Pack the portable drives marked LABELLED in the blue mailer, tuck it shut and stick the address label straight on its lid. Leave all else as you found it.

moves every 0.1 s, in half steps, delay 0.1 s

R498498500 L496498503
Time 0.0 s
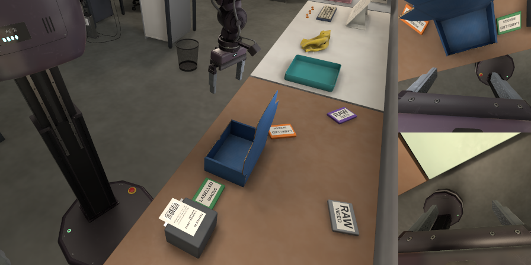C544 R396644289500600500425500434110e330546302 L526625433500600500425500434110e494523492

R498494500 L496492503
R498482502e504484499 L498482502e504488497
R498472502e504472499 L498472502e504476497
R498474500e506472499 L496474503e504478499
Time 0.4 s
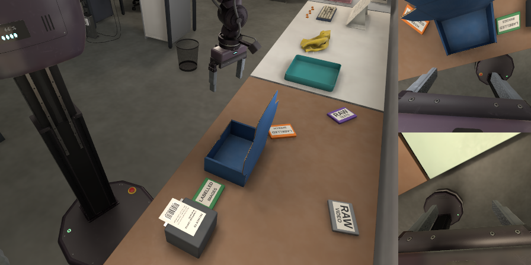C544 R396641289500600500425500434110e330544303 L526623433500600500425500434110e494522492

R496488501 L494486503
hold
hold
hold
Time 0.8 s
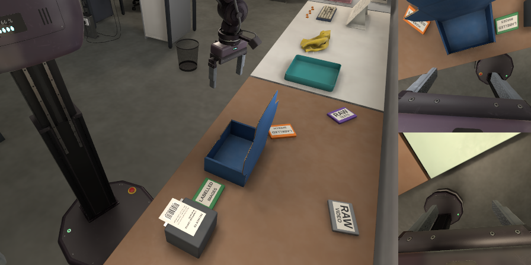C544 R396639289500600500425500434110e330541302 L526620433500600500425500434110e494519492

L498498502
hold
B501504502
B503512507
B505522513
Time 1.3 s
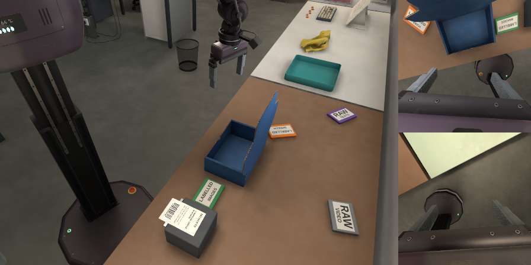C544 R397639289500600500425500434110e330541303 L526620434500600500425500434110e494519493

B507530518
B509538523
B511545527
B512551530
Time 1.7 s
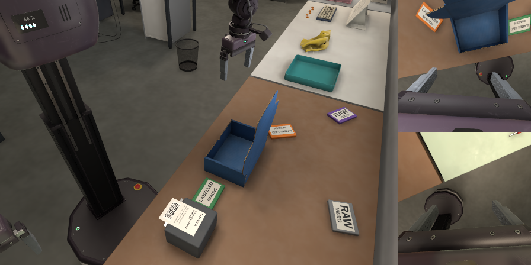C544 R415639295500600500429500430110e349541306 L537620447500600500428500430110e502519504

B513554532
B513557534
B513559535
B513559535
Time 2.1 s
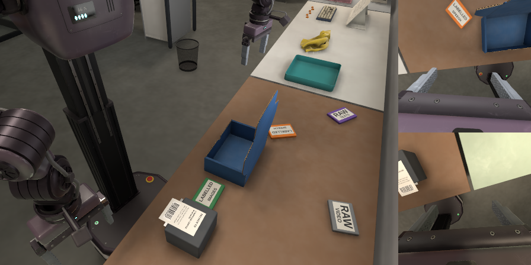C544 R449639311500600500436500423110e381541315 L556620474500600500436500423110e515519528

B513557534
B512553532
B511549530
B510544526
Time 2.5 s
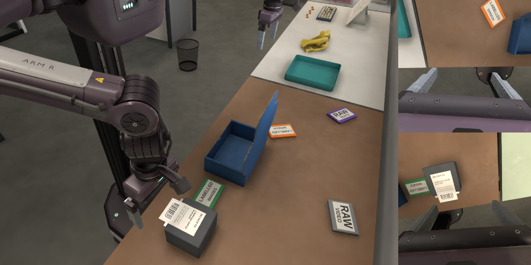C544 R484639332500600500444500417110e415541328 L572621505499600500444500417110e525519554

B509537521
B507529517
B505519512
B503510507
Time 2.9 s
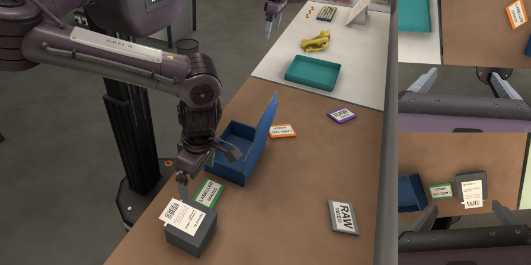C544 R505639348500600500450500413110e437541339 L581621527499600500450500413110e531518572

hold
hold
hold
hold
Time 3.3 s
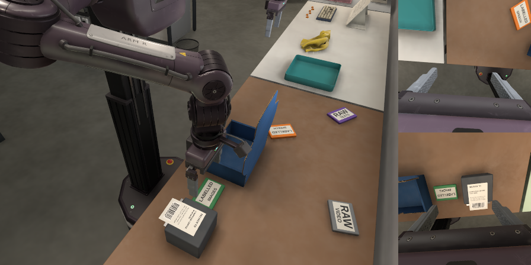C544 R508639350500600500451500413110e440541341 L582620530500600500451500413110e532519574

hold
hold
hold
hold
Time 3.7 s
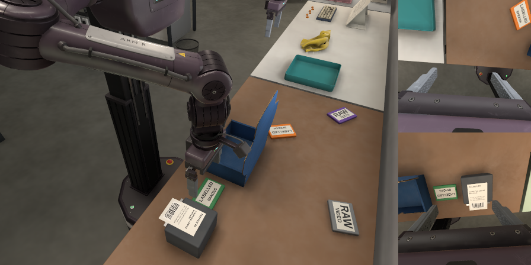C544 R508639350500600500451500413110e441541341 L582620530499600500451500413110e532519574

hold
R496502501502490500490 L498514498499508496490
R499504504502478498500 L500534498498520492500
R500506508504462497500 L503558493500534488500
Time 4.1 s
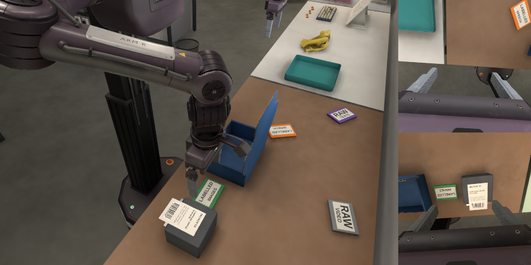C544 R508639350500600501454500411110e441541341 L582622530501600500449500414110e532519575

R500510512507450497500 L504578489500546482500
R501514514507442495500 L504586487502554479500
R501518514507438493500 L502582481504558477500
R499526516506438491500e508500498 L499576476506560476500
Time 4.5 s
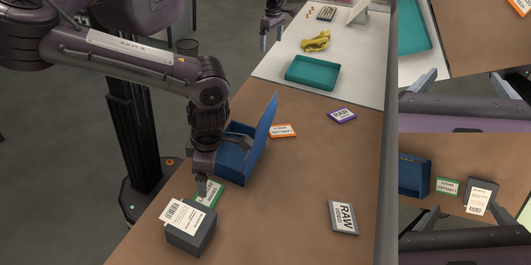C544 R509642352502600505488505401100e440542341 L584638527512599498424508435110e535527575

R500536522506438491500 L497570472508558478500
R502552532506436489500 L494562469510558480500
R502568540508438486500 L493554465512558479500
R503582548507438484500 L492544459516556479500
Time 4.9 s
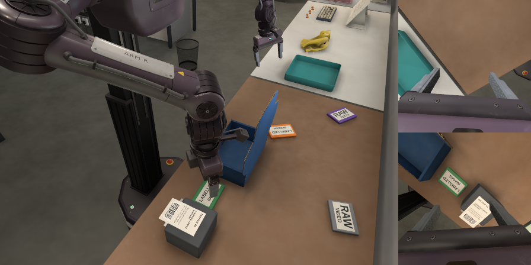C544 R509650358505599512536509407100e442543341 L584654521526596495406524476100e534543577

R502594553505438483500 L487538454521556480500
R504596554504442481500e545538510 L487532445525554481500
R506590550502448481500e547542513 L489526443527552481500
R507568537501460485500e529542513 L492522438531548482500
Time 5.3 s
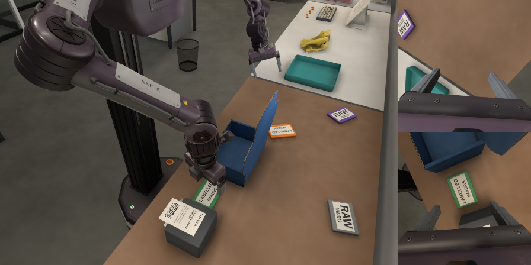C544 R510670369509598520575506434100e450551342 L582663511538592496410538521100e529561577

R505544524500474490500e516538511 L495520434538544485500
R502522510501488494500e503520506 L504524424541540492500
R498506502500496498500e500508502 L513528418543536502500
L522530412538534515500
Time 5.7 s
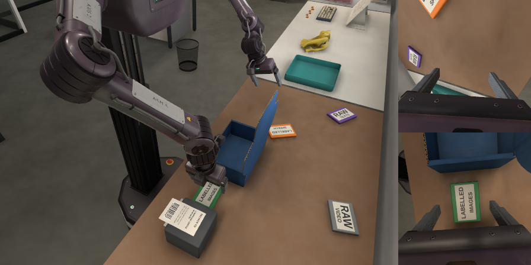C544 R512682375512597523588500452100e454559345 L582669496547588506427535559100e529581567

L528532411530534529500
R498498500 L526530411518536539500
L518526415506536544500e523538365
L511522420497538545500
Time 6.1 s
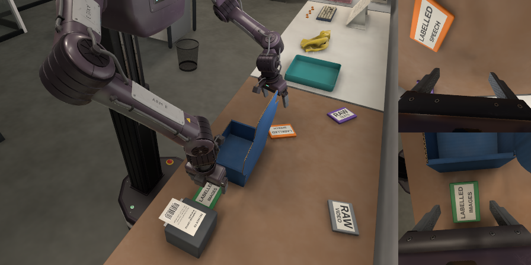C544 R512682374512597523588500453100e454559345 L588676476532593516444506582100e532601539

L506518424490542545500
L505514430486542541500
L504510438485538538500
L503506455487528527500
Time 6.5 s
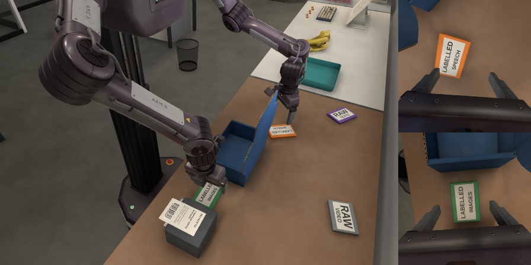C544 R512682374512597523588500453100e454559345 L590681459502600505472496596100e541599515

L501502471491518516500
L498500490495508507500
hold
hold
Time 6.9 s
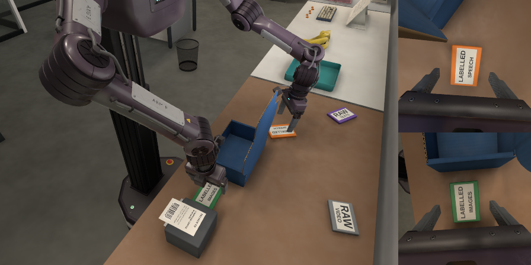C544 R512682374512597523588500453100e454559345 L591682451488599499488500599100e547593504

hold
hold
hold
hold
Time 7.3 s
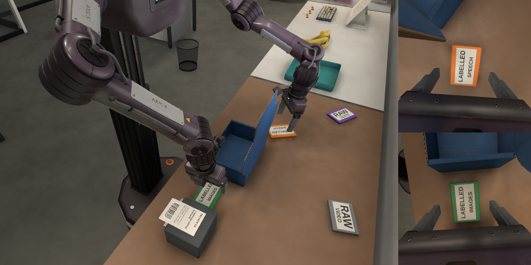C544 R512682375512597523588500453100e454559345 L591682451488599498488500599100e547593504

L497498505
hold
hold
hold
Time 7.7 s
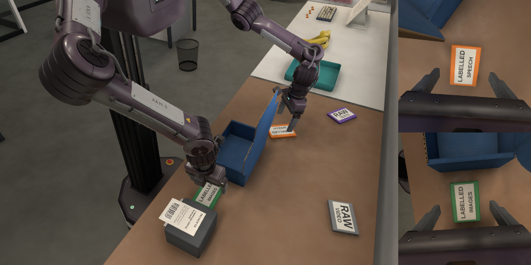C544 R512682375512597523588500453100e454559345 L591682452488599498488500599100e547594505

R498516500 L496514503
R498536500 L496534501
R498550502 L496550501
R498554502 L496554501
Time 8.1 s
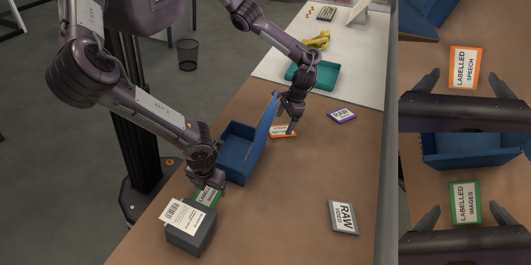C544 R512687374512597523588500453100e455561345 L591687452488599499488500599100e546594504

R498542502 L494542501
R498526502 L496524503
R498512502 L498510502
hold
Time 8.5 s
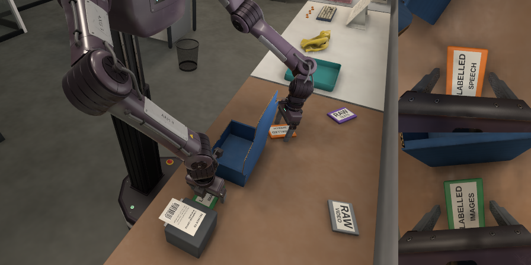C544 R512696375512597523588500453100e458567348 L590696451488599499488500599100e546593499

R498498500
R498498500500500500460 L496496503500500500460
R498498500500500500460 L496498503500500500460
R498498500500500500460 L496498503500500500460
R498498502500500500460 L496496503500500500460
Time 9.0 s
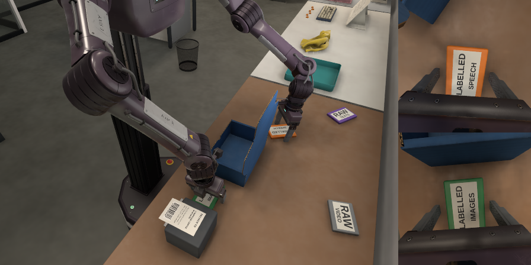C544 R512696374512597523588500453095e458568349 L590696451488599499488500599094e546593498

R498498502500500500460 L496496503500500500460
R498498502500500500490 L496496503500500500490
R498498502500500500490 L496496503500500500490
R498498502500500500490 L496496503500500500490
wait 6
R498496502 L494494503
hold
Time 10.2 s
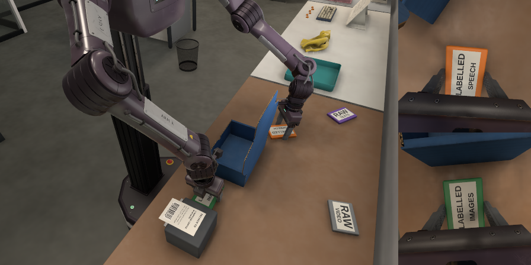C544 R512696375512597523588500453075e458568349 L590696451488599499488500599075e546593498

hold
L496494503
hold
R498494502 L496492503
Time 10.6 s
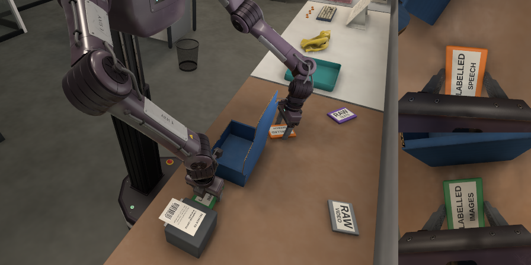C544 R511696375512597523588500453075e458568349 L590696451488599499488500599075e546593499

R498474502 L498474502
R498450502e489468486 L498448502
R498420502e480450479 L496418503
R496404503e471444479 L495404505
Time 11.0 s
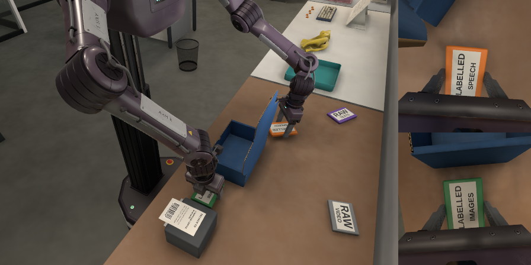C544 R512690375512597523588500453075e456564347 L590690451488599499488500599075e546594502

R498418502 L497418505
R498446502 L500442498498502500500e523476502
R500466500 L500464498e536462505
R500482500 L499482504500500502500e527470503
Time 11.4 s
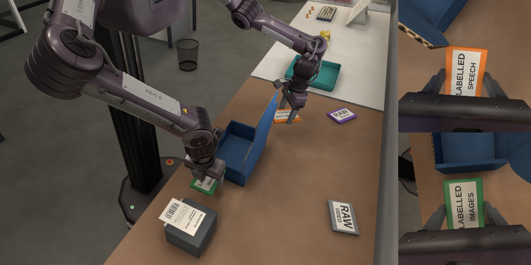C544 R511673375512597523588500453075e450554343 L590673451489599498488501599075e548592507

hold
hold
R498496502
hold
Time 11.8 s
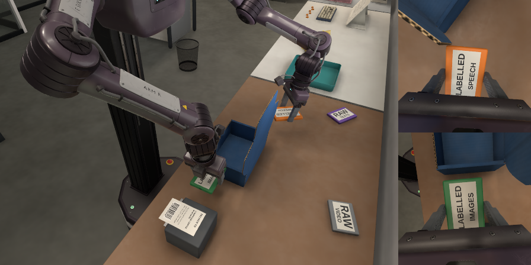C544 R511672375512597523588500453075e449553343 L590671451488599498488500599075e551589508

hold
L498500500
hold
hold
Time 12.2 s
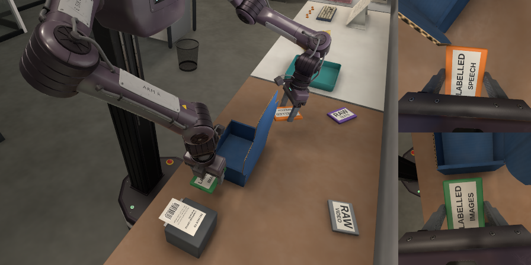C544 R511671375512597523588500453075e449553343 L590672451488599498488500599075e551589508

hold
R505492517497508494500
R513486536496518489500
R520478559492530481500
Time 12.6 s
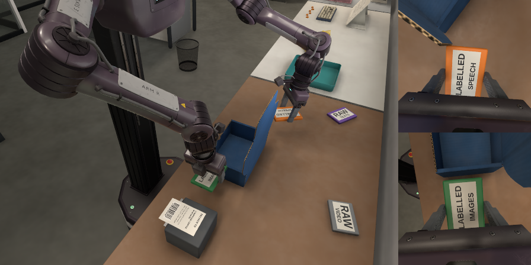C544 R513671377516596521586497449075e448554343 L590672451488599498488500599075e551589508

R527474578491540473500
R535474587490548469500e507530507
R536478583492552469500e529538513
R533484573493554473500e545550522
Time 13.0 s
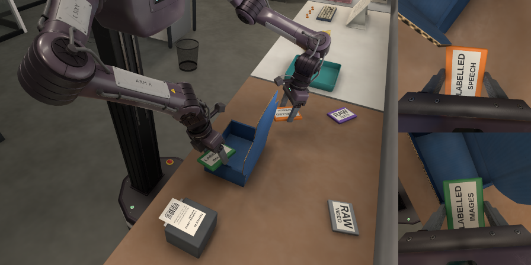C544 R519666393539592505563478425075e446558343 L590672451488599498488500599075e551589508

R526492562492556479500e555562530
R522494551495558485500
R518496541500560490500
R516500530507558497500
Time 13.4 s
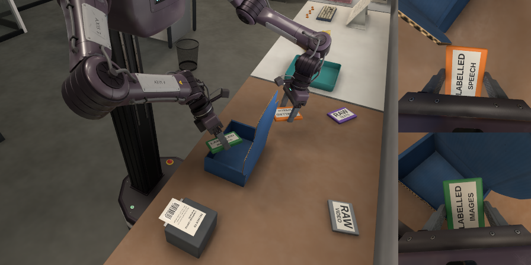C544 R525664406549585482521468408075e456571349 L590672451488599498488500599075e551589508

R516504519516556501500
R517510505524556506500
R519516494530554508500
R522522488533548510500e483556560
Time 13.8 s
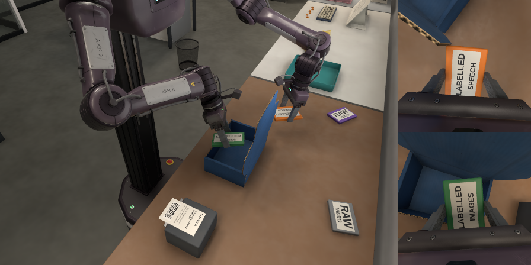C544 R530666409536590475480482404075e452593363 L590672452488599498488500599075e551589508

R521522484531542510500e502538551
R516516487524532508500
R509512492515520505500
R504504497507510503500
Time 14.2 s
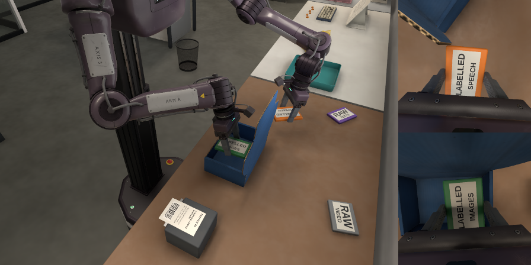C544 R534671406524596486454499411075e449603374 L590672451488599498488500599075e551589508

R500498500
hold
hold
hold
hold
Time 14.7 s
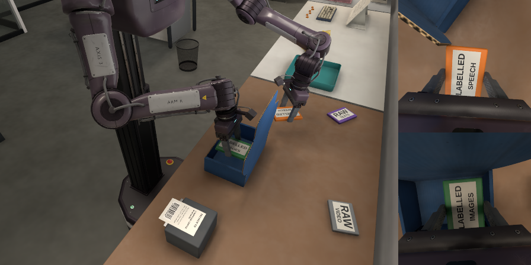C544 R534672406523597487452500412075e450604376 L590672452488599498488500599075e551589508

R498498498
hold
hold
hold
R500516500
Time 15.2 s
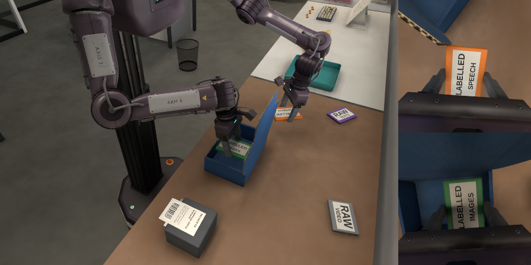C544 R534672406523597487452500412075e450604375 L590672451488599498488500599075e551589508

R500540500
R500560500
R500570500
R498568498
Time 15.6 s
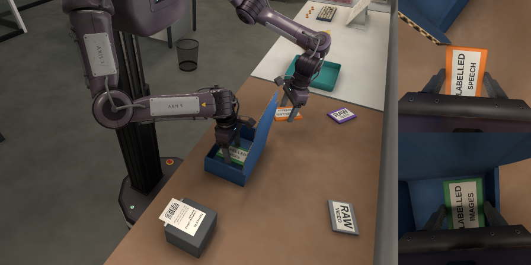C544 R535682406522597487452499412075e451603374 L590672451488599498488500599075e551589508

R496558501
R498540500
R498524500500500500510
R498510500502500500509
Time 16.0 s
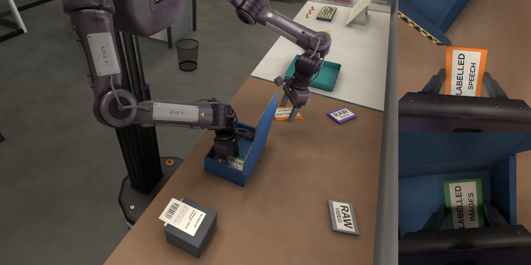C544 R535694405523597487452500412075e452603375 L590672451488599498488500599075e551589508

hold
hold
hold
hold
hold
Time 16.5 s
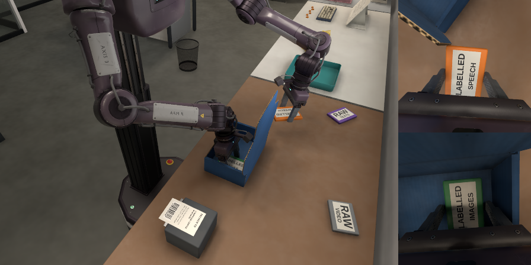C544 R535695405523597488452500412084e452603375 L590672452488599498488500599075e551589508

hold
hold
hold
R496498503
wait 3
R498482500e505496495 L500496510498490500500
R498462500 L502496520496478503500
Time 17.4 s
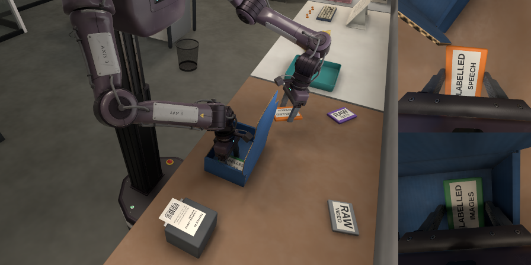C544 R534694406523597488452500412084e452603375 L590672451488599498488500599075e551589508

R500434498 L497496535494464503500
R498412498502498500460 L489494547493452503500
R495404487506492499460 L467494551491444506500e480514587
R492412469514484499460e488486478 L444492546491440506500e479502600
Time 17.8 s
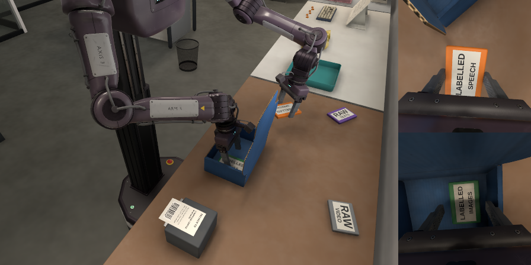C544 R535681405523597489452501412084e450602373 L590671458487599491463504593075e549592518

R485426446520470498500 L425492531495440507500e476496594
R476438427523458493463 L416492510497440507500e478488578
R467444415520448488500 L414492486499438504500e478494555
R463446414513444485500 L415492472500438502500e473510528
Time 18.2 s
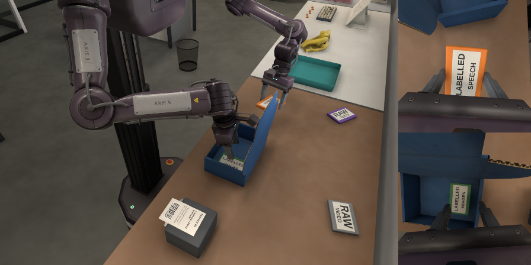C544 R532664395526596507472514405049e442596364 L575670466490598481425505566075e543592540

R472446420506444478500 L421492460500438502500
R487446425503446473500 L431492450500438500500
R504454438498450470500 L440494444500438500500
R519464450495452464500 L446496443498438502500
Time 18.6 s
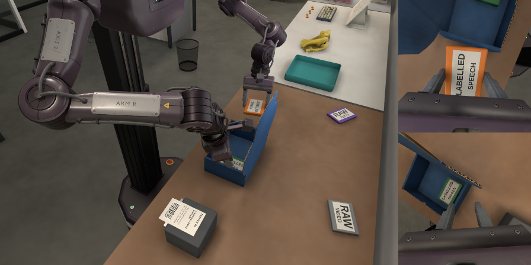C544 R526652377534590525517521404040e429582354 L558669457499598479403504524075e536596543

R527478460492458461500 L457498445499438504500
R527488470493464463500 L463500448499438504500
R521494482494472471500 L470502451501438504500
R515498491496482480500 L477504454503438506500
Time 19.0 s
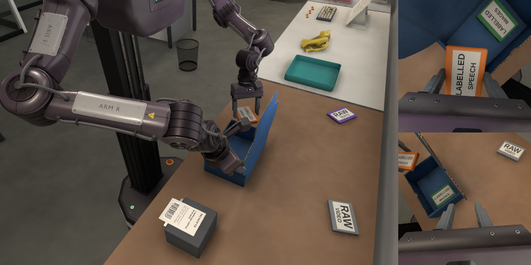C544 R532647367548580535551507414040e425578352 L548669444507598480403502476075e530604533

R508500498498492490500 L485506456503438507500e456534421
R502498502 L492506457505438507500e452532420
L496506458505440505500e444524423
R497498505498500500500 L499504464505446503500e441518436
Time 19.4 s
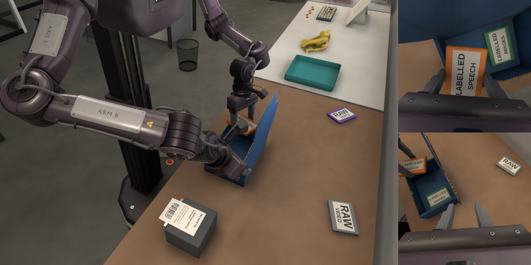C544 R534647365552576538559500419040e425578352 L545670433510599487425499434075e521611517

L497504474505460503500e463510456
R499498504 L499502486502474502500
L501500494500488500500
L500498500
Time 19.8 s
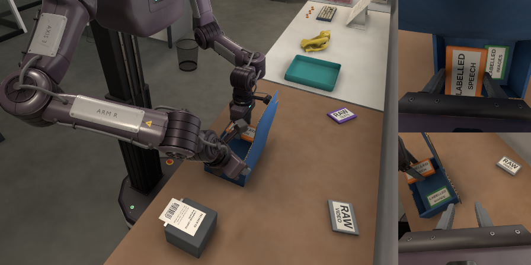C544 R534647366552577538559500419040e425578352 L545672427511599494450500414075e512614507

hold
hold
hold
L498498502500498500500
hold
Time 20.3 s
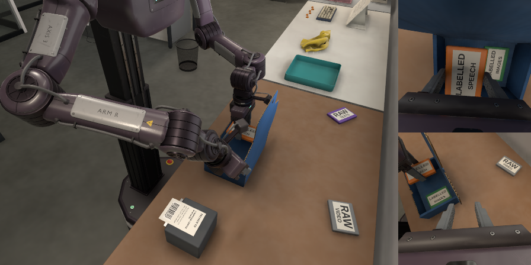C544 R534647366552577538559500419040e425578352 L545672426511599494451500413075e512614507

hold
hold
L502516502
L502538502
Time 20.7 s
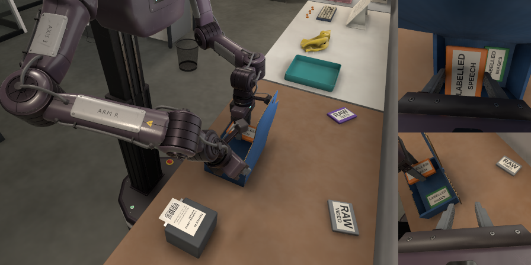C544 R534647366552577538559500419040e425578352 L545672426511599494452500412075e512614506

L503560504
L500572502
L501570504
L501558504
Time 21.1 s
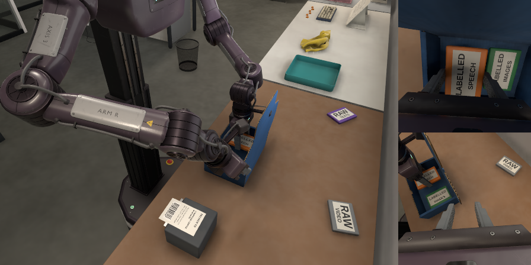C544 R534647366552577538559500419040e425578352 L545686426511599495452501412075e521611510

L499540504
L498522502498500500510
L498510502500500500509
hold
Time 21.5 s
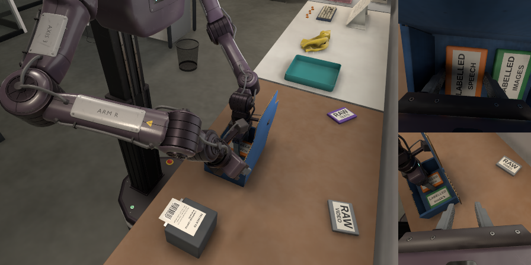C544 R534647366552577538559500419040e425578352 L545695426510599494452500412075e524610510

hold
hold
hold
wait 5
L498482502
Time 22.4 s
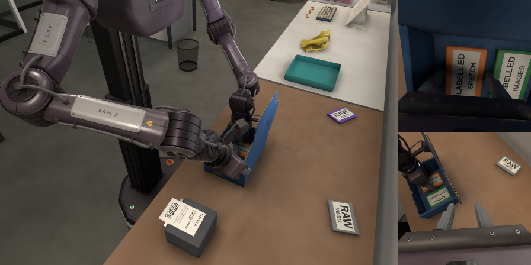C544 R534647366552577538559500419040e425578352 L545695426511599495452501413084e524610509

L498462502
L498436502498500500500
L501416504498502500460e477510498
L509412515495510497460e478508504
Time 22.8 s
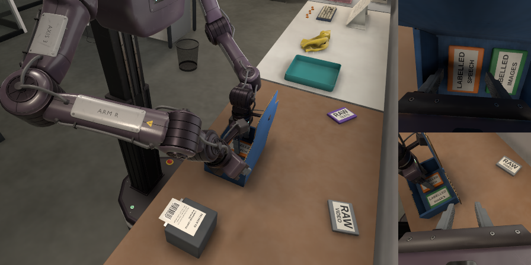C544 R534647366552577538559500419040e425578352 L545687426511599494452500413084e521611511

L522424528491518496460
L538444550483530495500
L549460566476542494500
R501496506 L553468573476550494470
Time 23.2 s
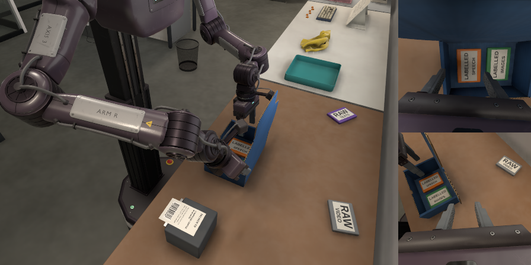C544 R534647365552576538559500419040e425578352 L550670432512598484440495420070e519612518

L555468571476554494500
L557464562478556492500
L559460552480554490500
L559454531477552486500
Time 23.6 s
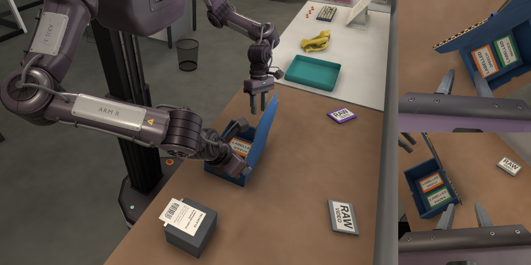C544 R534647366552577538559500419040e425578352 L562663447506593464413487452040e526604541

L558450513475550485500
L549450499472544483500
L539452488472540483500
L524462485477530486500
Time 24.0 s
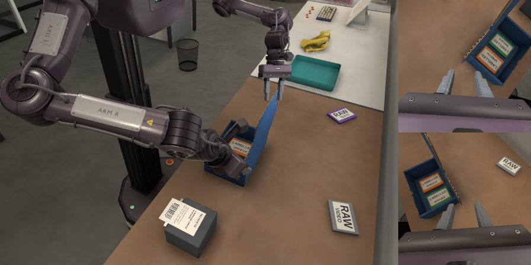C544 R534647366552577538559500419040e425578352 L575653450500584446401493490040e532596548

L514474489484518491500
L505488495493508495500
L500496500498502498500
hold
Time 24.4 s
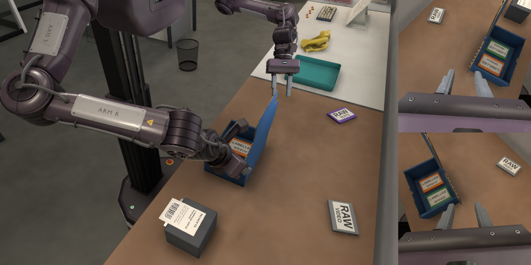C544 R534647366552577538559500419040e425578352 L579647448496577436400500507040e534595549

hold
R502506508 L495506495
R503516514 L489516488
R506526521 L484526481
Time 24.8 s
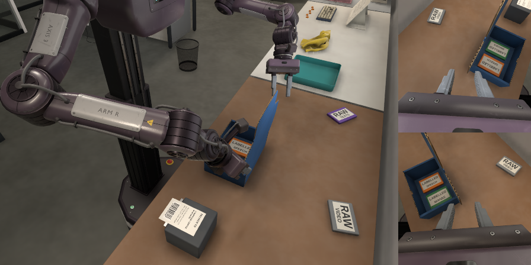C544 R534647366552577537559500419040e426579352 L579647447496577436400500507040e533595548

R509532527 L481532477
R508532529 L480532479
R503526528 L479528484
R497520527 L476522490
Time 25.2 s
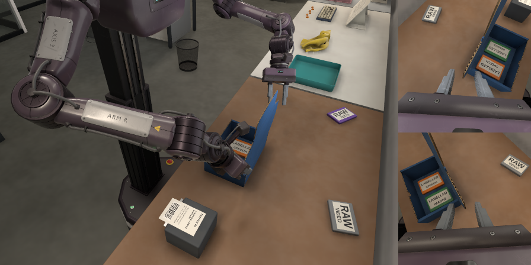C544 R536654372552577538559500419040e428583354 L575654442496577436400500507040e532598545

R491516528 L473516495
R486508523 L473508499
R487500517 L480500502
R492498510 L489498504
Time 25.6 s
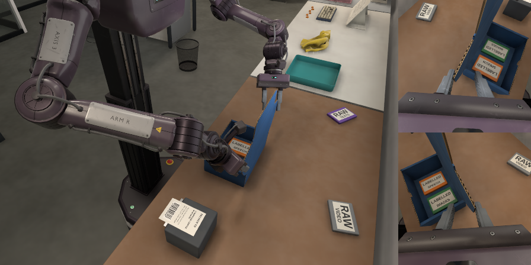C544 R535658377552577537559500419041e426584356 L570658441496577436400500507040e529600546

hold
hold
R498498502500500500460 L498500502500502500460
hold
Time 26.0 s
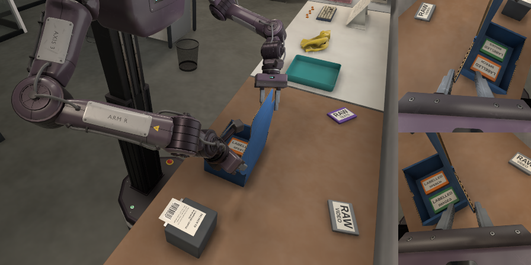C544 R534658378552577537558500419041e426584356 L569658441496577436400500507040e528600546

L496498503500500500500
hold
L498498500
hold
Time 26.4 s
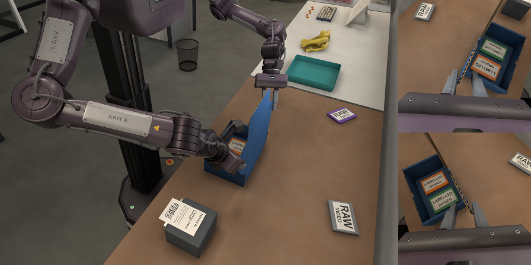C544 R534658378552577537558500419024e426584356 L569658441496577436400500507019e528600546

hold
hold
hold
hold
R496502499500512500500 L495502505500488500500
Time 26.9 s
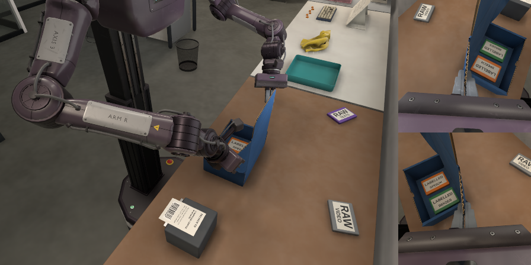C544 R534658379552576538559500419002e426584356 L569658441495577436400500508002e528600546

R494502503500524500500 L491502504500476500500
R491502508500538500500 L484502503500464500500
R490502512500548502500 L482502501500454502500
R491502514500552502500 L480502500500450502500
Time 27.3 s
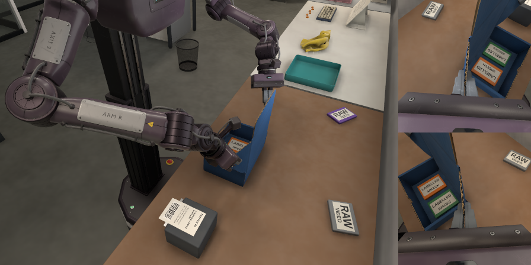C544 R534658380558576529546499411002e421584357 L567658441506576436400501491002e522601549

R493502516500550502500 L481502498500450502500
R495502515500550502500 L483502495500450502500
R497502517500550502500 L484502491500450500500
R499500516500550500500 L484502491500452500500
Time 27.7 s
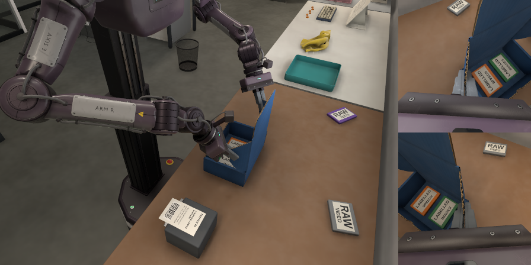C544 R532658384565576506509499400002e414588362 L563658440530576443411500455002e509605551

R501500518500550500500 L484502489500452502500
R503500518502548500500 L485502487498452502500e520514466
R503502518502546498500 L483502487498454500500
R500504520498538490500 L482506491495462493500
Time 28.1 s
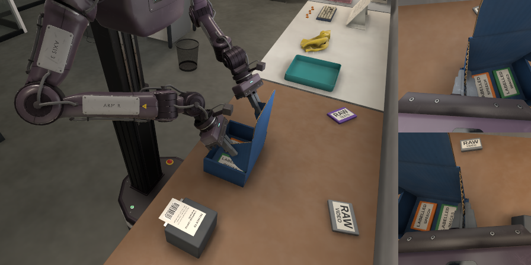C544 R532658387562576481471500404002e414596371 L560658437549576458434500425002e507608546

R494508520495532485500 L479510496489470488500
R487514519491524477500 L476514501486478480500
R481520520486514468500e518522527 L473522507480486471500
R475526517481506463500e504520532 L472528514477494464500
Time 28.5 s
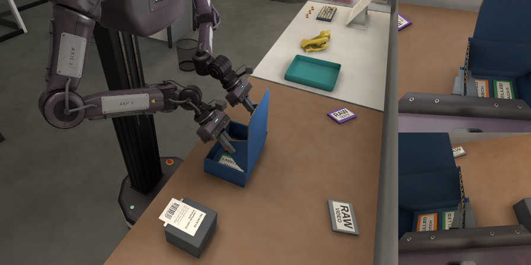C544 R531659391564567462448501415002e421603376 L556659436567567466455500411002e511611537

R474528515476500462500 L474532515478500461500
R476530513476498462500 L477534517480504461500
R482532510476498462500 L480536514480504461500
R485528509477498466500e511530565 L484534511481502463500e456516462
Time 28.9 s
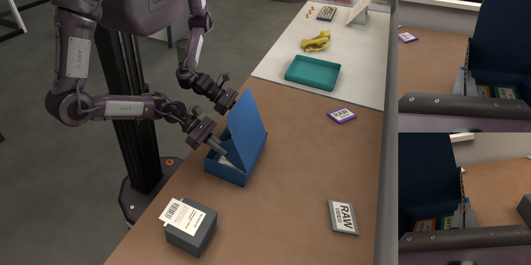C544 R526666394580536452448503415002e421607384 L551665439583536458455498411002e504613535

R489522506482498473500e505524566 L487528509484500472500e450514461
R491516506489500484500e502516551 L489520506491500483522e459508469
Le479502486
hold
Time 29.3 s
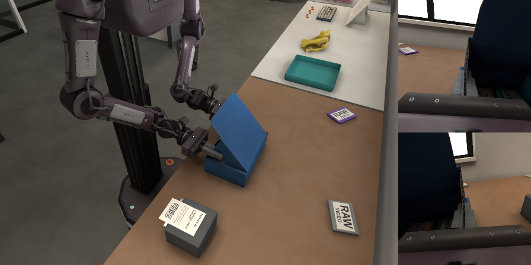C544 R524671395586510450450503414002e423613398 L549670440588510454454498411002e495616527

hold
hold
hold
hold
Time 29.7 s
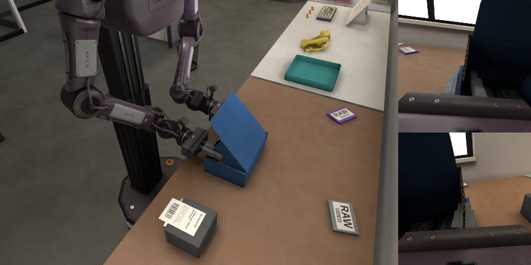C544 R524671395586511450449503414002e423613398 L549671440588511454454498411024e494616527

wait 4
L500500502
hold
hold
hold
L485496507
L470494516500502500500e474496523
L463490528504512499500e474488554
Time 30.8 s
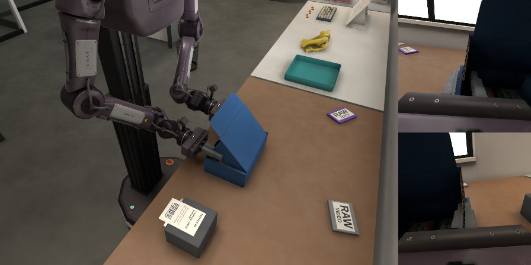C544 R524671395586511450449503414002e423613398 L548671441588511454454498411024e494615527

L464482535507524497500e502478581
L481472540511538496500e553462606
L497468537515550495500
L507464535517558495500
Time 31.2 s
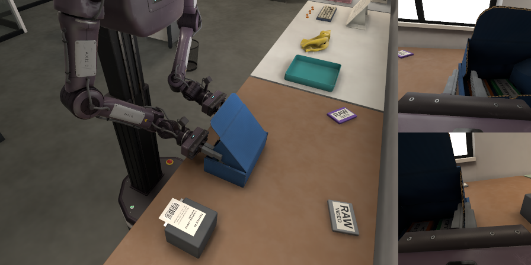C544 R524671395586511450450502414002e423613398 L541667448579512440439503421024e495610545

L508460533521560494530
L505454526527558493500
L503444516531556490500
L501434506534554485500
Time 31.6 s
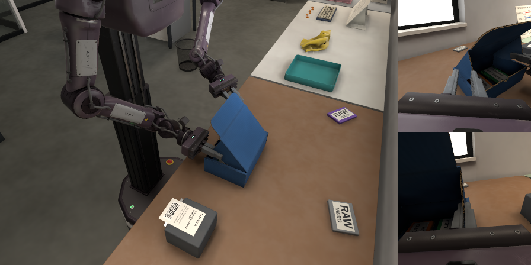C544 R524671396586511450449502414002e423613398 L543659455548523415412517455024e519590566

L500428500537552483500
L501426496539548482500
L500430490539544482500
L493442475544536485500
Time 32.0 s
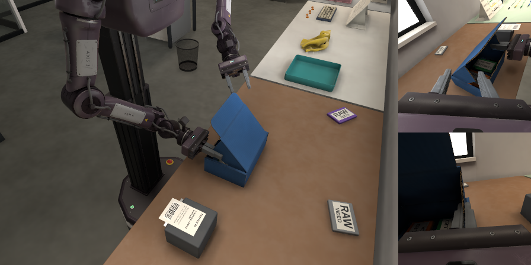C544 R524671396586511450449502414002e423613398 L543642455514546413407536504054e534560575

L486456458546526487500
L482472438546514487500
R498500498500500498500 L479484425546506487500e567592395
L478492417543502490500e590584346
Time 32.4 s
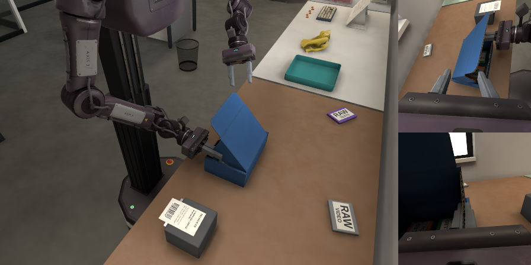C544 R524671396586511450449502414002e423613398 L541634447506570429413538530054e539564569

R498498498 L479500412539500490500e597552308
L481506412531502492500e574526304
L479512414526504495500e545508324
L481514432518502499500e519500366
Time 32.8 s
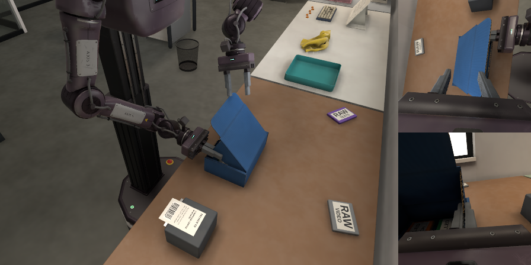C544 R524671396586511450450502414002e423613398 L537634428511586450416535541054e557577533

L485510454512502500500
L486510480
L484512501502500502500
L480522512503500504500
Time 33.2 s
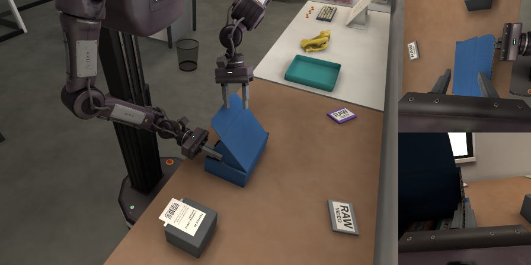C544 R524671395586511450450502414002e423613398 L534637417511590459417531546054e559577512

L476530515503500506500
L476536513503500507500
L480544510503500507500
L489548506503500506500
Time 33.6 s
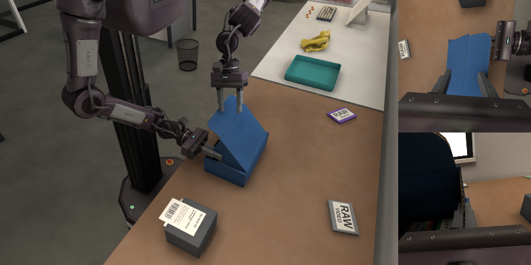C544 R524671395586510450449502414002e423613398 L529643419507592461416527547054e558580513

L497548505503500506500
L506546499503500506500
L513546493503500507500
L520540490506500511500
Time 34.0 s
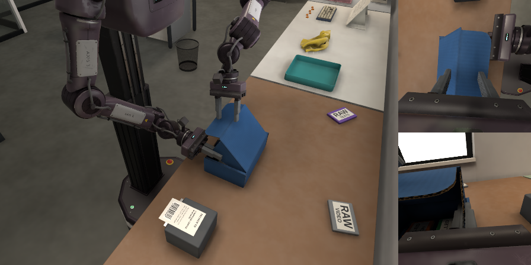C544 R524671395586510450449502414002e423613398 L528652419502593463415521548054e556584514

L526534487509500515500
R498498502 L524528489509500517500
R498498502500500498520 L523524491509498515500
L513516495506498509497
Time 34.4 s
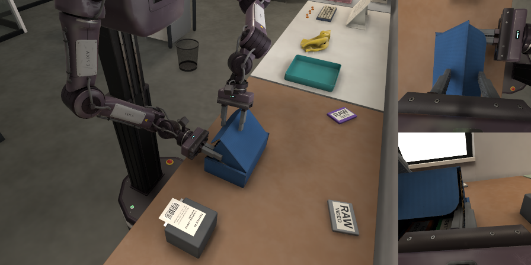C544 R524671395586511450449502414002e423613398 L533659417492595469413509549055e555584511

L508512498503500504509
hold
hold
hold
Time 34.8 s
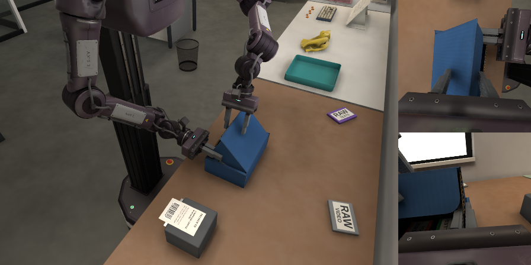C544 R524671395586510449449502414011e423613399 L535660416488595471413504549053e555584509

hold
hold
hold
hold
hold
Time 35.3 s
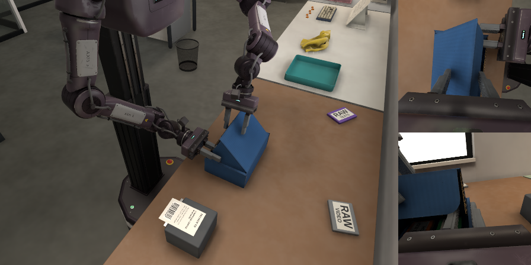C544 R524671395586510450449503414022e423613399 L534661416488595471413504549054e555584509

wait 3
R474496515e475498509
R449494530e448492524
R426490541498498500500e432486536 L500504502
R418488538494498501504e428480538 L498506502497500496500
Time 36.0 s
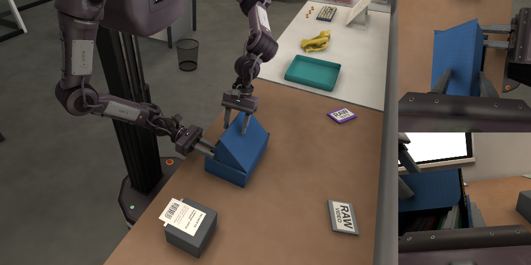C544 R516670399586510450449502414022e417612401 L534661416488595471413504549055e555584509

R429488510480494504500e439476520 L493516505493500485500
R447488478465490507500e453476497 L489526508487500476500
R455488458457488510500e463478479 L487532509484500470500
R458488449453488511500 L487534509482498469500e493510536
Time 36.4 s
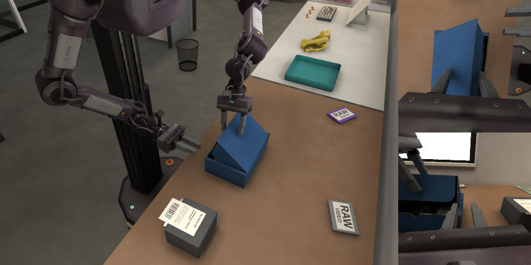C544 R502668399588505453455484412026e404607405 L533664417500594465414518548055e554586512

R461490446453486511500 L487534507482498469500
R463492448453486511500e481478465 L489530508485500474511
R461494448453486509500e482478471 L489522508494500491500
R459494449453486509500e490480467 L491514508503500506500
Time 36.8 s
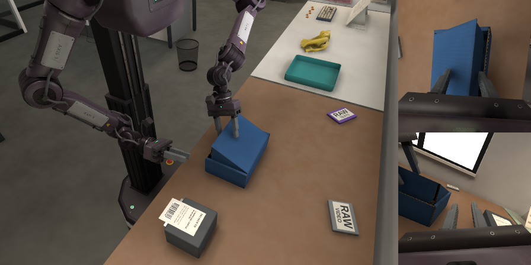C544 R494666388593498462466450420026e399602397 L530671418519587454420540544055e553587518

R463496448451486511500e490480469 L491510508512500518500
R465500448451486511500e491482473 L493508505515500526500
R465502448453486511500 L495508505516500528500
R465504448453488511500 L495510505513500526500
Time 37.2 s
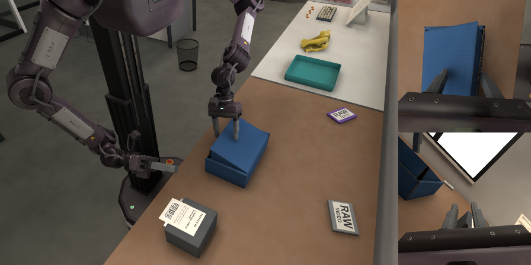C544 R485666376597494475480421442026e396598390 L528673419506592461415525547066e551589517

R467504447453488511500e500492482 L495512505513500524500
R467506447453486511500e501494485 L495512505512500522500
R465508448453486511500 L497512505512500520500
R468510449453486511500 L499514504510500518500
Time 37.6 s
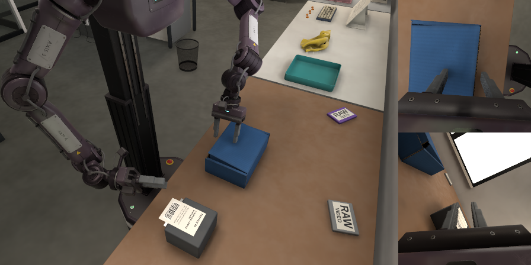C544 R478667363599496487492404472026e396595385 L528675420490595470413506548066e551590513

R473510456459488510500e509502492 L501516504509500517500
R479506467469492506500e506502497 L500516502507500513500
R487502484482496503500 L500508502503500507500
R497500496
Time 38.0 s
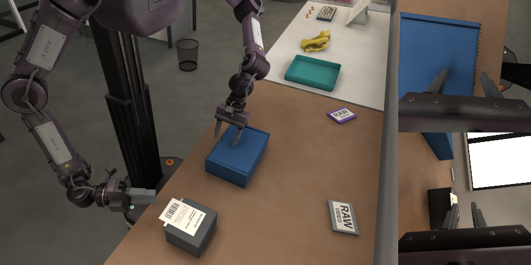C544 R472669354600500495500400499026e398596383 L528678420480595476413494548066e550590508

hold
hold
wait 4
R501498504
hold
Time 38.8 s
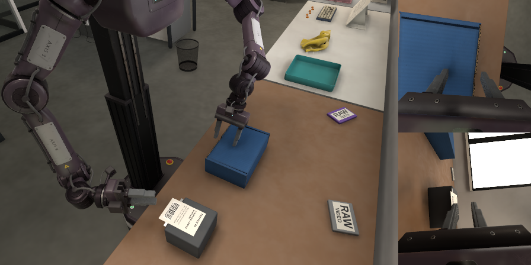C544 R473669354600500496500400500026e398596383 L528678420480595476413494548065e550590508

hold
hold
R504512499 L500488502
R509524496 L506470499
R519532492 L519448492497500496500
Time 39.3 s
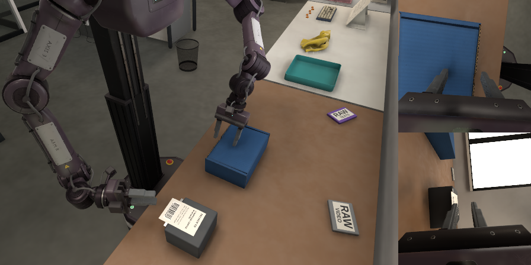C544 R473671354600500496500400500026e399597384 L528677420480595476413493548066e550590508

R522534490 L531436492494502491500
R525522491 L554438485490502482500
R526508489 L572448484487500474500
R522500490 L566460485487500476500
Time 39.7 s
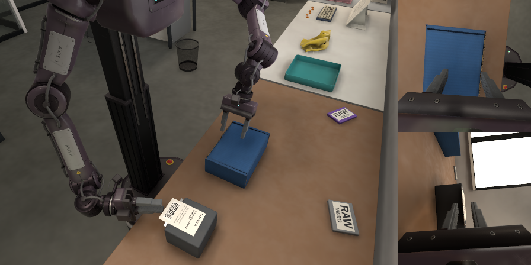C544 R478677352600499496499400500026e408604388 L535665417487595472413502549066e554585509

R515498493 L549472490491500483500
R506500499 L524484495494500491500
hold
R500498502
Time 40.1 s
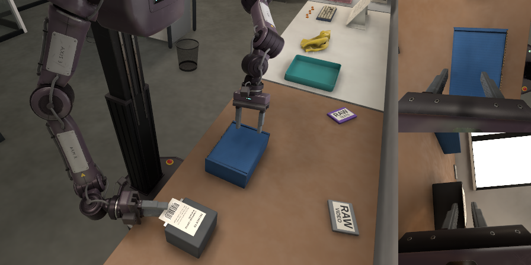C544 R482678350600500496500400500026e410605387 L546658414499594466414517548066e557582512

R500498502500500500474
hold
R498498502
hold
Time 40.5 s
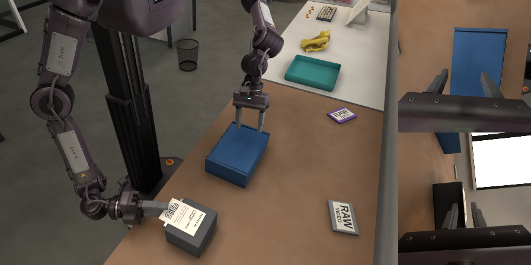C544 R482678350600500496500400500019e410605387 L546658414500594465414517548066e557582512

hold
hold
hold
hold
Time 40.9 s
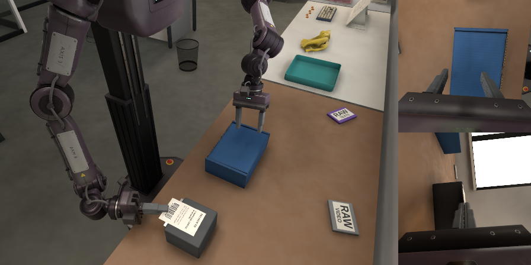C544 R482678350600500496500400500000e410605387 L546658414500594465414517548066e557582512

R498494502 L500498502500500500460
R496488503 L500498502500500500460
R495478505 L498498502498500500460
R493468505
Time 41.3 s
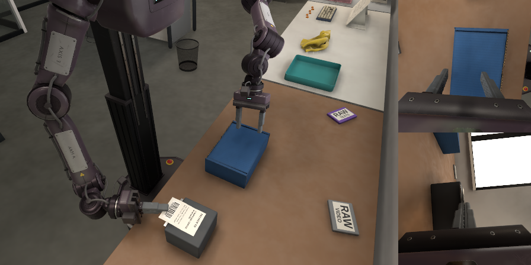C544 R482676350600500496500400500000e409604386 L547658414499594465414517548066e557582512

R492458510
R497454515500500500500 L500500502500500500460
R510460529500500502500 L502502500500500500460
R525470546503500504500 L502502498500500500473
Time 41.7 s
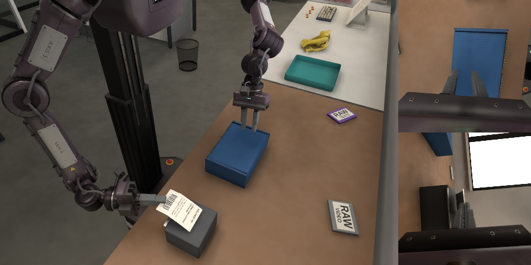C544 R481667352600500495500400500000e401595379 L546658414499594465414517548026e557582512

R541482565503502504500 L503502495
R552490578503502504500 L505504495
R555494583503500506500 L505504495
R555494583501500506500 L503502493
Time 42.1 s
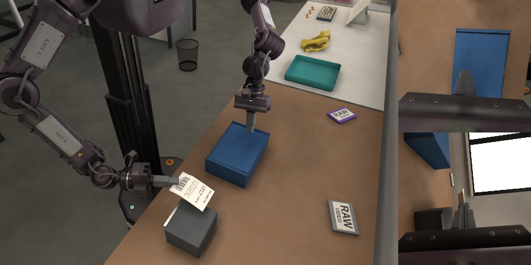C544 R491664366600504494504400497000e399588373 L548659413499594465414517548000e556582511

R556496581503500506500 L500502492
R556496581503500506500 L503504493
R557496583503502506500e520520506 L505504493
R555496583503502506500 L503504493
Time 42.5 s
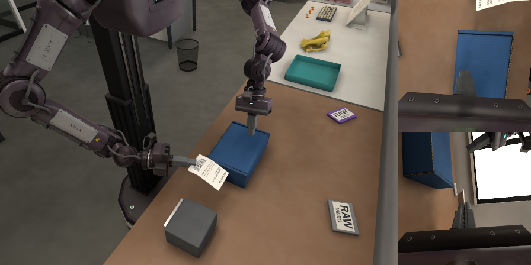C544 R503663384599508493508400495000e401590373 L548660410499594465414517548000e556583509

R557498583503500506500 L501502496
R556498581 L501502496
R556502581500500502500
R556506581500500502500
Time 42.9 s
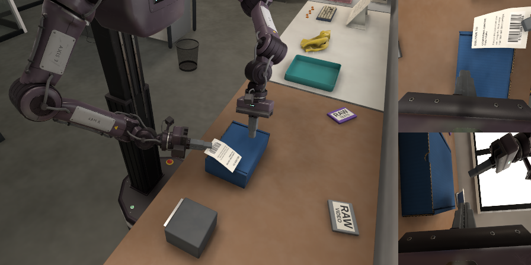C544 R516663402599511493511401493000e406597378 L549661409499594465414517548000e556583507

R556506577
R551506572
R537504554
R523502534
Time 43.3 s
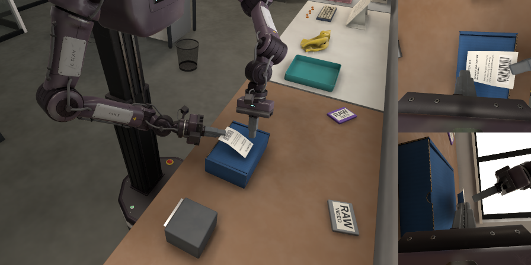C544 R529665419599512493512401493000e414608389 L549661409499594465414517548000e556583507

R509500517
R501500506
hold
hold
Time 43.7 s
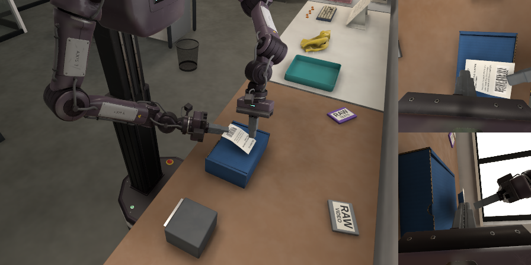C544 R530665421599512493512401493000e415609391 L549661409499594465414517548000e556583507

hold
hold
R498498500
hold
hold
R498500500
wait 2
R498510500 L498516500
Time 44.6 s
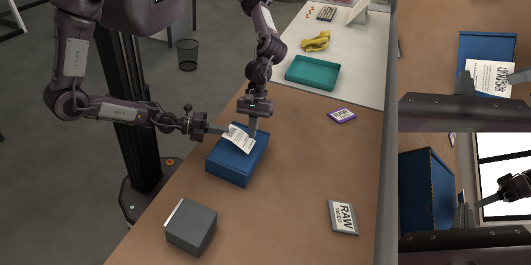C544 R530665421599512493512401493000e415609391 L549661409499594465414517548000e556583507

R498524500 L498534500
R500532502 L496544503
R500532502 L498546502
R498526502 L498544502
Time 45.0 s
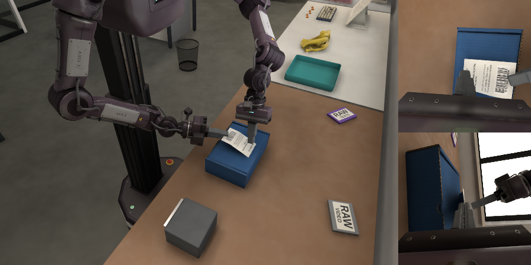C544 R530671420599512493512401493000e417610393 L549669409499594465414517548000e554585506

R498516502 L498538502e494506491
R498508500 L498534502
L500528500
L498520502
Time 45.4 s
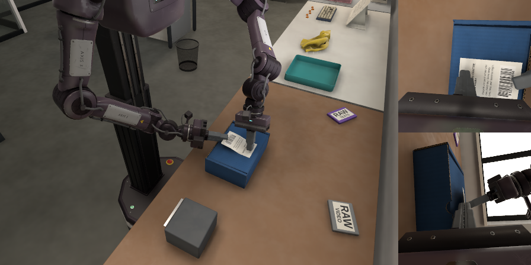C544 R530674420599512493512401493000e418611396 L549677409499594465414517548000e552587505

L498518502
hold
hold
hold
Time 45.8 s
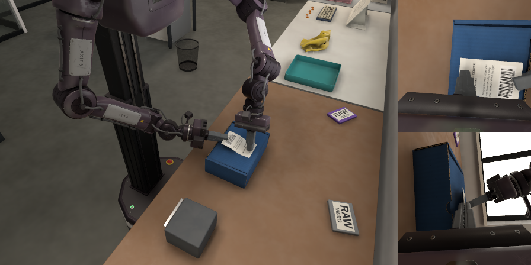C544 R530674420599512493512401493000e419611396 L549677409499593464414518548000e552587504

R498500502500500500510
R498500502500500500508
hold
hold
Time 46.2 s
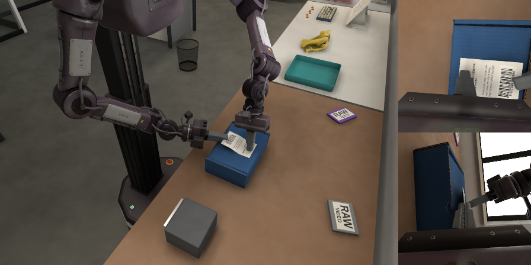C544 R530674420599512493512401493001e419611396 L549677409499593465414518548000e552587504

hold
hold
hold
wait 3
R499500496
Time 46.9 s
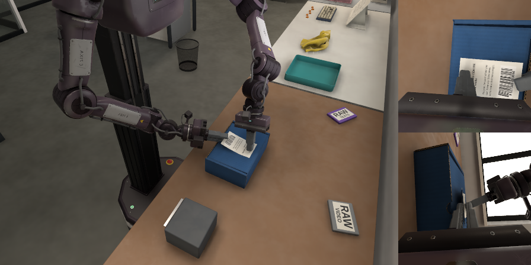C544 R530674421599512493512401493006e419611396 L549677409499593464414518548000e552587504

hold
hold
hold
R493498503
R483496509
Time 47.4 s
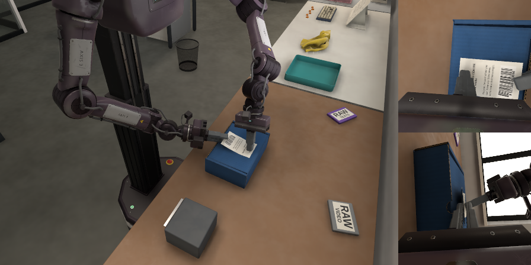C544 R530674420599512493512401493006e419611396 L549677409499593464414518548000e552587504

R476496513
R472494512
R465494511
R461492508e482490489
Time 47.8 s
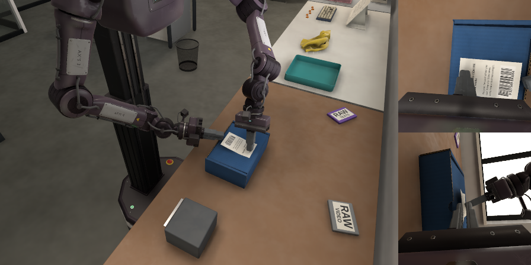C544 R525673423599512493512401493006e415610396 L549677409499593464414518548000e552587504

R453488499 L496504503
R444486486 L493492505
R438480473 L473486518
R431478460500500500540 L452486528
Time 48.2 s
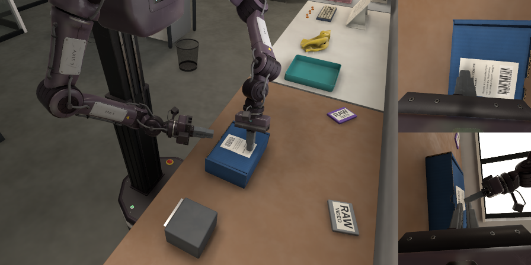C544 R515671422599513493512401493006e409607392 L549677409499594465414517548000e552587505

R431476450500500500540 L456502527
R436476443500500498540 L472518516
R453482448500500498540 L489524506
R470488463500500500539 L498518502
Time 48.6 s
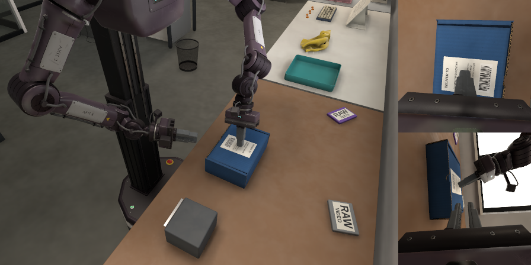C544 R500666411599513493512401493021e400598383 L540677414499594465414517548000e551589510

R486494480 L498518502
hold
hold
hold
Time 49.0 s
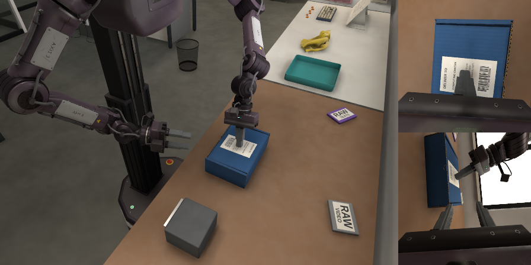C544 R496665406599513493512401493046e398594380 L540678414500593464414518548000e551589510

hold
hold
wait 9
L496502503
L491486506
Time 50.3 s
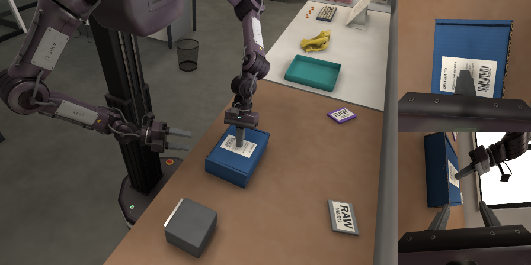C544 R496665406599513493512401493060e398594380 L540678414500594465414518548000e551589510

L469484518
L451490530
L458510526
L480524514e496504501
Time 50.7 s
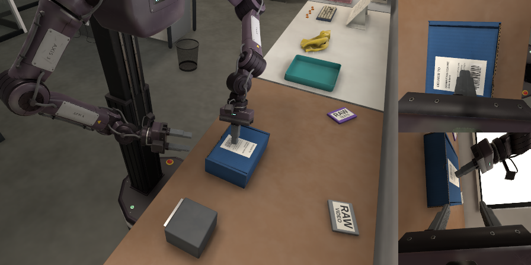C544 R497665406599513493512401493060e398594380 L535676417499594465414517548000e551590513

L495524505
L498518500
hold
hold
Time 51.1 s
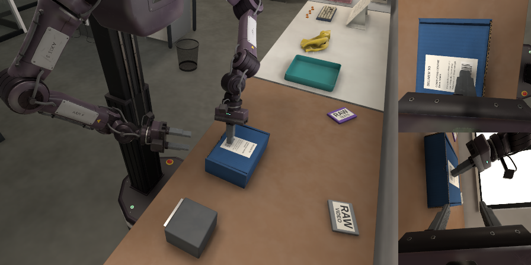C544 R496664407599513493512401493060e398594380 L532678418500593464414518548000e550590514

hold
hold
hold
hold
hold
hold
L498518500
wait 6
L498504502
L501488506500500500540
L506460521500500500540
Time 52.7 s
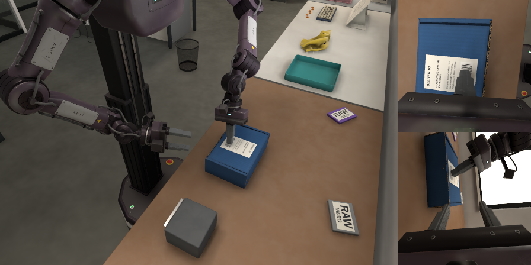C544 R497665406599513493512401493060e398594380 L532678418499594465414518548000e551590514

L516434540500500500540
L524428561500500500540
L529432576500500500540
L532438579500500500534
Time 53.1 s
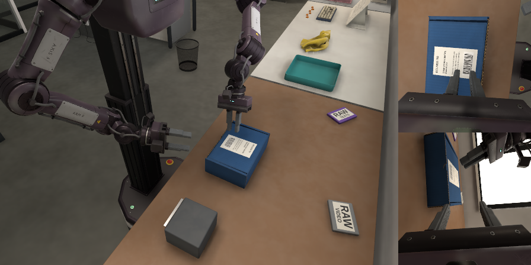C544 R496665406599513493512401493060e398594380 L536666426500594465414518548026e554585523

L533442573e510450571
L525456556
L515472536
L505488517
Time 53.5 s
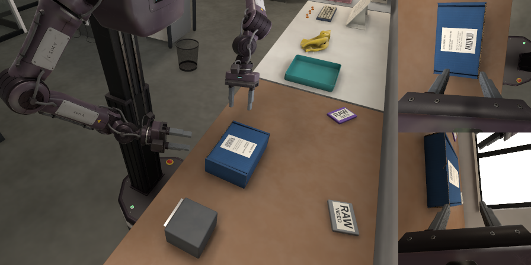C544 R497665406599513493512401493060e398594380 L542654441500594465414518548060e556576539

L499496506
hold
hold
hold
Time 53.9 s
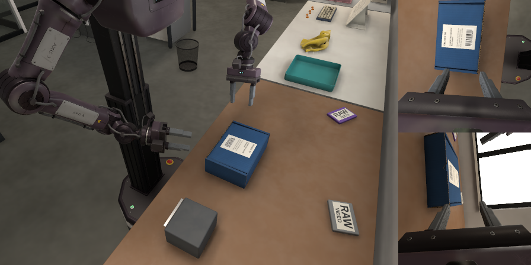C544 R497665406599513493512401493060e398594380 L543652444500594465414517548060e556574541

hold
hold
hold
hold
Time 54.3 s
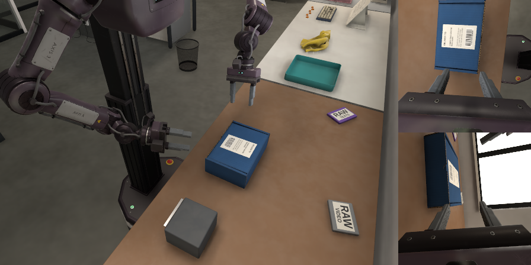C544 R497665406599513493512401493060e398594380 L543652444500594465414517548060e556574541

hold
hold
hold
hold
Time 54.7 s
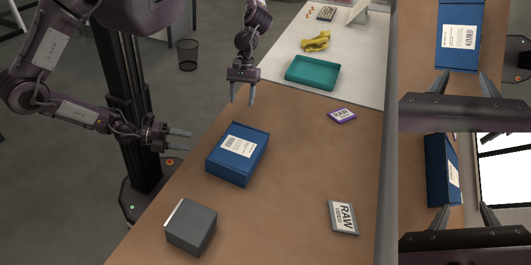C544 R497665406599513493512401493060e398594380 L543652444500594465414517548060e556574541

done
